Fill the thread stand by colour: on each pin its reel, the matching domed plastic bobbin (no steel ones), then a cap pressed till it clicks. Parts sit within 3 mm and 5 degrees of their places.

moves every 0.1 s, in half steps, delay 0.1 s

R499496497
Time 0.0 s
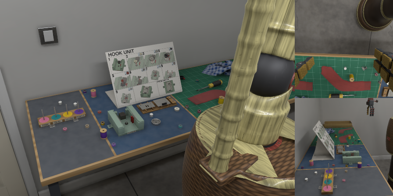C532 R654625504500600500416500446132e614479445

B503496500
B510487500
B519474500
B527463500
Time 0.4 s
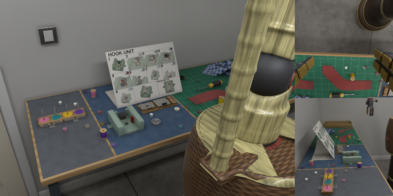C532 R655625506500600500416500446132e615479448

B533456501
B535453501
B533455501
B527463500
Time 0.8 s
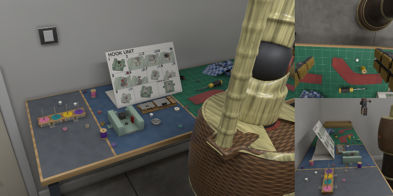C532 R664626529500600499416500446132e622479467

B519474500
B509487500
hold
hold
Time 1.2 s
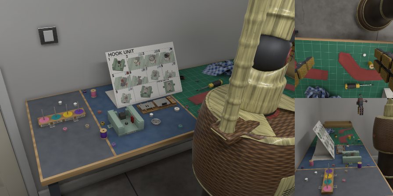C532 R668625539500600499416500446132e626478479

hold
hold
hold
hold
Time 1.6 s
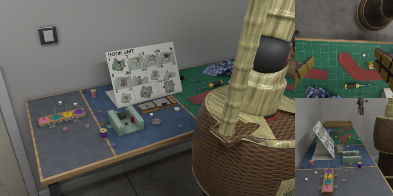C532 R668625538500600500416500446132e627479480

hold
hold
R480508500
R464522508500502500500
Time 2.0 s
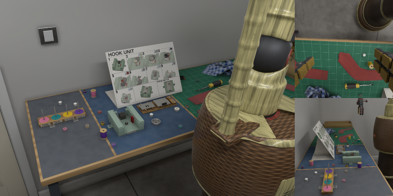C532 R668625538500600500416500446132e627479480

R446536513500514500500
R438540516500528500460
R433542514500542500460
R432542511502550501460
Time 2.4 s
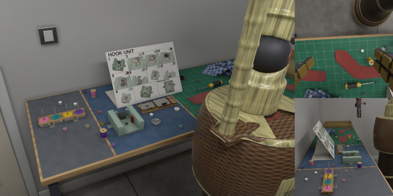C532 R656633542500600499410500457132e625481485

R433540512502556501500
R433540512502556501500
R433542512502556501500
R433542514502556501460
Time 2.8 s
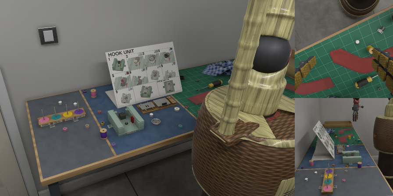C532 R643642545501600499400501496122e620485491

R433542514502556501460
R433542514502556501460
R433542512502556501460
R435542513501556503460
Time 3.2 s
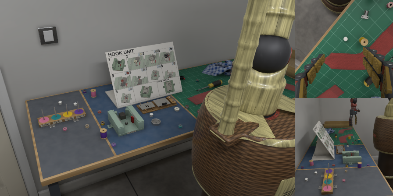C532 R629652548501600500406501535086e615490499

R438544512501556503464
R440548513502558501500
R446554509502558501500
R455558508502556501500
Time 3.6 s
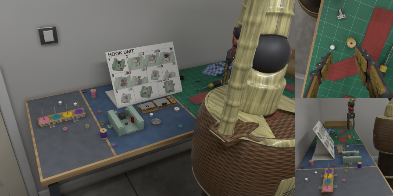C532 R616662551501600499428501570050e609497506

R472550505502548501500
R484540502502536501500
R494520499502520501500
hold
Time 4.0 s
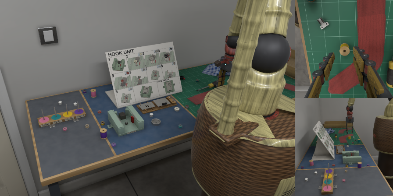C532 R611672553501600500453501588046e606505514

hold
R500496496500500500500
hold
hold
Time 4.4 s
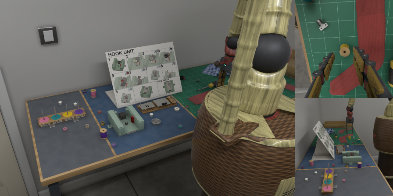C532 R611673552500600500454501589046e606506514

hold
hold
R500494496
R500492496
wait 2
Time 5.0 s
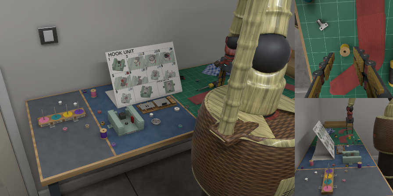C532 R611672552500600500454501589046e606505514

hold
R498512499
R499528502
R500544500
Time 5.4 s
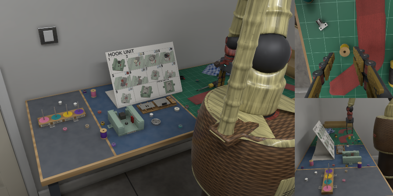C532 R611674552500600499454501589046e606506514

R501546503
R501542498
R499530497502500501477
R500516496
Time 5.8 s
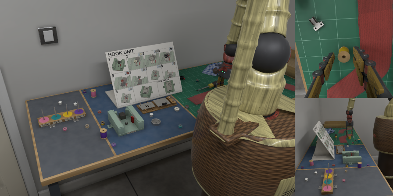C532 R611683553500600499454501589046e607514520

R499506497
R500500500
R499498497
hold
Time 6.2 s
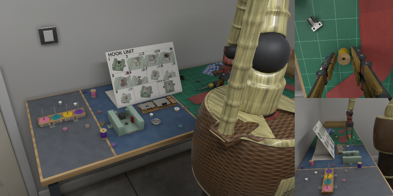C532 R611685553500600500454500589032e607516521

hold
hold
hold
R499474497
R499448497
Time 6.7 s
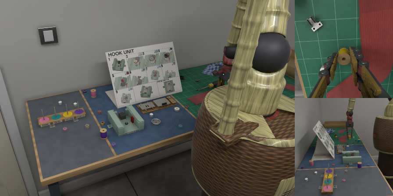C532 R611685553500600500454500589028e607516521

R493416497
R480402491
R457400488
R435414484
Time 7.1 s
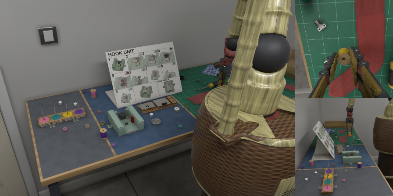C532 R610671553500600500454500589028e605505513

R409440479
R392466476
R384486475
R382494474
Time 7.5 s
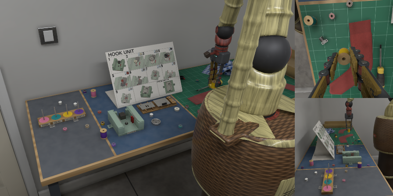C532 R593659549501600500454500589028e593494505

R381498471
R382498469
R382498469
R381498471
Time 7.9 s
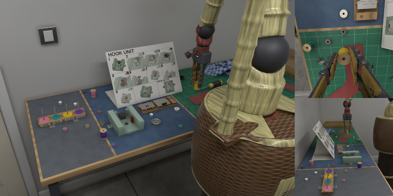C532 R570658544501600500454501589028e579493501

R381498473
R382498474
R383498472
R383498472
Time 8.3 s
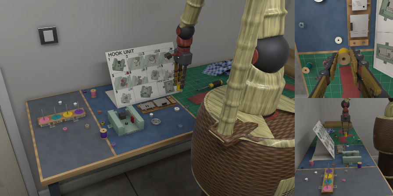C532 R546658539501600500454500589028e565494498

R383498472
R382498474
R382498474
R382498474
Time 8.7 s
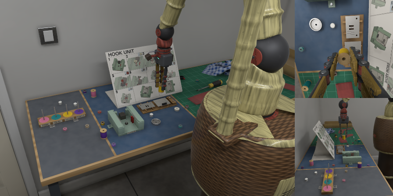C532 R522658534501600500454500589028e551496493

R385498473
R385498473
R385498473
R384496475499500502500
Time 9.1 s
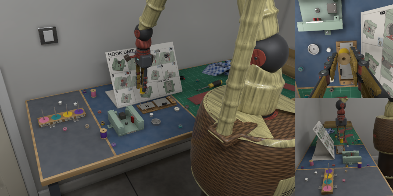C532 R498658529501600500454500589028e539500488

R384496475
R387498474
R387498474
R387496474
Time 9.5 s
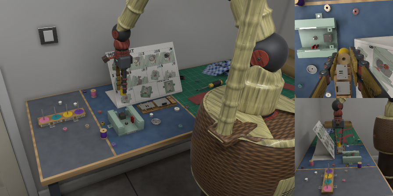C532 R474658524501600500454501589028e527506484

R386496476
R387496474
R387496474
R387496474
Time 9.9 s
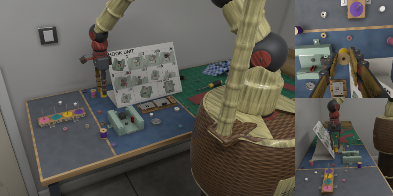C532 R450658519501600500454501589028e515515480

R389496475
R391496475
R399496477
R411496478
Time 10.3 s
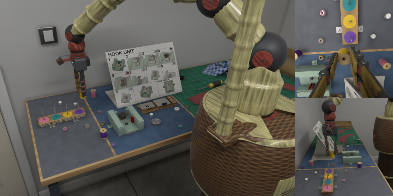C532 R426658514501600500454501589028e504527476

R433496483
R455494489
R480494496
R496494498
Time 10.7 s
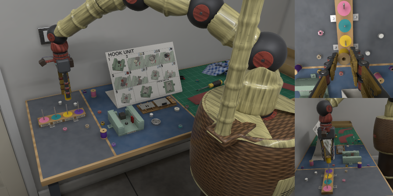C532 R411659510501600500454501589028e497538474

hold
hold
R503496499
hold
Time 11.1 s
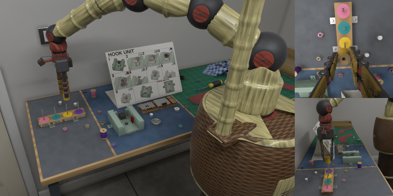C532 R410658510500600500454500589028e497539474

hold
R506496501
hold
hold
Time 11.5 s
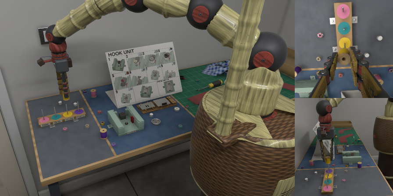C532 R410658510500600500454500589028e497539474

hold
R498506499
R495518498
R495526498
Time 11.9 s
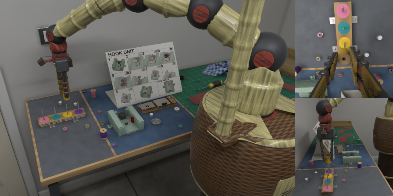C532 R410659510500600500454500589028e497540474

R496524498
R501520498
R505514498
R504512500
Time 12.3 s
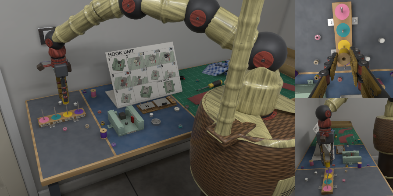C532 R408665510501600500454500589028e495545474

R504514500
R503526499
R503538499
R505550498
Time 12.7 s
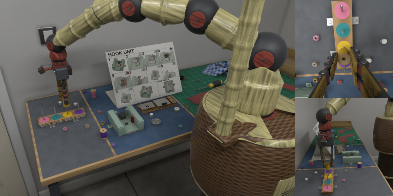C532 R408669510500600500454500589028e495548475

R504552500
R504540500
R505526498
R503508499
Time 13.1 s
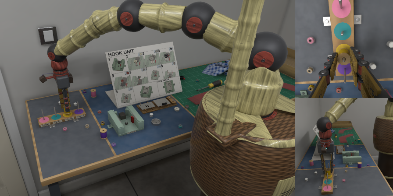C532 R409680510501600500454501589028e493557475

hold
hold
hold
hold
R505498498500500500518
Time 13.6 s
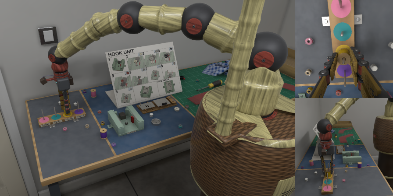C532 R408681510500600500454500589028e493558475

hold
hold
hold
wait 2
R503494499
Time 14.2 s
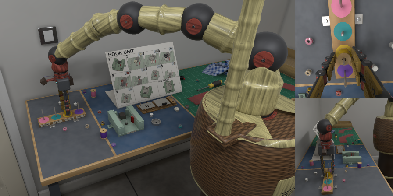C532 R409682510501600500454500589041e493558475

hold
R503482499
R505462498
R504434500
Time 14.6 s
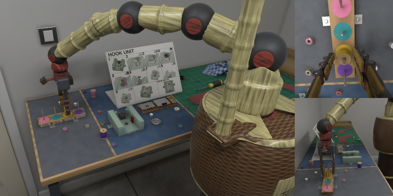C532 R408680510501600500454500589046e493558475

R505412498
R518408504500500500490
R542420510
R570444520
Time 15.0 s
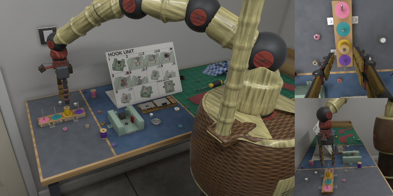C532 R410664511500600500454500589046e496545475

R593462528
R609480531
R614490533
R614494533
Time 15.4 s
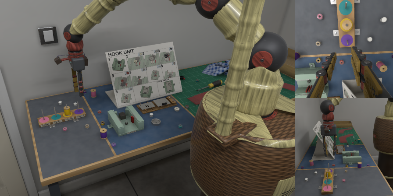C532 R429658516500600500454500589036e505527477

R614496533
R614496533
R615496536
R614494540
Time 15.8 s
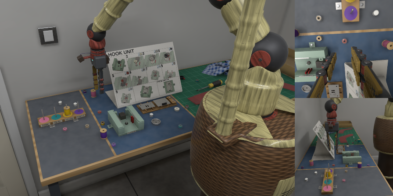C532 R452658523500600500454500589036e516516482

R613496541
R609496544
R609496546
R608494548
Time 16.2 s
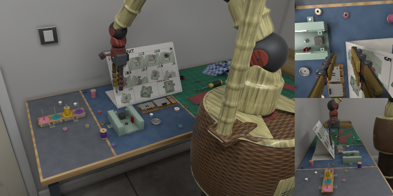C532 R474658532500600500454500589036e527509488

R607494550
R606492552
R607494554
R606494556
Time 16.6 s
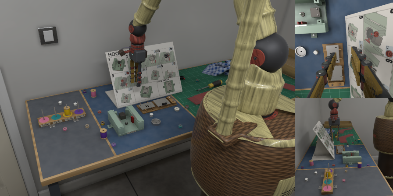C532 R496657543500600500454500589036e538505494

R605494555
R605494555
R605494555
R605492555
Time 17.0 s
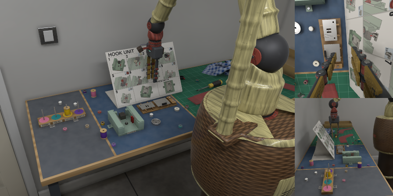C532 R517657554500600499454500589036e550503501

R605492555
R606494556
R606494558
R604494557
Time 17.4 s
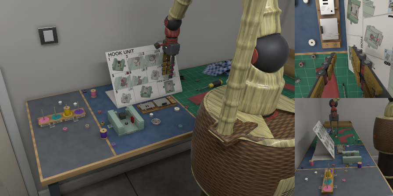C532 R538656566500600499454500589036e562502507

R603494554
R603494554
R604492557
R597494563
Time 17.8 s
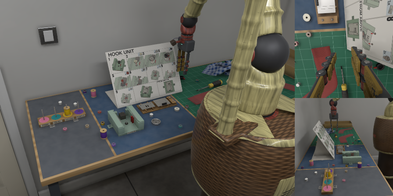C532 R559655577500600499454501589036e574504513

R583494574
R555496588
R521496599
R485498603
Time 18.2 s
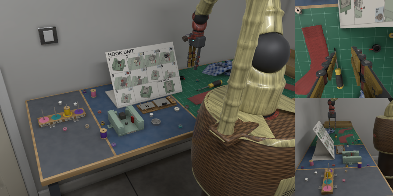C532 R574655594500600499454501589036e583509520

R457498601
R438498595
R428498588
R427498581
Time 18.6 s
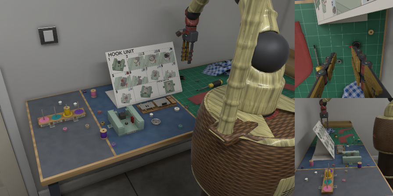C532 R565656615501600499454502589036e580522530

R433498571
R445498559
R460498541
R474496524
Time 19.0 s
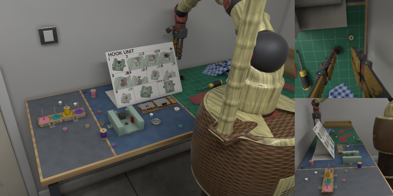C532 R553656630501600499454502589036e573538537

R488494508
hold
R500496496
hold
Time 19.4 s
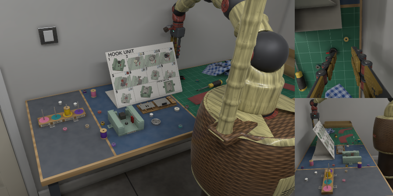C532 R550656632501600499454501589036e571542538

hold
hold
R498496495
R498496495
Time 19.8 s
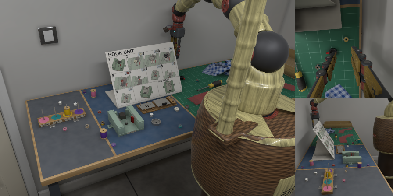C532 R550656632501600500454501589036e571542538

R498496495
hold
hold
R493514497
R486534498
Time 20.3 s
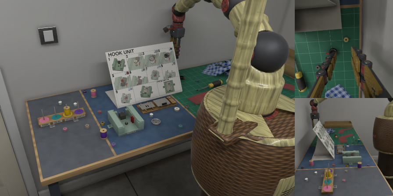C532 R550656632501600500454501589036e571542538

R482562496
R483576499
R488580497
R493572497
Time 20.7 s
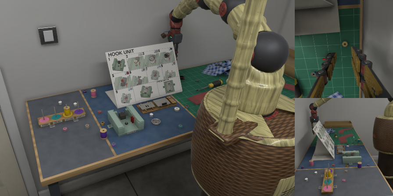C532 R547668632501600499454501589036e569552540

R495552496
R498536495
R500516496
hold
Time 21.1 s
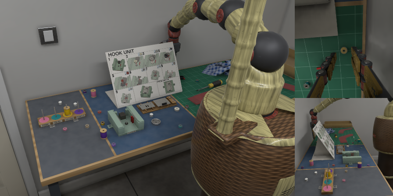C532 R546681633501600499454501589036e568562541

hold
hold
R498512495
R497530497
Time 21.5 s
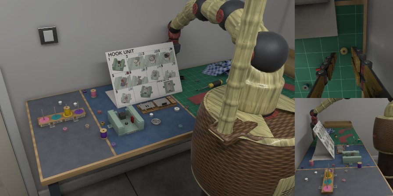C532 R546682632501600500454501589036e568563541

R498538495
R500532496500500500477
R500518496
R501508494
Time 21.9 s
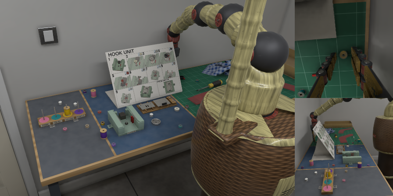C532 R546689633501600499454501589036e568570542

R500498496502500501500
hold
hold
hold
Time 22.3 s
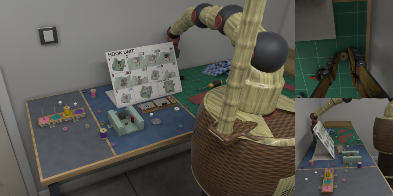C532 R546690632500600500454501589019e568571542

hold
hold
R501472494
R502446495
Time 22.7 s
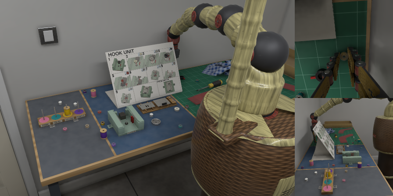C532 R546690632500600499454501589018e568571542

R504412500
R510396498
R514382502
R521382498
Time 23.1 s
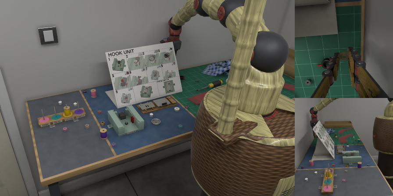C532 R547673633500600500454500589018e569558541

R529398484
R539420467
R554452443
R564474426
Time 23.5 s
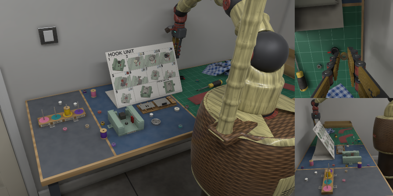C532 R554655629500600500454500589018e573539537

R570490411
R573494405
R567496399
R558498394
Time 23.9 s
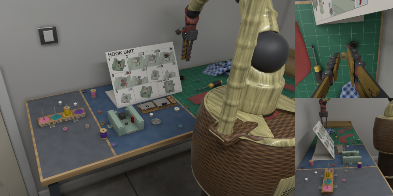C532 R568653612500600500454499589018e580521529

R531496391
R503498390
R465498397
R434498407
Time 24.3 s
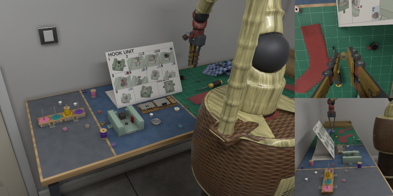C532 R573653590500600500454500589018e583508519

R409498424
R400498436
R396500438
R395498440
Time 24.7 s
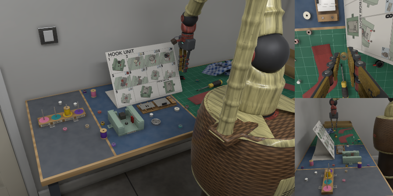C532 R555654575501600500454501589018e574503512

R395496440
R395496440
R397498441
R397498441
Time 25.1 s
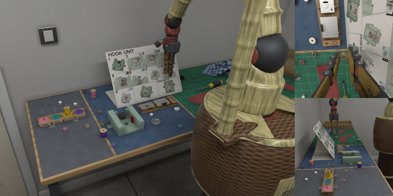C532 R533654563501600500454500589018e562501505

R397498441
R397498441
R397500441
R397498441
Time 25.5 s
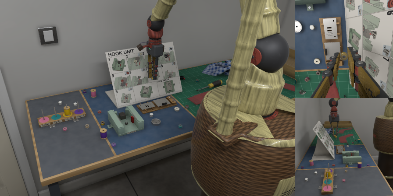C532 R512654551501600500454500589018e551502499

R396498443
R398498444
R397500446
R396498447
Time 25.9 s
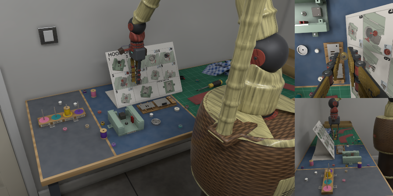C532 R490655540501600500454500589018e539504492

R396502449
R395504451
R393506455
R392504456
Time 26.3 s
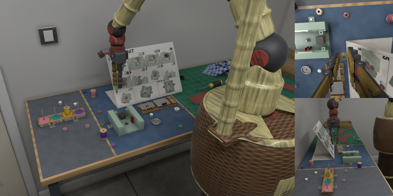C532 R468656529501600500454501589018e527509486

R392506458
R391508460
R392512463
R391512465
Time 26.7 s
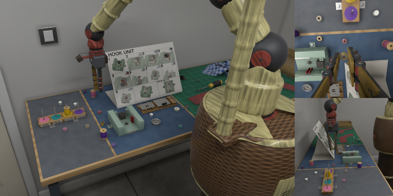C532 R445658521501600500454501589018e515518481

R390510466
R393510465
R402510469
R416508473
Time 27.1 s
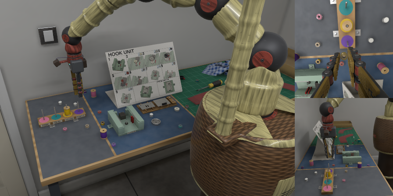C532 R423661514501600500454501589018e504531477

R436504480
R456502485
R479498493
hold
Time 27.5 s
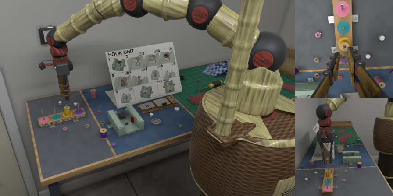C532 R410663511501600500454500589018e497543475

hold
hold
hold
hold
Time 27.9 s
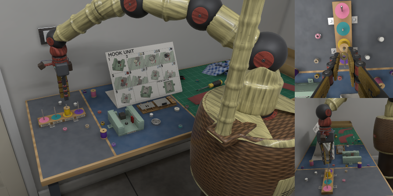C532 R409663511500600500454500589018e496544474

R504496500
R506496501
hold
hold
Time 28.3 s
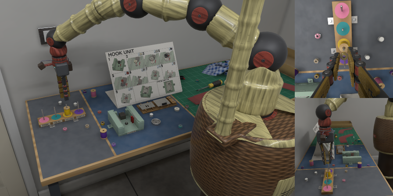C532 R409663511500600500454500589018e496544474

R505494498
Re487516505
hold
hold
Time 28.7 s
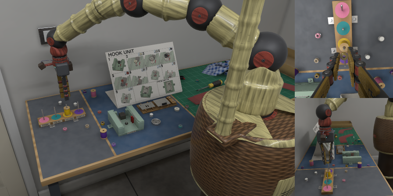C532 R410663511500600500454500589018e496543475

R501506498499500502500
R497516497498500504500
R498524495498500505500
R499522497
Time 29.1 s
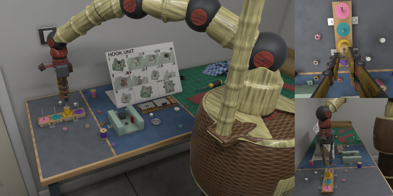C532 R409666510499600499454501589018e496545475

R503518499
R504514500
R504512500
R503512497499500502500
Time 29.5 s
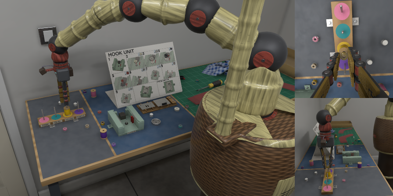C532 R408670510498600499454500589018e495548475

R503516497
R504518500
R504516500
R504510500
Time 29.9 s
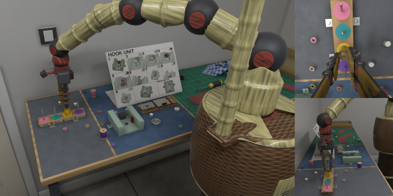C532 R408674510497600498454501589018e495550476

R503502499
hold
hold
R504496500500500500518
hold
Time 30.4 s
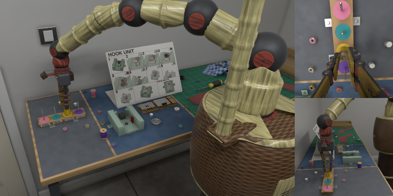C532 R408676510497600498454500589018e495552476

hold
hold
hold
hold
hold
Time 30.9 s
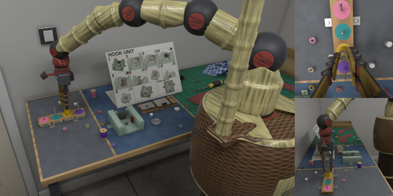C532 R409676510497600498454501589026e495552476

hold
R503484497
R503462497
R513446499
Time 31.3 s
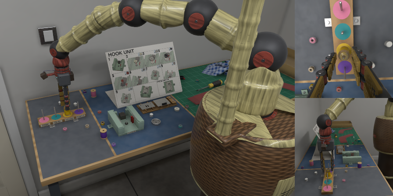C532 R409675510498600498454501589036e495551476

R533446499
R564458500501500498509
R591470501
R610482503
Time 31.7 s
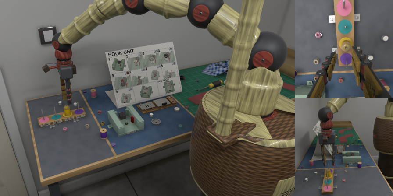C532 R414666510497600499454500589037e499539475

R617490502
R619494503
R619498503
R619498503
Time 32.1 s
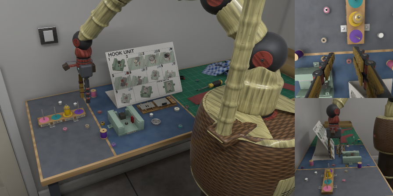C532 R437664511497600499454500589046e509523477

R619498503
R619496503
R619496503
R619496503
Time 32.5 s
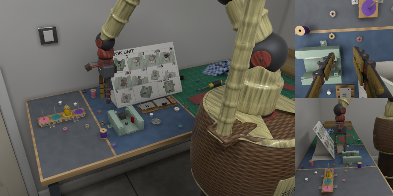C532 R461664512497600499454500589046e520512479

R619498503502500496500
R619498503
R619498503
R619496503
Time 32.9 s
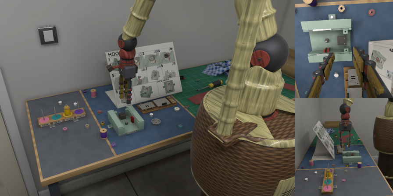C532 R485664512498600499454500589046e530504481

R619496503
R619498503
R620498501
R619498503
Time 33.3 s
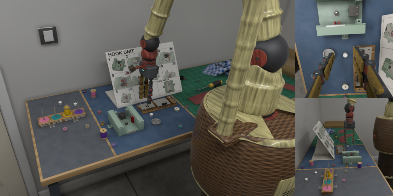C532 R509664513498600499454500589045e542499484

R619498503
R619498503
R619498503502500496500
R619498503
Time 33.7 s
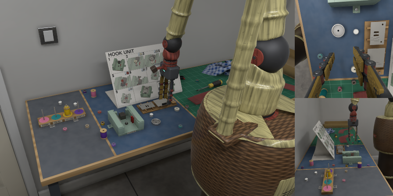C532 R533664514498600499454500589046e555496487

R619498503
R621498504
R621498504
R621500504
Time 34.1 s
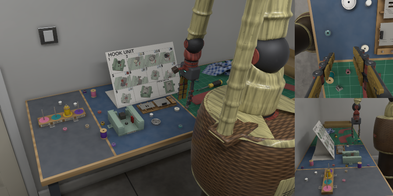C532 R557664514498600500454500589046e569493490

R619504503
R610516503500500496500
R595530503
R567540501
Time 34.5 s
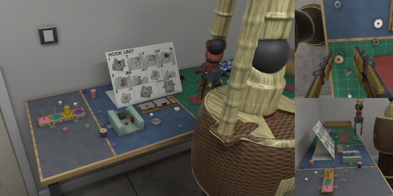C532 R580665515499600500454500589046e585494494

R536542503
R514530502
R503514497
hold
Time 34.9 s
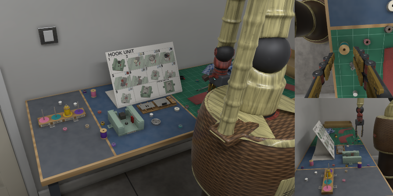C532 R590674515500600499454501589046e590501502

hold
R500496500
hold
hold
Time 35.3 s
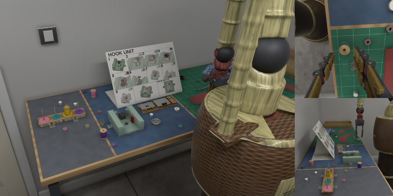C532 R590674515500600500454501589046e591501501

R498498499
hold
hold
hold
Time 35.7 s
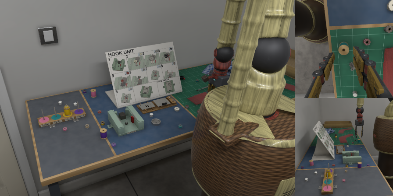C532 R589674515500600499454501589046e590501501

R497510497
R495524496
R494536495
R495538498
R497532497
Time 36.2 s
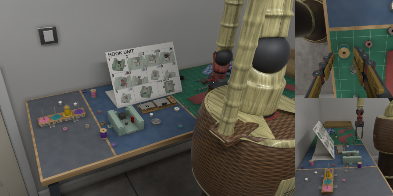C532 R588679515500600499454501589046e589506504

R499524497502500501477
R501514498
R501506498
R501500498e499510462
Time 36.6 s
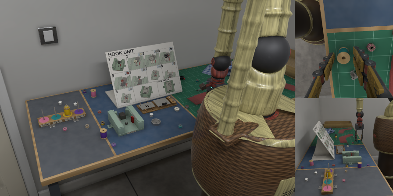C532 R588685515500600500454500589045e589511508

Re497506462
Re498506460
Re498508460
Re498508460
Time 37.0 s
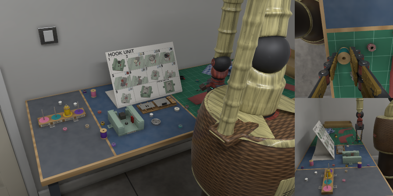C532 R588685515500600500454500589029e589512508

Re500508461
Re500508461
Re500508461
Re500508461
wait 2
R499476497
R499452497
R494424499
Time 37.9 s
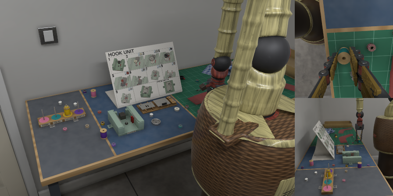C532 R588684515500600500454500589028e589510508

R487414499
R477422503
R468442503498500499500
R463454503
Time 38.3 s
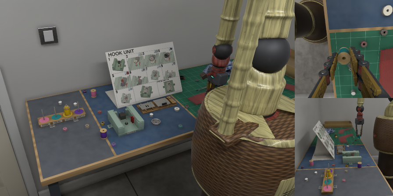C532 R586669515500600501454499589028e588496497

R463460505
R462470503
R459482504
R459488504
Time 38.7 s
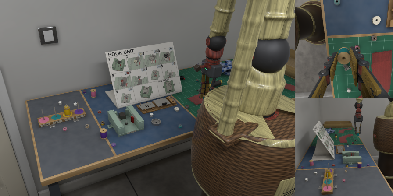C532 R578661517501600500454501589028e583490491

R458490505
R456488505
R433492507
R407494513
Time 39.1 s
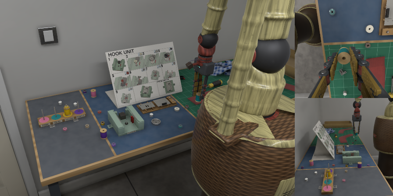C532 R569659518501600500454501589028e578490489

R390496517
R386496515
R387498513
R389496514
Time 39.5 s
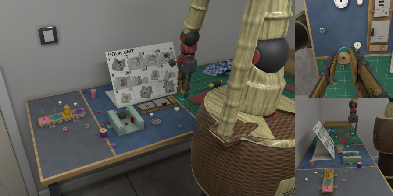C532 R549659521502600500454501589028e565491489

R391496515
R390496517
R387498518
R387498518
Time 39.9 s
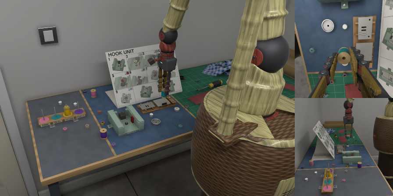C532 R526659524502600500454501589028e553495488

R390496517
R391496515
R390494517
R390496517
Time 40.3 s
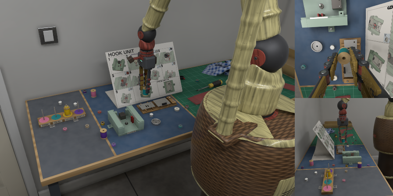C532 R502659528502600500454501589028e541501488

R392496517
R392496516
R392496516
R392496516
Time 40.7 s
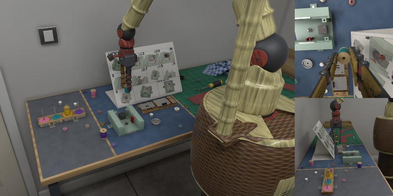C532 R479659531502600500454501589028e530508488

R401496515
R414494512
R434496510
R454496506
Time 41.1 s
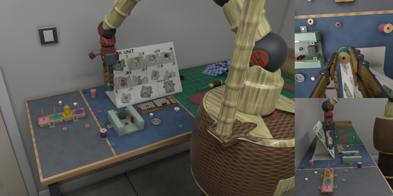C532 R458659534502600500454501589028e520517488

R479496504
hold
hold
hold
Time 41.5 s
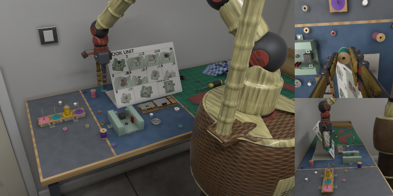C532 R451659535501600500454500589028e517521489

hold
hold
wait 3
R505494498
hold
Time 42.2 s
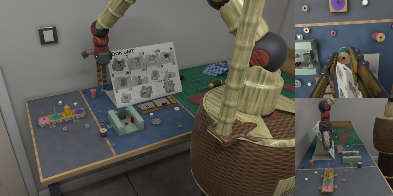C532 R451659535501600500454500589028e517521489

R505494498
hold
hold
hold
B500501500
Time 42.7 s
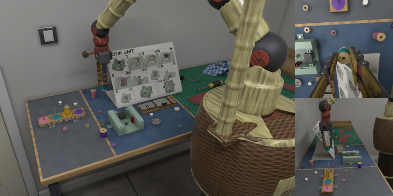C532 R452659535501600500454500589028e518520488

B500508500
B501518500
B502530500
B502540500
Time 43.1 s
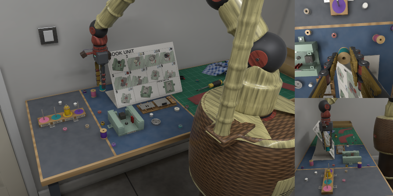C532 R448658533500600500454500589028e515520487

B502548499
B502554499
B502558500
B502560500
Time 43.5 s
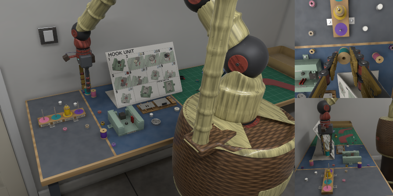C532 R430659523501600500454500589028e498521478

B502559499
B503556499
B502551500
B502544500
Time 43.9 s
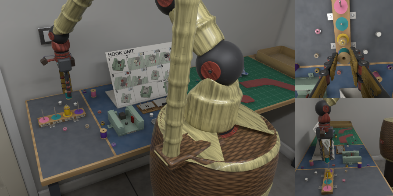C532 R410659512501600500454500589028e478520466

B501534500
B501524500
B500512500
hold
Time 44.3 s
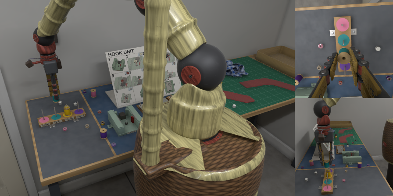C532 R399659505501600500454500589028e466520459

R504496500499500502500
hold
hold
hold
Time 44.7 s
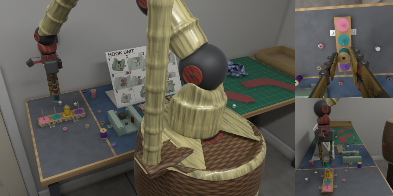C532 R400658506500600499455500589028e465520459

hold
hold
hold
hold
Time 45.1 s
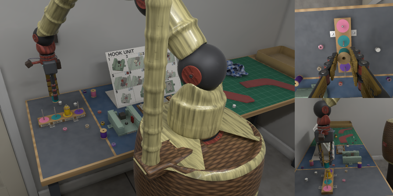C532 R399659505500600500454500589028e465520458

R504496500
R501500498
R492508492
R488518488
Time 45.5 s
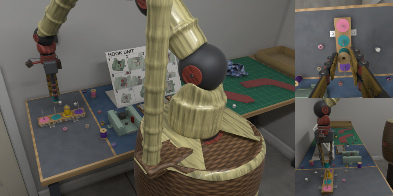C532 R399659505500600500455500589028e465520458

R490524489
R494522493
R499518497
R503514499
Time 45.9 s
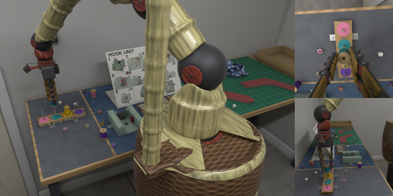C532 R396664504501600500454501589028e462524458

R505512498
R505516498
R503528499
R503542499
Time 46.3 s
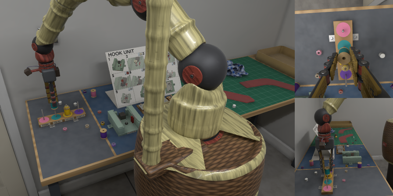C532 R397668503500600500454500589028e461527459

R503552499
R503552499
R503538499
R503522499
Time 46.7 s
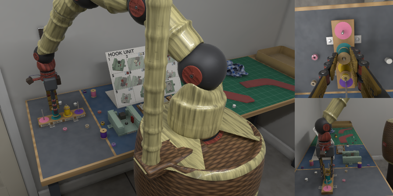C532 R397679503501600499454501589028e459534460

R504508500
hold
hold
hold
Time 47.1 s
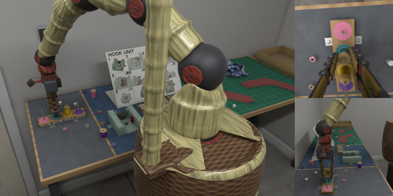C532 R397681504500600500454500589028e458537461

R503498499500500500517
hold
hold
hold
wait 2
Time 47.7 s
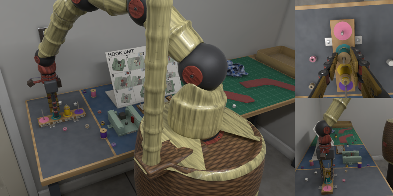C532 R397681504500600500454500589032e458537461

hold
hold
R503490497
R503472499
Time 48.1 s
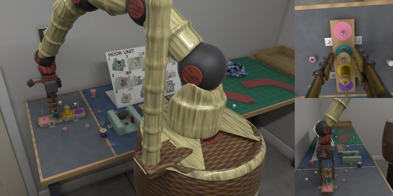C532 R397681504500600500454500589045e458537461

R503452499
R504432500
R513430495
R531440485
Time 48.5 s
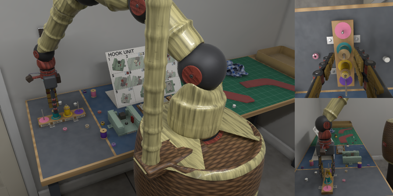C532 R397674503500600500454500589045e460531460

R555460474
R577474464
R591484457
R599492454
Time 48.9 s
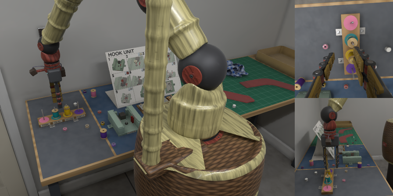C532 R406665499500600500454500589045e466519457

R602496453
R602498453
R600498453
R600498453
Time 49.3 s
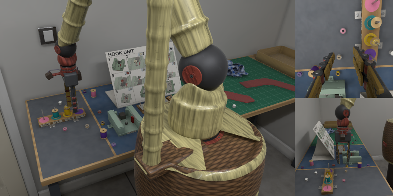C532 R426664490499600500454500589045e475508453

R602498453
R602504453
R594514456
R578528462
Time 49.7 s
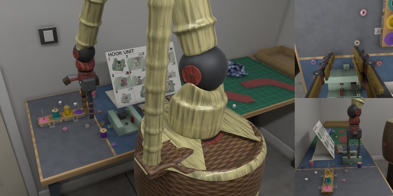C532 R446665480499600500454500589045e484501450

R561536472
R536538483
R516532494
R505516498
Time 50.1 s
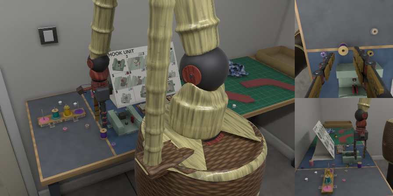C532 R459672474500600500454500589045e486503451

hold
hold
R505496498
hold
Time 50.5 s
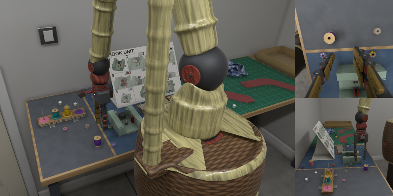C532 R459674474500600500454500589045e485505452

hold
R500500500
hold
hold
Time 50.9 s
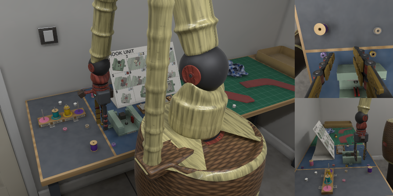C532 R459674474500600500454500589045e485505452

hold
R497498483
R491500465
R483502444
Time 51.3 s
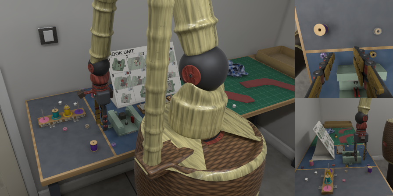C532 R459675473500600500454500589045e484506452

R477504433
R475506428
R479512434
R486522452
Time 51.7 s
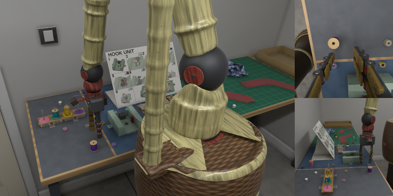C532 R454676461500600500454500589045e479506444

R494532473
R499534488
R502530496499500502478
R503518499
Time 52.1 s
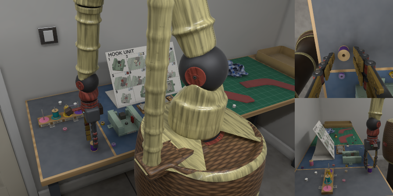C532 R452682454500600500454500589045e473511442

R504510500
hold
R503498499
hold
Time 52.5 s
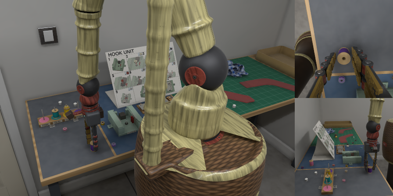C532 R452686454500600500454500589035e472514442

hold
hold
R502496501500500500494
hold
R503496499
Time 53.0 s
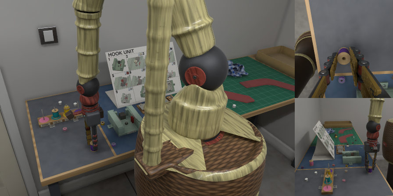C532 R452685454500600500454500589028e472514442

hold
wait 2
R503474499
R502450501
R499420506
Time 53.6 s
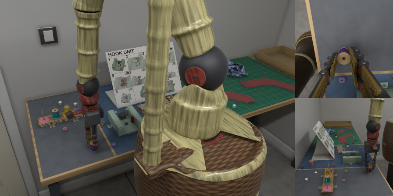C532 R452684453500600500454500589028e473513442

R498406514
R486402536
R477414557
R465440583
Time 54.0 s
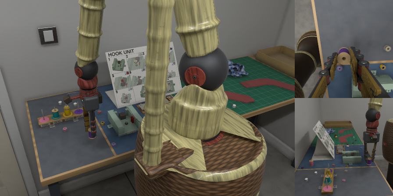C532 R450667457499600500454500589028e482499439

R456464599
R455486607
R455494607
R457496606
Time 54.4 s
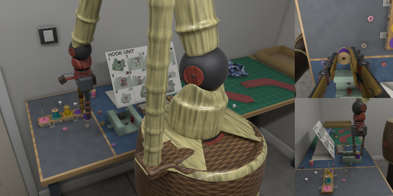C532 R442659476500600499454501589028e484498446

R458494604
R458494604
R456496603
R460496596
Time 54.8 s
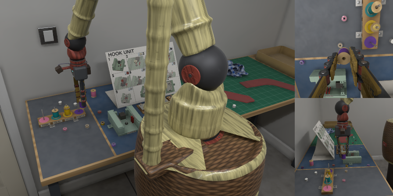C532 R432659497500600499454501589028e481505456

R465496583
R474496563
R485496544
R495496522
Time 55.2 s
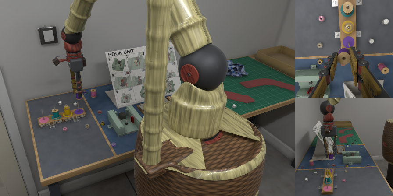C532 R424659515501600499454501589028e478513465

R499494506
hold
hold
hold
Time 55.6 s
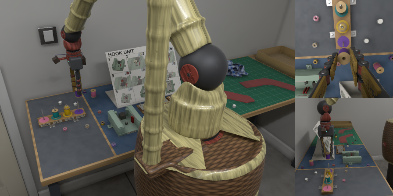C532 R423659518500600500454500589028e477514466

hold
R498508495
R493518490
R493524490
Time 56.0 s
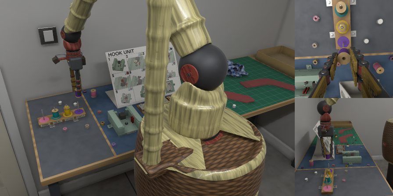C532 R423659518500600500454500589028e477515466

R495522496
R499518497
R503516499
R504514500
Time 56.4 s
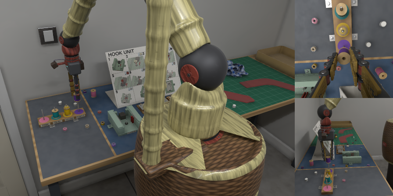C532 R421665516500600500454500589028e475519466

R504516500
R503526499
R503538499
R503550499
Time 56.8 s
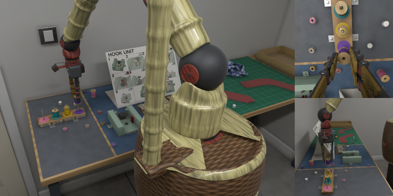C532 R421669516500600500454500589028e474522468

R503552499
R505544498
R503528499
R503510499
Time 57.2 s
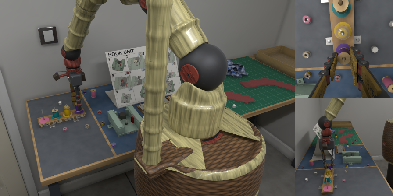C532 R421680516500600499454501589028e471529470

R503500499
hold
hold
R503500499500500500518
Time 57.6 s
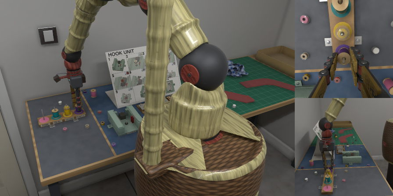C532 R421681516500600500454500589028e471531470

hold
hold
hold
hold
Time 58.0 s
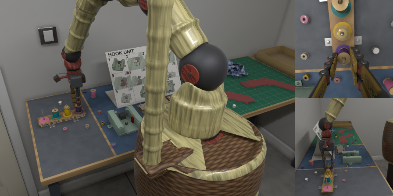C532 R421681516500600500454500589028e471531470

hold
hold
R505494498
R505484498
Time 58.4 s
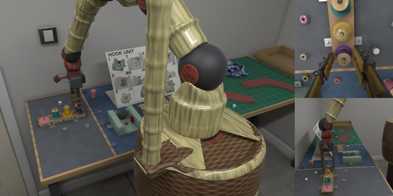C532 R421682516500600500454500589046e471531470

R503466499
R502444501
R502430501
R505432513
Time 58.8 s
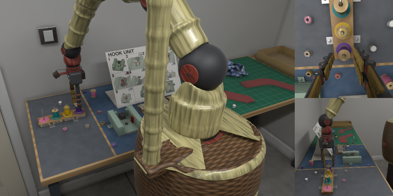C532 R421675516500600500454500589046e472526469

R510446533
R517464560
R520478583
R524486598
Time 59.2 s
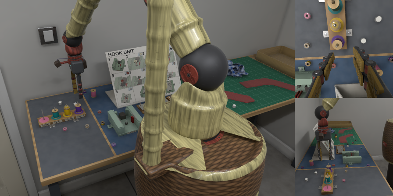C532 R423665525500600500454500589046e476521470

R524492603
R525498601
R525504601
R524516589
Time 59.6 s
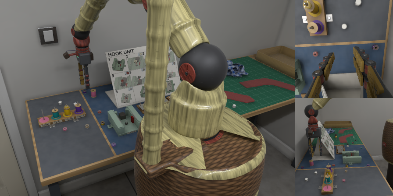C532 R427665546500600499454501589046e479528480

R519530574
R514538548
R508536526
R503524508
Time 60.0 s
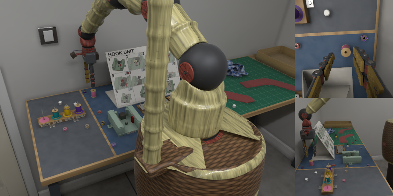C532 R431672560500600499454501589046e481541488

R503510499
R503500497
hold
hold
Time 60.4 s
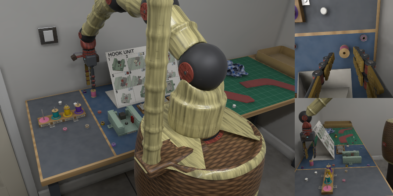C532 R431674560500600500454500589046e481544489

R505510502
R507524503
R508538501
R504538502
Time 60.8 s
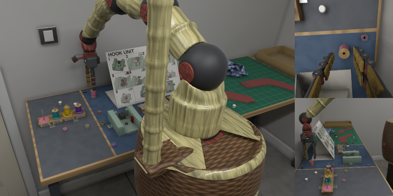C532 R431678561500600500454501589046e481546490

R504534500
R503524499502500501477
R503514497
R503506497
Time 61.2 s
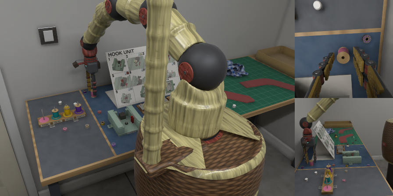C532 R431685561500600500454500589046e480552491

hold
hold
hold
hold
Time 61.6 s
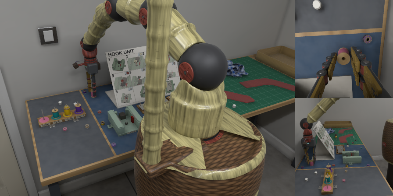C532 R431686561500600500454500589030e480553491

hold
hold
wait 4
R503474497
R502450496
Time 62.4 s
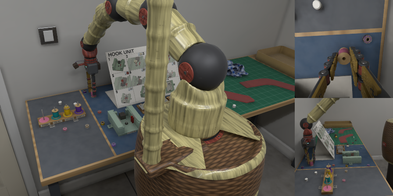C532 R431686561500600500454500589028e480553491

R498418495
R496406485
R483402470
R469412451
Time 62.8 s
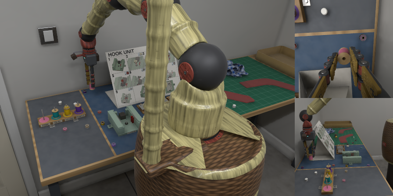C532 R430670559500600501455499589028e481541489

R454436431
R444460418
R440482410
R437490411
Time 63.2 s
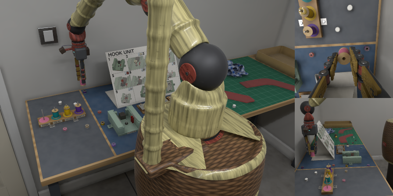C532 R420659545500600501454499589028e478529480

R438496409
R439496407
R439496405
R438494409
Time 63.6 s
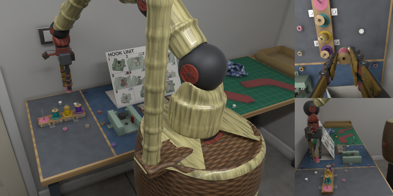C532 R407659526501600501454500589028e470526470

R438496409
R440498410
R445496417
R453496429
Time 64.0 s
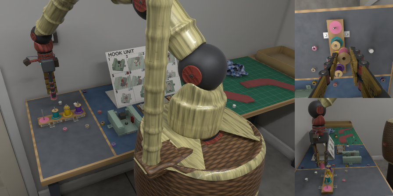C532 R393659508500600501454500589028e463525460

R465496445
R476496461
R489494480
hold
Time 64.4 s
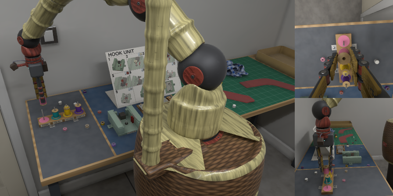C532 R386659498500600501454500589028e459525454

hold
hold
R496508498
R491518496
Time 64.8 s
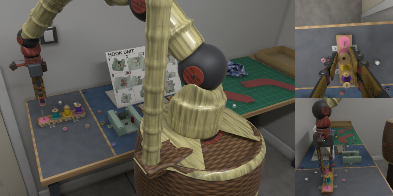C532 R386659498500600500454500589028e459525454

R494526495
R495522498
R501518498
R504514500
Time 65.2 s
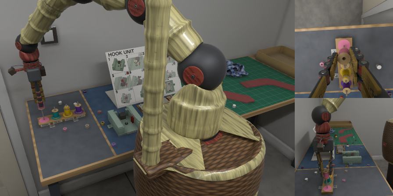C532 R384664497500600500454500589028e456529454

R504512500
R504516500
R503526499
R503538499
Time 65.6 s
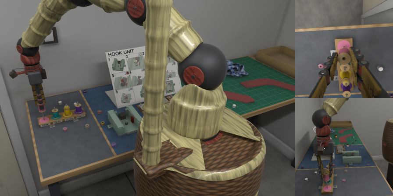C532 R384668497500600500454500589028e456532454

R503550499
R503552499
R504542500
R503526499
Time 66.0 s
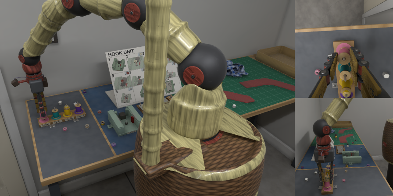C532 R384679497501600500454500589028e453539456

R504510500
hold
hold
hold
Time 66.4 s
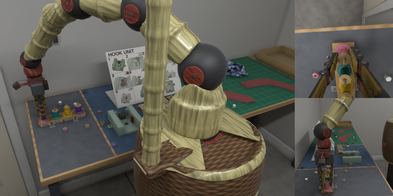C532 R384681497500600500454500589028e453542456

R503498497500500500517
hold
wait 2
R503498499
hold
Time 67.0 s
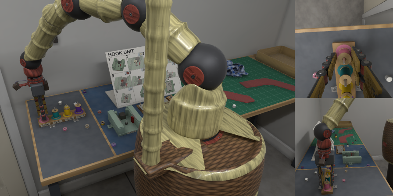C532 R384682497500600500454500589039e453542456

hold
hold
R504482500
R504462500
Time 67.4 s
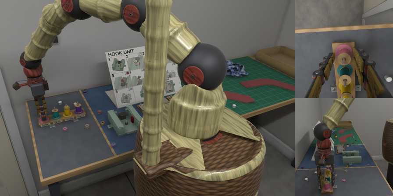C532 R384682497500600500454500589045e453542456

R504440500
R508428497
R522430490
R547446479
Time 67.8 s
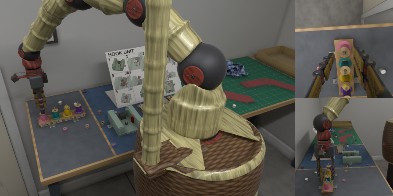C532 R385670497500600501454499589045e455534455

R576468468498500499491
R597480460
R607488456
R611494453
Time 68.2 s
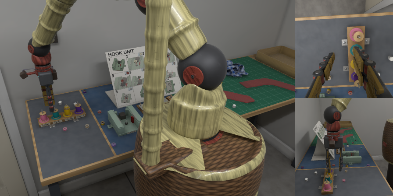C532 R400664490499600500454499589043e462520452

R610496455
R610498455
R608498454
R611498453
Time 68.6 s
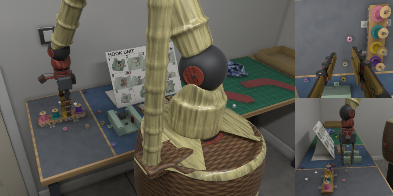C532 R422664481499600500454499589036e472509448

R610498455
R610496455
R610498455
R610500455
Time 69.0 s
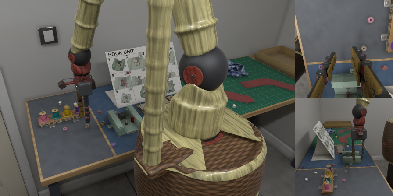C532 R444664472499600500454500589036e482501445

R607510456
R600526457
R583546465
R562564475
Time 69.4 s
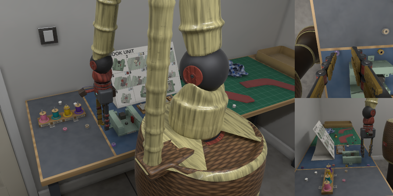C532 R465668463499600500454500589036e489498444

R537566486
R517554492
R508532497
R505512498
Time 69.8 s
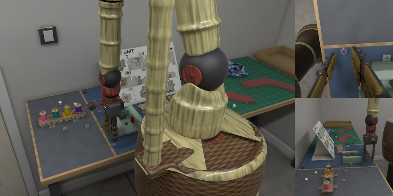C532 R471681460500600499454501589036e486507449

R504498500502500501500
R503496499
hold
hold
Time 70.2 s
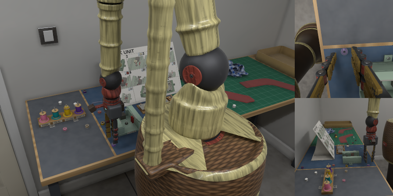C532 R472681460500600500454500589036e485509450

hold
hold
R504512500
R504528502
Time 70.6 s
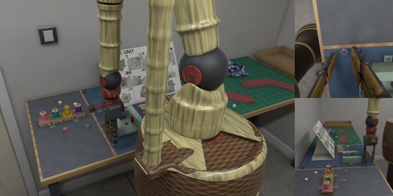C532 R471682460500600500454500589036e484509450

R502536501
R499528502500500500477
R503518499
R503508499
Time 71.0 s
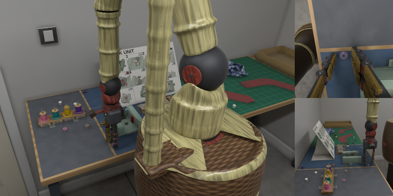C532 R471689461500600500454501589036e481515452

hold
hold
R503498499
hold
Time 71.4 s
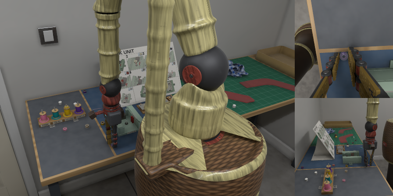C532 R471689460500600500454500589019e481516453

hold
hold
R503478499
R502454501
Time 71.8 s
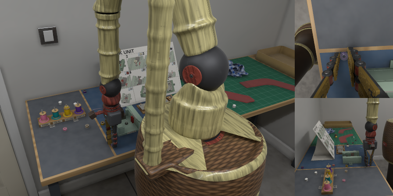C532 R471689460500600500454500589018e481516453

R498426504e536440472
R496412509e545432468
R480406524e544436469
R467414540e534446482
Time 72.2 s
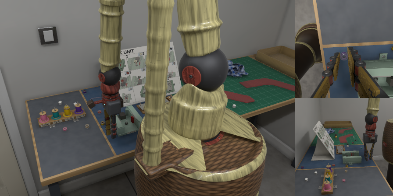C532 R470675462500600500454500589018e488505448

R449436560e511474500
R439458573e494496519
R430478583500500500500e480516530
R430490583e473526536
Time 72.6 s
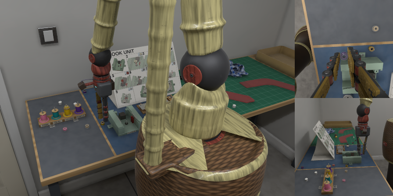C532 R459663474501600499454501589018e492498446

R433496582e470532539
R434494580
R434496580
R431494581
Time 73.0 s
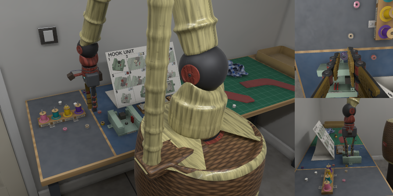C532 R445663491501600499454501589018e486503454

R431496581
R432496579
R440498572
R448496562
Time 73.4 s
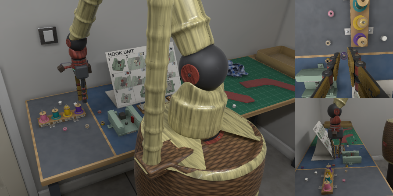C532 R430663508501600499454501589018e480512461

R462494546
R475494532
R489496515
R498496505
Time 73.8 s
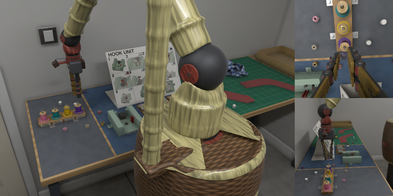C532 R422663517501600500454500589018e476518466

R503496499
hold
R503498499
R500508496
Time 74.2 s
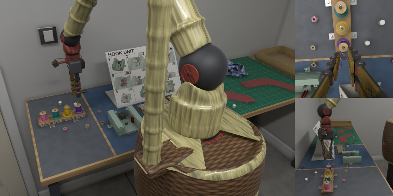C532 R422663517500600500454500589018e476518466

R499516493
R500524491
R500522496
R501518498
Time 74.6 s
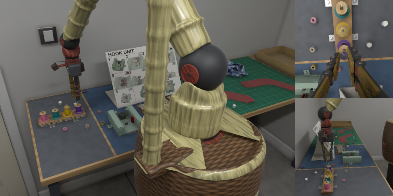C532 R421667516500600500454500589018e475520466

R503514499
R503514497
R503514497
R503516499
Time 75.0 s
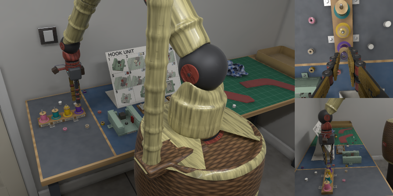C532 R421671516500600500454500589018e474523467

R504518500
R504516500
R503512499
hold
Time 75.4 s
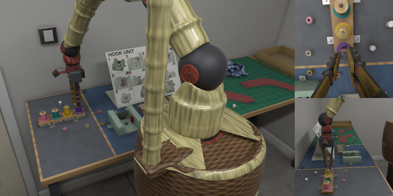C532 R421675516500600500454500589018e473526468

hold
R504500500499500502517
hold
R503500499500500500500
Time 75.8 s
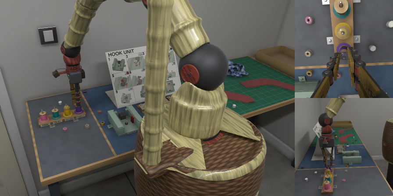C532 R421675516500600500454500589018e473527468

hold
hold
hold
hold
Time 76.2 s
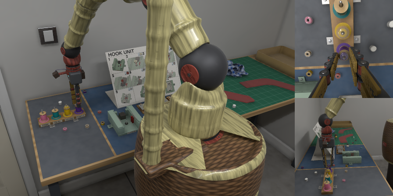C532 R421676516500600500454500589031e473527468

hold
R504490500
R504472500
R507454499
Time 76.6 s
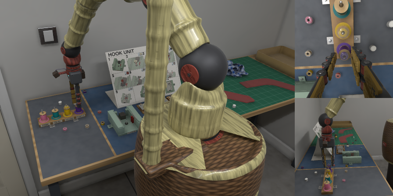C532 R421675516500600500454500589036e473527468

R521446496
R546452490
R578464487
R601476484
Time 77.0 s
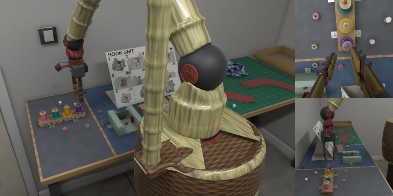C532 R427666515500600500454499589036e477519466

R617490482
R617494482
R620498481
R617498482
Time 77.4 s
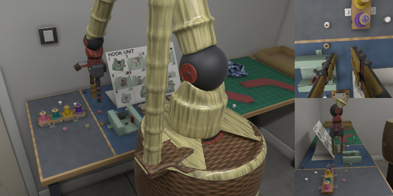C532 R450664512499600500454499589036e488509465

R620498481
R620498481
R620498481
R620496481
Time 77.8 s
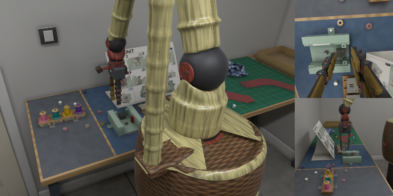C532 R474664508499600500454499589036e501503465

R620498481
R620498481
R620498481
R619496483
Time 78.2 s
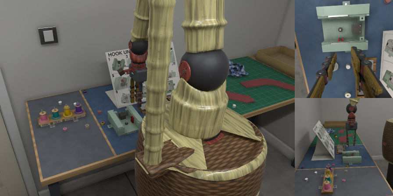C532 R498664504499600500454500589036e514499465

R619498483
R618500480
R618500480
R618502480
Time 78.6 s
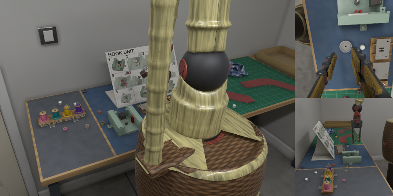C532 R522664501499600500454499589036e528496466

R614516481
R604534483
R580556487
R554568491
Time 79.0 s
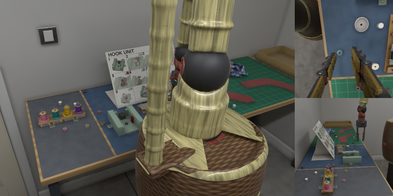C532 R544669497499600500454500589036e543498467

R528562497
R510546498
R501524498
hold
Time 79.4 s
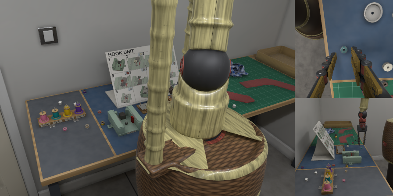C532 R549681497499600499454500589036e548508475

hold
hold
hold
hold
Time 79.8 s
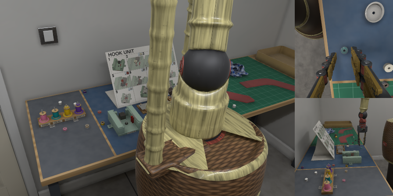C532 R549681496500600500454500589036e548509476

R498498499
R496498498
hold
hold
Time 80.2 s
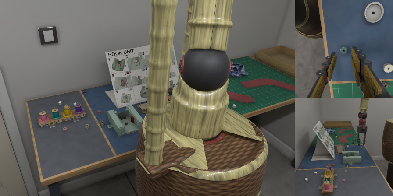C532 R549681497500600500454500589036e548510476

hold
R497514497
R495530496
R495538496
R498530499502500501478
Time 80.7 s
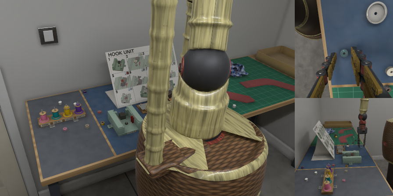C532 R548686496500600499454500589036e547513478

R499518497
R500508496
hold
hold
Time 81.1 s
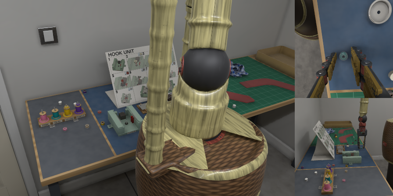C532 R548690496500600500454500589035e548517479

hold
hold
hold
hold
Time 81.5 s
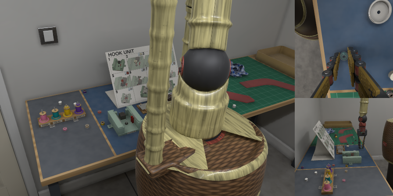C532 R548690496500600500454500589018e548517479

hold
hold
hold
R500496496
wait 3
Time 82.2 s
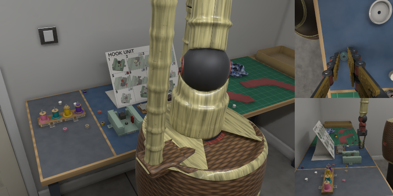C532 R548690496500600500454500589018e548517479

R499476497
R499450497
R494422499
R484408497
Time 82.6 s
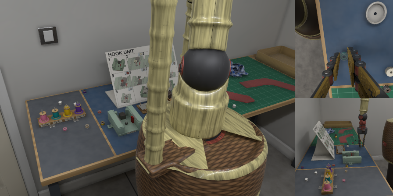C532 R548684496499600500454499589018e547513477

R461404500498500499500
R436414500
R411440502
R395464504
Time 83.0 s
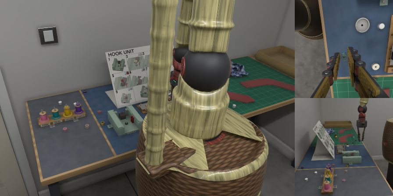C532 R539666497500600501454500589018e541498467

R386484504
R382492504
R383496503
R383498503
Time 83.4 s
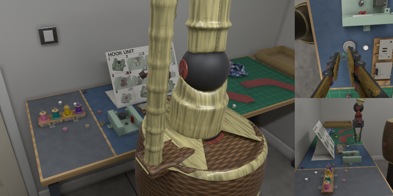C532 R516663498501600500454501589018e527495464

R385498503
R385498503
R385498503
R384498505
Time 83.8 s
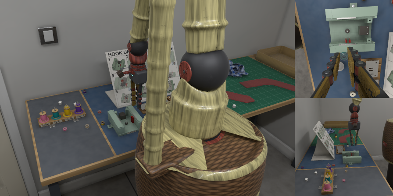C532 R493663499501600500454500589018e513497462

R384498505
R384496505
R385498503
R385496503
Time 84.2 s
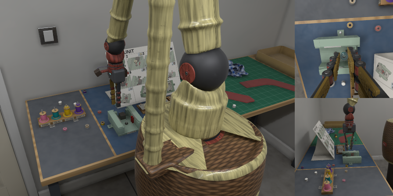C532 R469663500501600500454500589018e500500461

R386498504
R386496506
R386498504
R386496504
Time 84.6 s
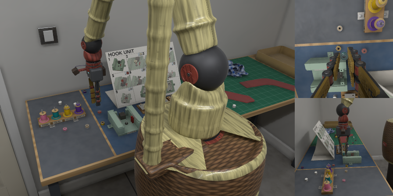C532 R445663501501600500454500589018e488505460

R388498505
R388496505
R388496505
R391496504
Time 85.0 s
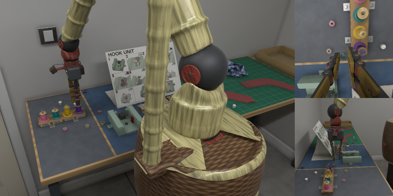C532 R422663502501600500454501589018e476513459

R400496504
R413496503
R435496504
R457496503
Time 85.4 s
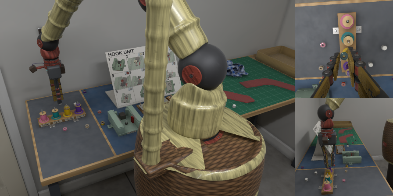C532 R402663503501600500454501589018e466521458

R478496499
hold
R503496499
hold
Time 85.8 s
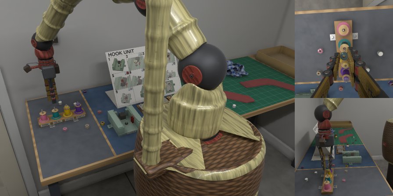C532 R397663503500600500454500589018e463524458

hold
hold
R504496500
R506496501
hold
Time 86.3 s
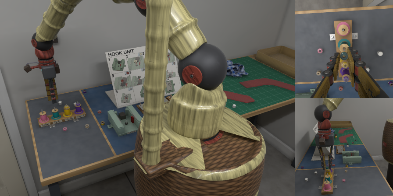C532 R397663504500600500454500589018e463524458

hold
hold
R501506498
R497516497
R497522497
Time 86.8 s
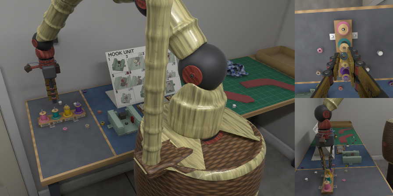C532 R397664504500600500454500589018e463525458

R496520498
R501518498
R503516499
R504512500
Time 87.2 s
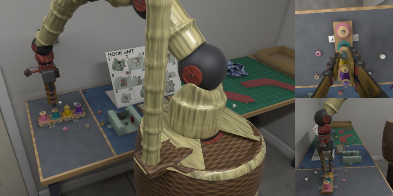C532 R396669503500600500454500589018e462529458

R504514500
R503516499
R503520499
R503516499
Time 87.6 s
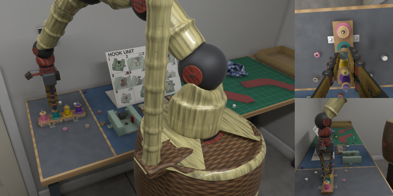C532 R396673503500600500454500589018e461531459

R503510499
hold
R504498500
hold
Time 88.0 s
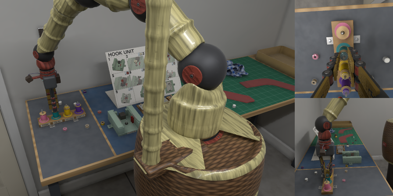C532 R396676503500600500454500589018e460533460

hold
R503498499500500500518
hold
hold
hold
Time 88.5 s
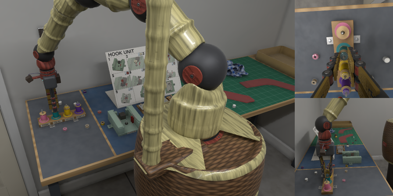C532 R396676503500600500454500589019e460534460

R503494499
hold
R503492499
R503476499
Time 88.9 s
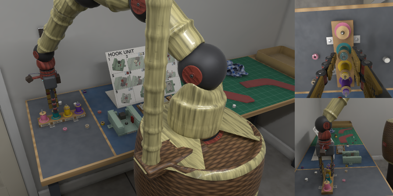C532 R396676504500600500454500589036e460534460

R505454498
R512442488
R526446472
R542464449
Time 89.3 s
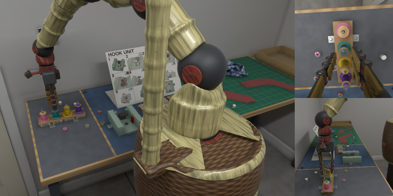C532 R397669503500600500454500589036e462528458

R554482432
R557510431
R548534441
R536558459
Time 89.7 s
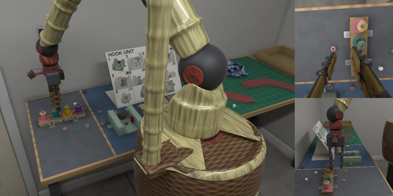C532 R406665491499600501454499589036e467518452

R522568475
R512560488
R507544494
R505520498
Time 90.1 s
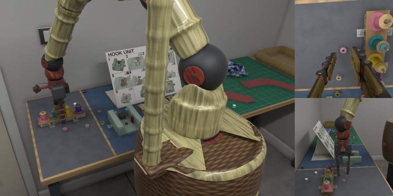C532 R411679485500600500454500589036e464524452

hold
hold
hold
R504514502
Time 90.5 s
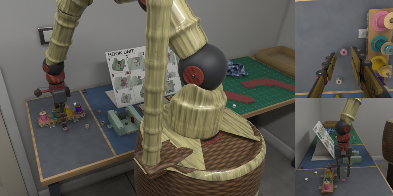C532 R411681485500600500454500589036e463526452

R504530502
R506538501
R504528502500500500477
R504518500
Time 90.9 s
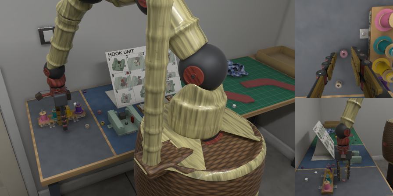C532 R412687485500600500454500589036e462530453

R503506499
R503500497
hold
hold
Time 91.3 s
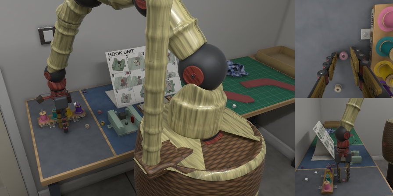C532 R412690485500600500454500589029e461532454

hold
R502496501
hold
hold
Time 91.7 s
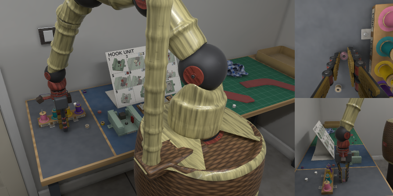C532 R412690485500600500454500589018e461532454

hold
R503476499
R503450499
R497420501
R492406503500500500500
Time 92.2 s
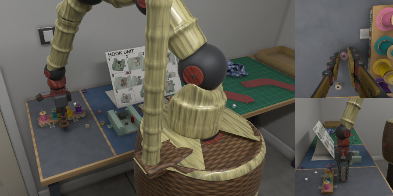C532 R412686485500600500454500589018e462529453

R477402512
R461412520
R436436531
R420462537
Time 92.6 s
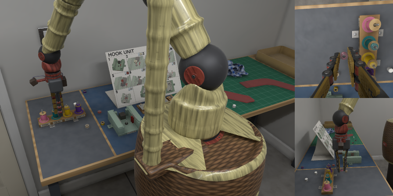C532 R407668487499600500454499589018e466518451

R417484540
R427494535
R444496528
R463494519
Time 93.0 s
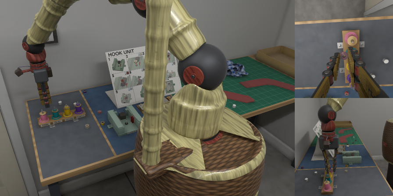C532 R390664495501600499454501589018e460526453

R483492510
R497494501
hold
hold
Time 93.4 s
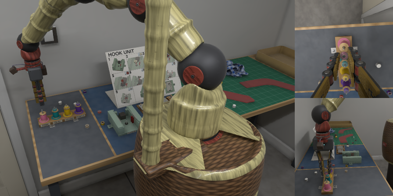C532 R385663498500600500454500589018e458529454

R499508497
R495518496
R498524495
R499520497
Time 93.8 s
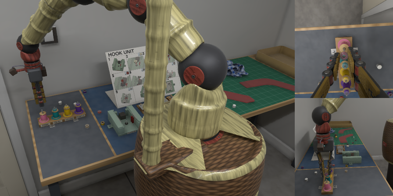C532 R384665497500600500454500589018e457531454

R501516498
R503514499
R504514500
R504514500
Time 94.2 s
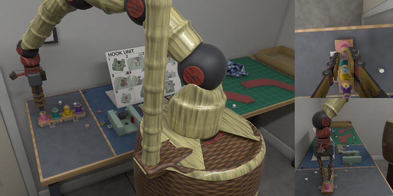C532 R384670497500600500454500589018e455534454

R503516499
R503518499
R503516499
R503510499
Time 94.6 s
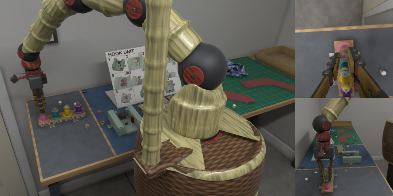C532 R384674497500600500454500589018e455537455

R503502499
hold
hold
R504498500500500500518
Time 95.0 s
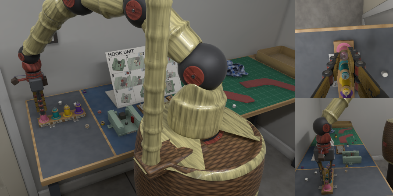C532 R384676497500600500454500589018e454538455

hold
hold
hold
hold
R503494499
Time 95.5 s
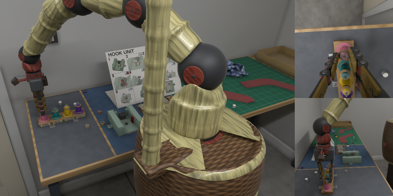C532 R384676497500600500454500589030e454539455

hold
hold
R503484499
R503466499
R506450505
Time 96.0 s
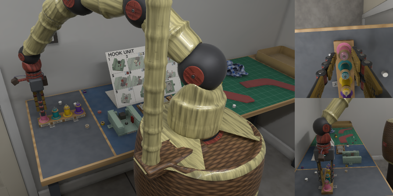C532 R384675497500600500454500589036e454538455

R517448516
R530458535
R544470559
R555482577
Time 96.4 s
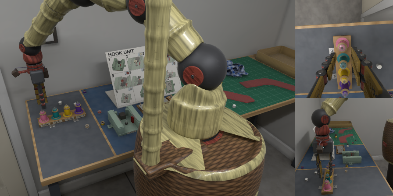C532 R386666501500600500454500589036e458531456

R561490584
R565496586
R565500586
R561510584
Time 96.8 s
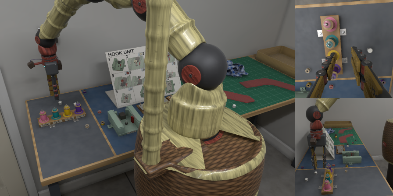C532 R398665517500600500454500589036e464530465

R555526577
R547544562
R533558543
R518556523
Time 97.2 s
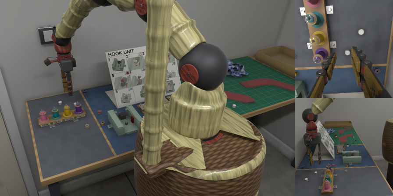C532 R409670533500600499454501589036e469536474

R509546509
R504528500
R505510498
hold
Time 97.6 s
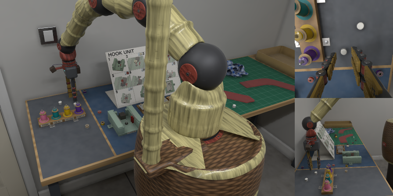C532 R411681536500600499454501589036e469544478

hold
hold
R503516499
R504532502
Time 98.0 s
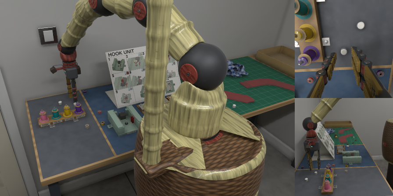C532 R411681536500600500454500589036e469544478

R506542501
R504532502501500503472
R503520497
R503506497
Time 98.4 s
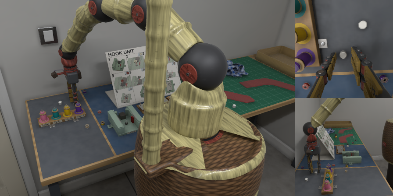C532 R411689537500600500454500589036e468550479

R503498499500500500500
hold
R503498499
hold
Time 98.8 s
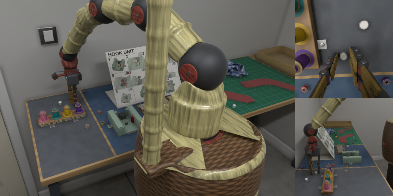C532 R411690537500600500454500589024e468551479

hold
hold
R503478497
R503456497
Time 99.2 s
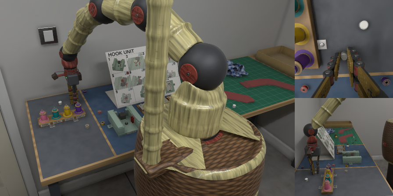C532 R411690537500600500454500589016e468552479

R503426499
R507412494
R511404485
R517408472
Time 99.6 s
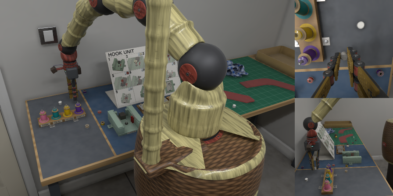C532 R412678536499600500454499589016e470541477

R526428457
R533452445
R537476437
R536490439
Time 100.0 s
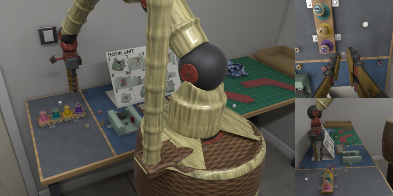C532 R416664528499600500454499589016e474525471

R531498450
R523498462
R513496480
hold
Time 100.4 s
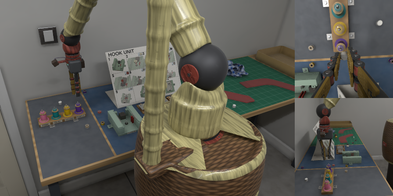C532 R422663518500600500454500589016e476519466

hold
hold
R502506496
R500516491
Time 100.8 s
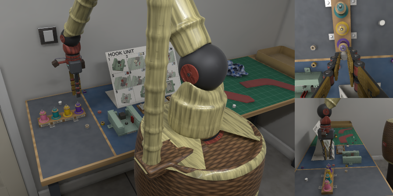C532 R422663517500600500454500589016e476518466

R500522491
R498520495
R501518498
R503516499
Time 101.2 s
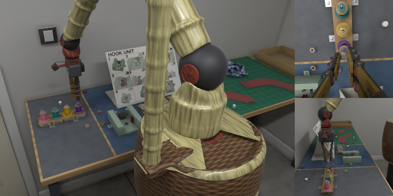C532 R421667516500600500454500589016e475521466

R504512500
R504510500
R503512499
R503514499
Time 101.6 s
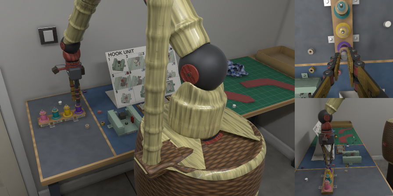C532 R421671516500600500454500589016e474523467

R503514499
R504514500
R504516500
R504514500
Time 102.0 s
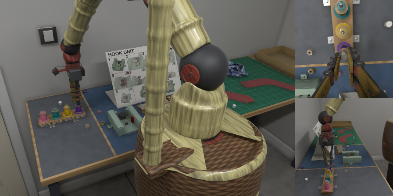C532 R421672516500600500454500589016e473525468

R503502499
R503492499
R503488499
hold
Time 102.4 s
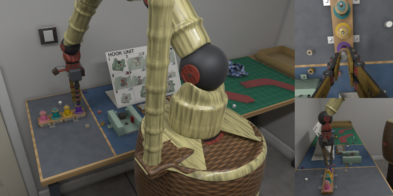C532 R421672516500600500454500589016e473525468

hold
R504488500502500501520
hold
hold
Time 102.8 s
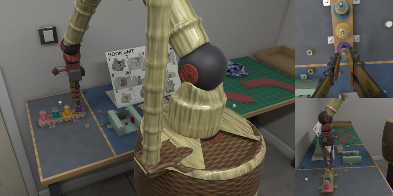C532 R421672516500600500454500589016e474524467

hold
hold
hold
hold
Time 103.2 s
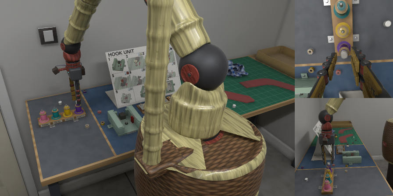C532 R422671516500600500454500589036e474523467

hold
R503486497
R503468497
R493460506
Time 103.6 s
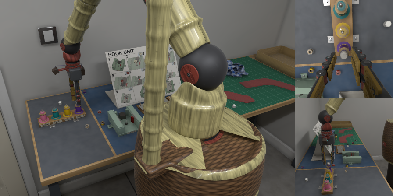C532 R421671516500600500454500589036e474523467

R476466520
R453480536
R434488550
R424496558
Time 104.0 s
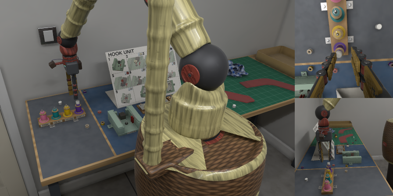C532 R416665520500600500454500589036e473523467

R420498561
R424510558
R429526552
R445546539
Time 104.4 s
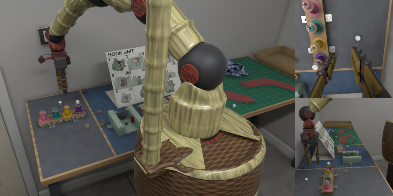C532 R400666532501600500455501589036e466538473

R462558527
R481556513
R493544506
R502526501
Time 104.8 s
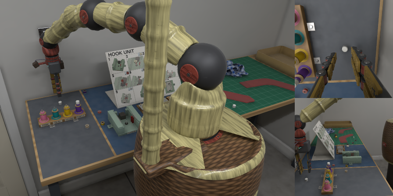C532 R390677539501600499455501589036e460558476

R505510498
hold
hold
hold
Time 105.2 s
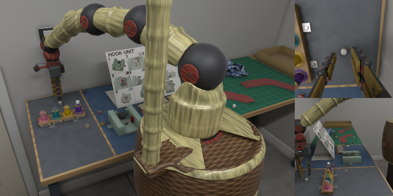C532 R390681539500600500455500589036e460561476

R504516500
R504532502
R506540501
R502530501499500502473
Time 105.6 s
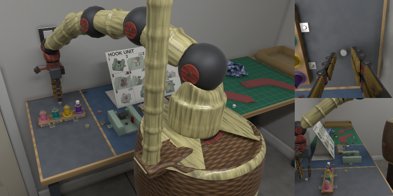C532 R390685539500600500455500589036e460565477

R505518498
R506510496
hold
hold
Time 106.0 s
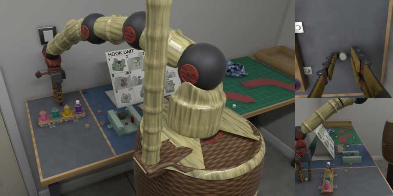C532 R390690540500600500455500589033e460570477

hold
hold
hold
hold
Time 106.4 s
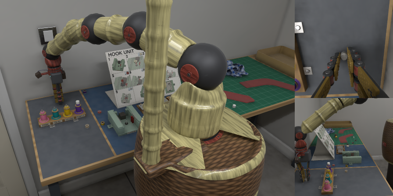C532 R390690540500600500455500589016e460570477

hold
hold
R506494496
hold
hold
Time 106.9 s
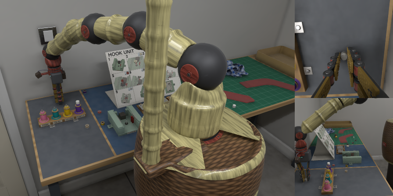C532 R390690539500600500455500589016e460570477

hold
R503472497
R504446495
R508412492
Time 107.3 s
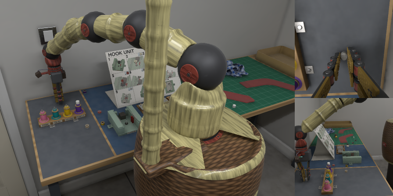C532 R390688539499600500455500589016e460568477

R514398482
R526396466
R539410447
R553440425499500497500
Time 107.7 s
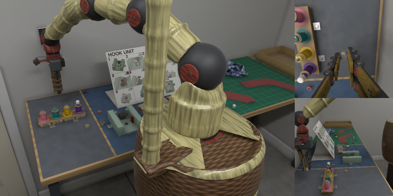C532 R394669535499600500455499589016e462548474

R561466413
R561488411
R555494420
R545498439
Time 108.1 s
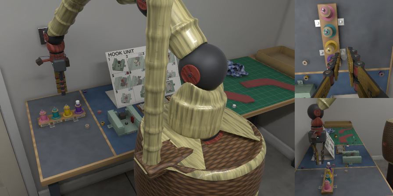C532 R405663518499600501454499589016e468527466

R533498456
R519498478
hold
hold
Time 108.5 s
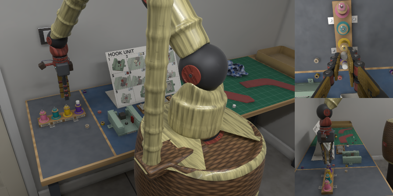C532 R410663510500600500454500589016e470520462

hold
hold
hold
R500506496
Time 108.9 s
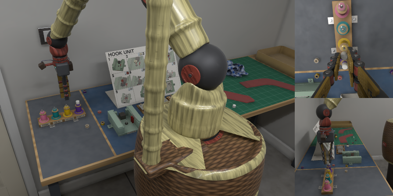C532 R410663510500600500455500589016e470520462

R498516495
R497524497
R496522498
R501520498
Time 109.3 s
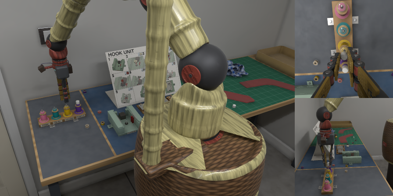C532 R409667510500600500454500589016e469523462

R503514497
R503510499
R503510499
R503512499
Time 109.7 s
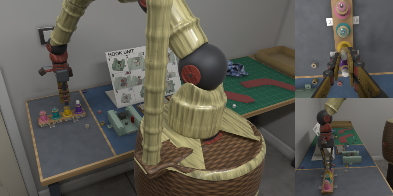C532 R409671510500600500454500589016e468526463

R503514499
R504514500
R505512498
R505514498
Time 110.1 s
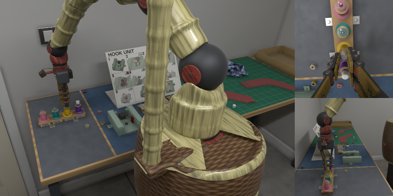C532 R409673510500600500455500589016e467528463

R503512497
R503500497
R505490498
R505488498
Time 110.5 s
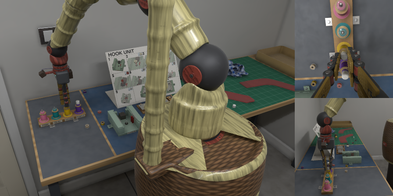C532 R409673510500600500455500589016e467528463

R505486498
hold
hold
R505486498500500500520
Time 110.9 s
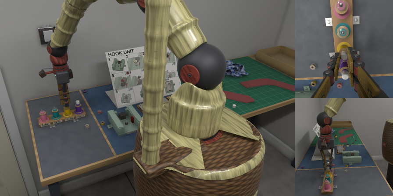C532 R409673510500600500455500589016e467527463

hold
hold
hold
R503496499
hold
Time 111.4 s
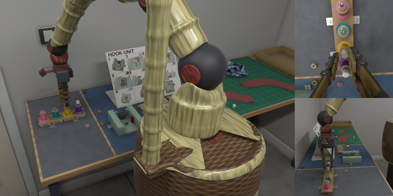C532 R409671509500600500455500589028e468526463

hold
hold
R503486499
R505466498
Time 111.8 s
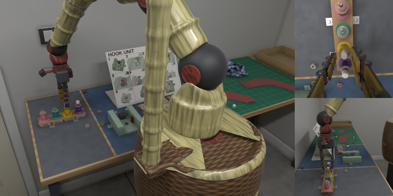C532 R409672510500600500455500589036e467527463

R520458500500494500500
R547464503500482500500
R577480504500470500500
R600488507500462500500
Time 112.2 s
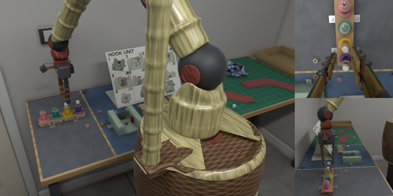C532 R413666510500600500450500586036e471521462

R612494508500456500500
R617496508500452500500
R617496508500452500500
R617496508501454498500
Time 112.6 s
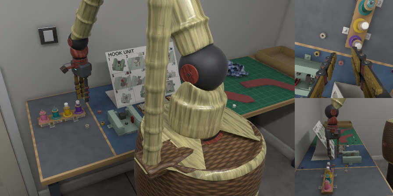C532 R434664511499600500426499568036e482513464

R617498508499454497500
R618498506499452497500
R618498506501452498500
R617496508501454498500
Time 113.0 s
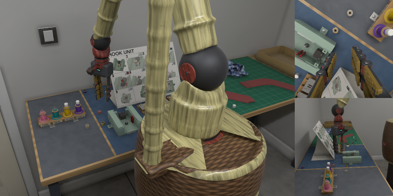C532 R457664513499600500408499540036e494507467

R617496508501454498500
R617496508501452498500
R618500506501452498500
R617498508501454498500
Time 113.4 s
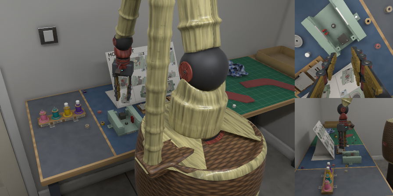C532 R481664515499600500400499507036e506503469

R615508507499454497500
R609524507499452497500
R592544506501452498500
R566560505501454498500
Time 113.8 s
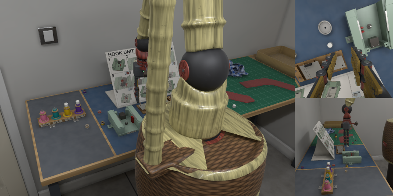C532 R504666516499600499403499474036e519503473

R539562502501458498500
R517554501501464498500
R505534498503476499500
R501514498503488499500
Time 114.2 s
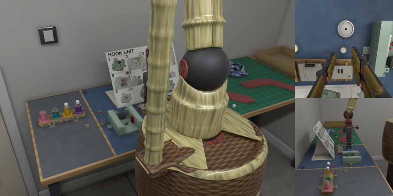C532 R513679517500600499415499447036e523512480

R500500496
hold
hold
hold
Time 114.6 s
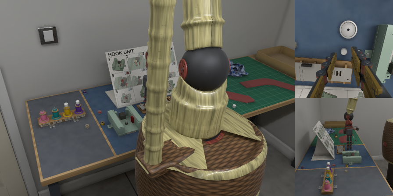C532 R514681517500600500418500442036e523513481

hold
R497498501
R496498500
hold
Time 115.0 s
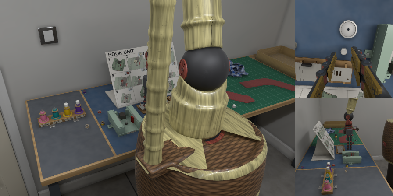C532 R513681518500600500418500442036e523513481

hold
hold
R503514497
R503530497
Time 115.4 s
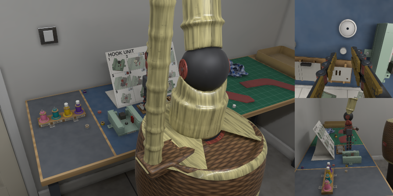C532 R513681518500600500418500442036e522513481

R503538497
R500532500500500500473
R501520498
R501510498
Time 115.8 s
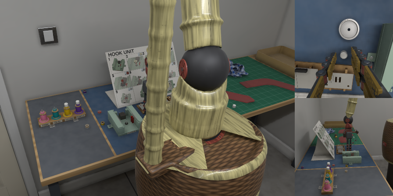C532 R513689518500600499418500443036e522519485

R501500498
hold
hold
hold
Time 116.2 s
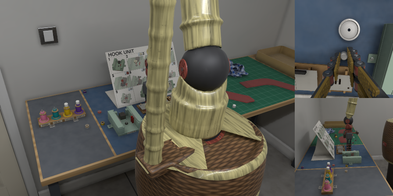C532 R513690518500600500418500443016e522521485

hold
hold
R501474498
R499450497500502500500
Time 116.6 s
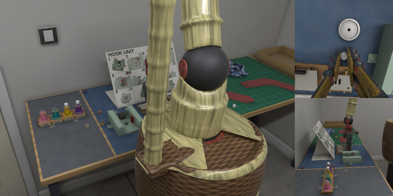C532 R513689517500600500418500443016e521521485

R492420499500512500500
R483406495500522500500
R461402494500534500500
R439414490498542499500
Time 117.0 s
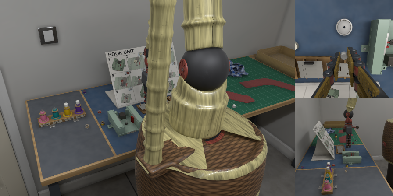C532 R511674517500600501413500451016e522509478

R411440489498548499500
R395464486497548501500
R385486484499548502500
R384494486499546502500
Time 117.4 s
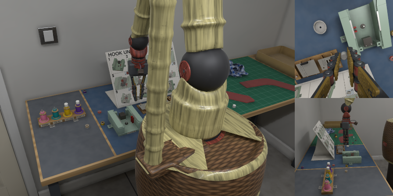C532 R493663515501600500402501482016e514501470

R385498484499548502500
R386496485499548502500
R385496484499548502500
R385498484501548503500
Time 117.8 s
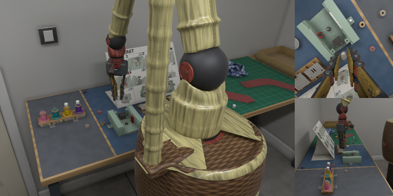C532 R469663513501600500401501516016e501503467

R386498485501548503500
R386498485500546504500
R386498485498546504500
R386498486499548502500
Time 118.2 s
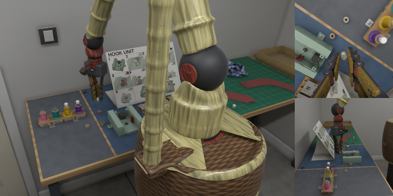C532 R446663509501600500412500547016e489508464

R386496485499548502500
R386496485501548503500
R388496485501546503500
R390496486499546502500
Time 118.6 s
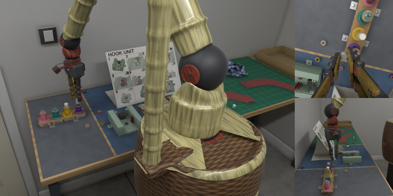C532 R422663507501600500433500574016e477514461

R401496487499540502500
R413496488501530503500
R436496491501516503500
R455496493
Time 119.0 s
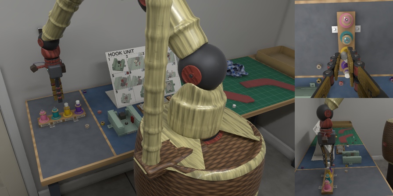C532 R402663504501600500453500588016e466522459

R479496497
hold
R503496499
hold
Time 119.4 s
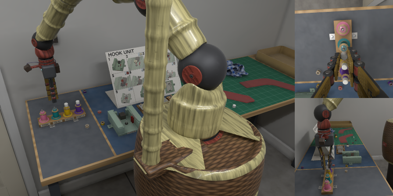C532 R397663504500600500454500589016e464524458

hold
hold
hold
R504494500
hold
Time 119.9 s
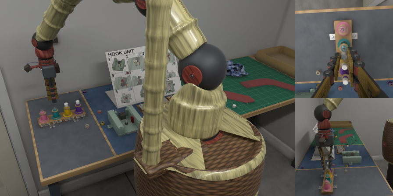C532 R397663504500600500454500589016e463524458

hold
hold
hold
R502506496
R498518495
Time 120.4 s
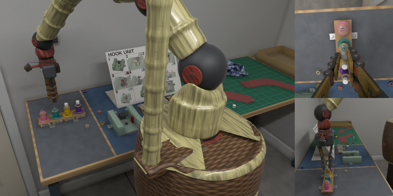C532 R397663504500600500454500589016e464524458

R498526495
R499522497
R503518499
R504514500
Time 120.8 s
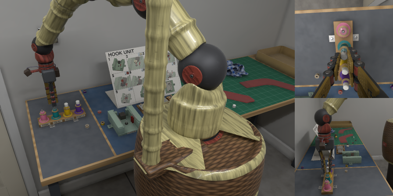C532 R396668503500600500454500589016e462528458

R504512500
R503512499
R503512499
R503514497
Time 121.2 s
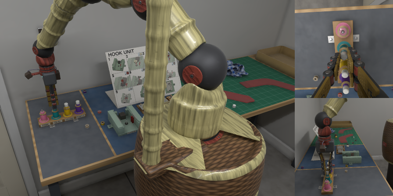C532 R396672503500600500454500589016e461530459

R503512499
R505514498
R505516498
R505514498
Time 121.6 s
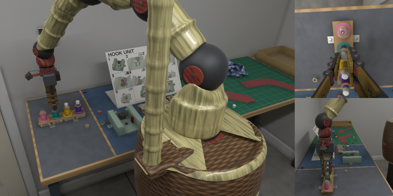C532 R396673503499600500454500589016e461532459

R505502498
R505490498
R505488498
hold
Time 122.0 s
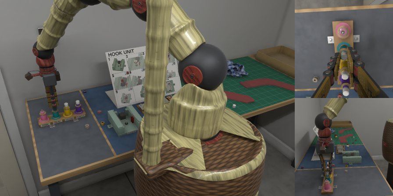C532 R396673503500600500454500589016e461531459

hold
R505488498500502500520
hold
R505488498500500500500
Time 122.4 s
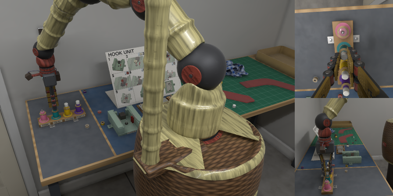C532 R396673503500600500455500589016e461531459

hold
hold
hold
hold
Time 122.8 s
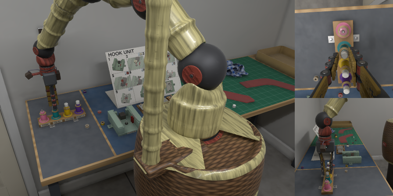C532 R397671503499600500454500589028e462530459

hold
R502488501
R504466500
R519456502
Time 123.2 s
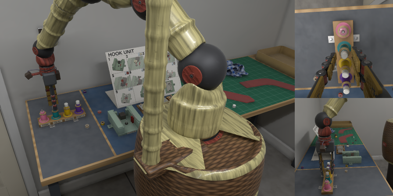C532 R397671503500600500454500589036e461530459

R546462505
R576478512
R599488518
R611494521
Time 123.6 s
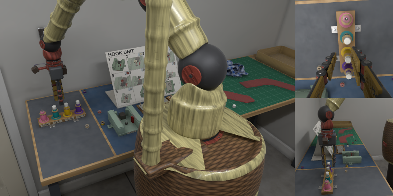C532 R407665505499600500454499589036e467522459

R616496519
R616496519
R616496519
R616496519
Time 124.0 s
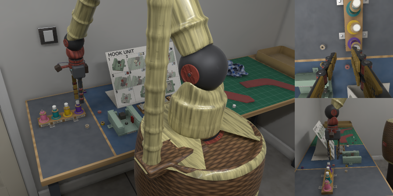C532 R430664509499600500454500589036e478514462

R616496519
R618498520
R618498520
R616498521
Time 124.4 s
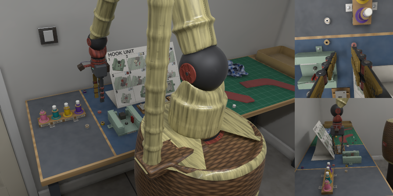C532 R454664513499600500454500589036e490509466

R616496521
R616496519
R616496519
R616498519
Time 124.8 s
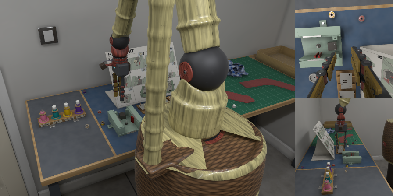C532 R477664518499600500454500589036e503505470

R618498520
R617498522
R617496522
R616498519
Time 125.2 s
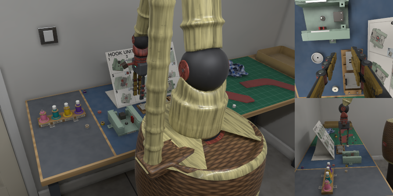C532 R500664522499600500454500589036e516503473

R616496521
R615498518
R616496519
R616498519
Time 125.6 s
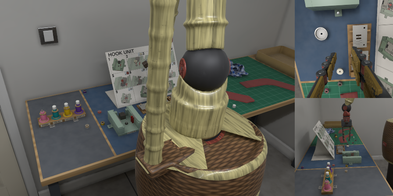C532 R524664526499600500454500589036e530502476

R616496521
R614496520
R614496520
R615496518
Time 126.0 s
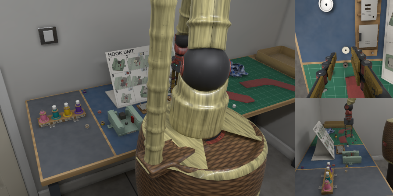C532 R547664530499600500454500589036e544503478

R614496520
R614496520
R615498518
R616496521
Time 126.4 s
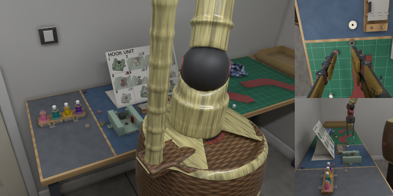C532 R571664534499600500454500589036e558506480

R614496520
R614496520
R615496518
R615496518
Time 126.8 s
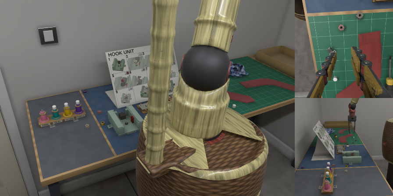C532 R594664539499600499454500589036e571510481

R613498517
R610506518
R606522517
R588540513
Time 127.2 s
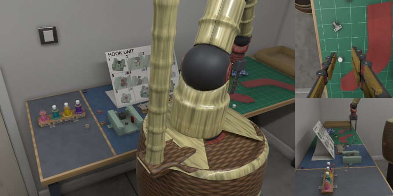C532 R617666543499600499454500589036e583516482

R564558509
R535562505
R515554500
R503532499
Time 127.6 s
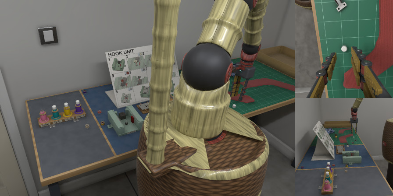C532 R629678545499600499454500589036e592528485

hold
R497500497
hold
hold
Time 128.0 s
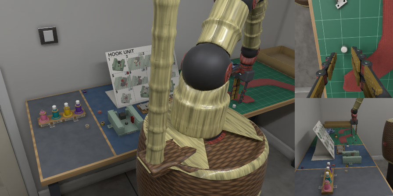C532 R630681545500600500454500589036e593532486

hold
R499496497
R497496497
R495496496
hold
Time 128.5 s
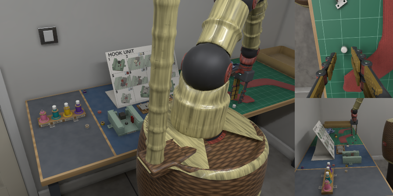C532 R629681545500600500454500589036e593532486

hold
hold
R497514497
R495530498
R493540497
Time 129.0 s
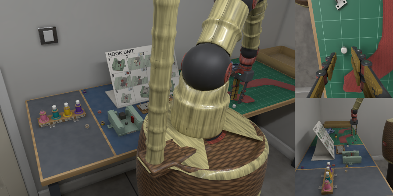C532 R629682545500600500454500589036e593532487

R496530498503500499473
R499520497
R500508496
R499500497500500500500
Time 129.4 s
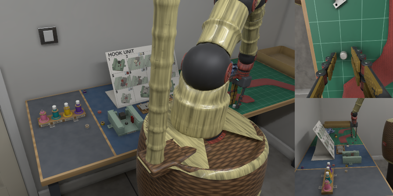C532 R628689545500600500454500589036e594538488

hold
hold
hold
hold
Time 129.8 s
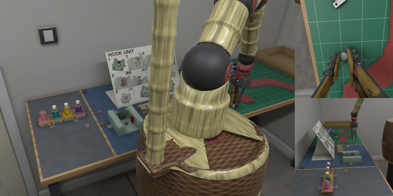C532 R628690545500600500454500589017e594538488

hold
R500474496
R499448497
R495418498
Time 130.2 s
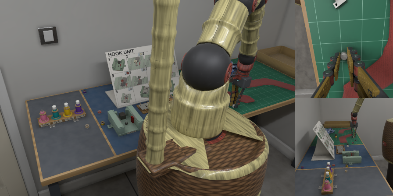C532 R628689545500600500454500589016e594537488

R481404494
R459402488
R437412485
R414438481
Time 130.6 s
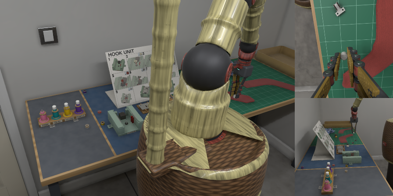C532 R624671544500600501454500589016e589523483

R397462480
R386486476
R386494476
R387498474
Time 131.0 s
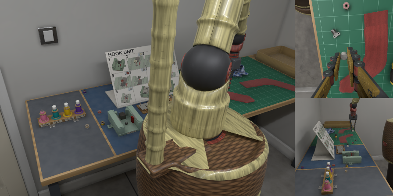C532 R605663541501600500454500589016e577511480

R386496476
R384496475
R386496476
R386498476
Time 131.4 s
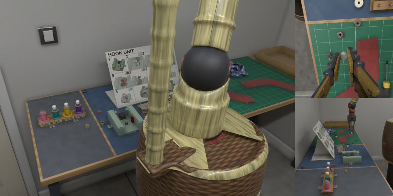C532 R582663536501600500454500589016e564506479

R386498476
R386496476
R386496476
R384496475
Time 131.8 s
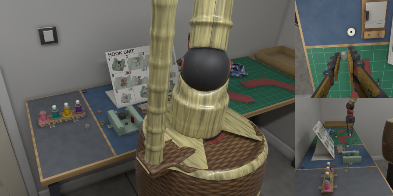C532 R558663531501600500454500589016e551503478

R384498475
R386498476
R386496476
R386496476
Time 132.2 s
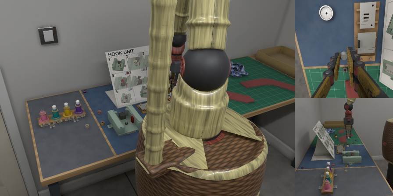C532 R535663527501600500454500589016e538501476

R383496477
R384498475
R386498476
R386498476
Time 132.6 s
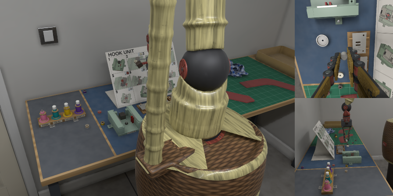C532 R512663522501600500454500589016e524501473

R385496477
R385496477
R385496477
R385496477
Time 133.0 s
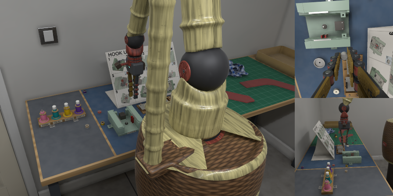C532 R488663517501600500454500589016e510502470

R387498478
R387498478
R387498478
R387496478
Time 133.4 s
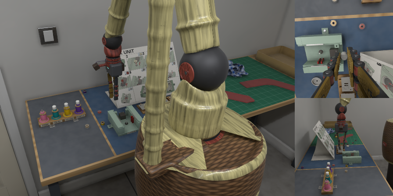C532 R465663513501600500454500589016e497505466

R387496478
R387496478
R387496478
R390496477
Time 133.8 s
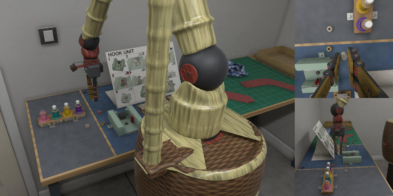C532 R441663508501600500454500589016e485509462

R389496479
R389496479
R389496479
R390496477
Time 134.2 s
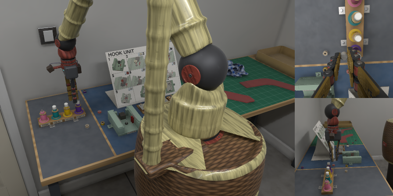C532 R418663504501600500454500589016e473515459

R392496476
R401494478
R414494481
R436496487
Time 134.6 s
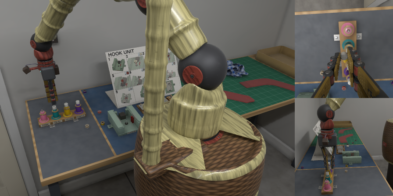C532 R395663499501600500454500589016e462524455

R456496491
R478496495
hold
hold
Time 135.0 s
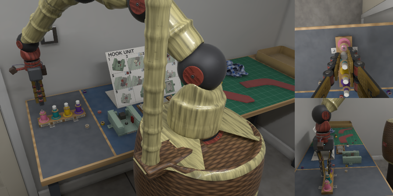C532 R385663498500600500454500589016e457529454

hold
hold
hold
R504496500
R506496501
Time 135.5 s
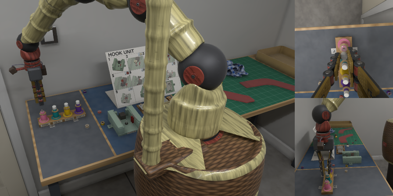C532 R385663497500600500454500589016e457529454

hold
hold
hold
R499506497
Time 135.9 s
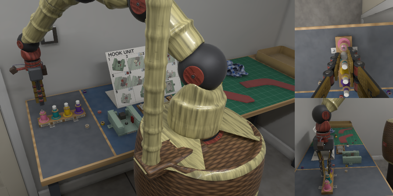C532 R385663498500600500454500589016e458529454

R496516494
R498522495
R499522497
R501518498
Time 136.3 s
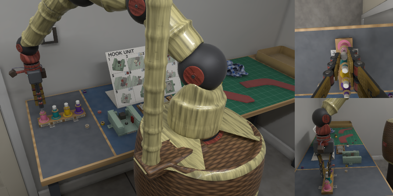C532 R384667497500600500454500589016e456531454

R503514499
R504512500
R504512500
R503512499
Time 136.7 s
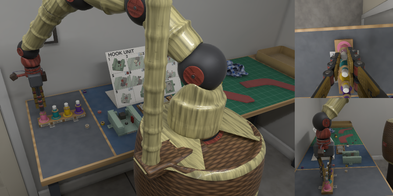C532 R384671497500600500454500589016e455534454

R503512499
R503512499
R503512499
R503514499
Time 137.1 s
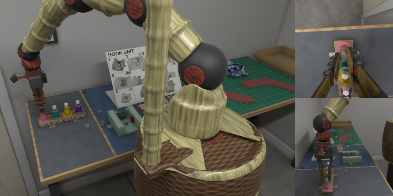C532 R384672497500600500454500589016e455536455

R503512499
R503502499
R503490499
R504488500
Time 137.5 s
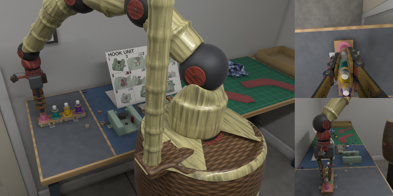C532 R384672497500600500454500589016e455537455

hold
hold
R503486499500500500520
hold
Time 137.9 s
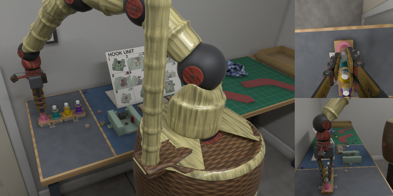C532 R384672497500600500454500589016e455535455

hold
hold
hold
hold
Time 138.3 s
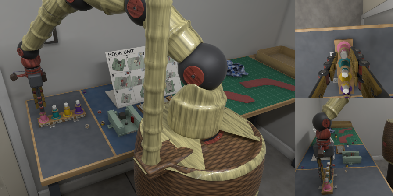C532 R384671497500600500454500589034e455535455

R503500499
hold
R505486498
R504468500
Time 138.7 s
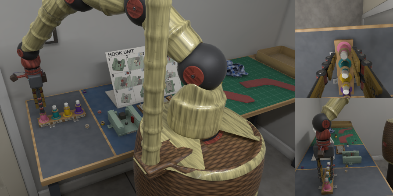C532 R384671497500600500454500589036e455535455

R503444499
R505426498
R506410496500500500540
R511402496500500500540
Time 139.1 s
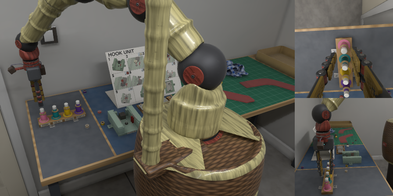C532 R384660497500600500454500589036e457529453

R512402492500500500540
R518412488498500499540
R527434484498500499540
R538460478498500499540
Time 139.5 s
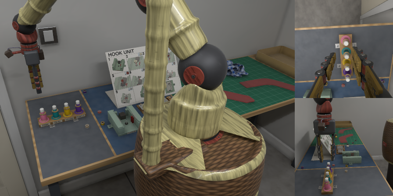C532 R386642495499600500454499589042e463516450

R544482476499500497540
R538492478501500498540
R526496485500500500540
R515496491500500500538
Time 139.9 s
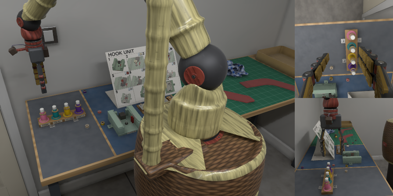C532 R394639491499600501454499589077e468508447

hold
hold
hold
R503496499
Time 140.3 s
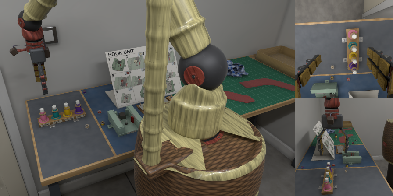C532 R394639490500600500454500589110e469507446

hold
hold
hold
hold
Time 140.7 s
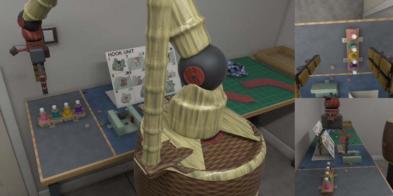C532 R394639490500600500454500589110e469507446

hold
hold
hold
hold
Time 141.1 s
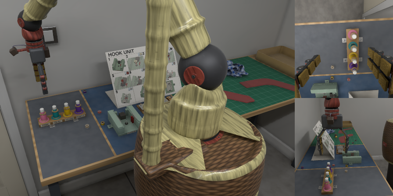C532 R394639490500600500454500589110e469507446

done
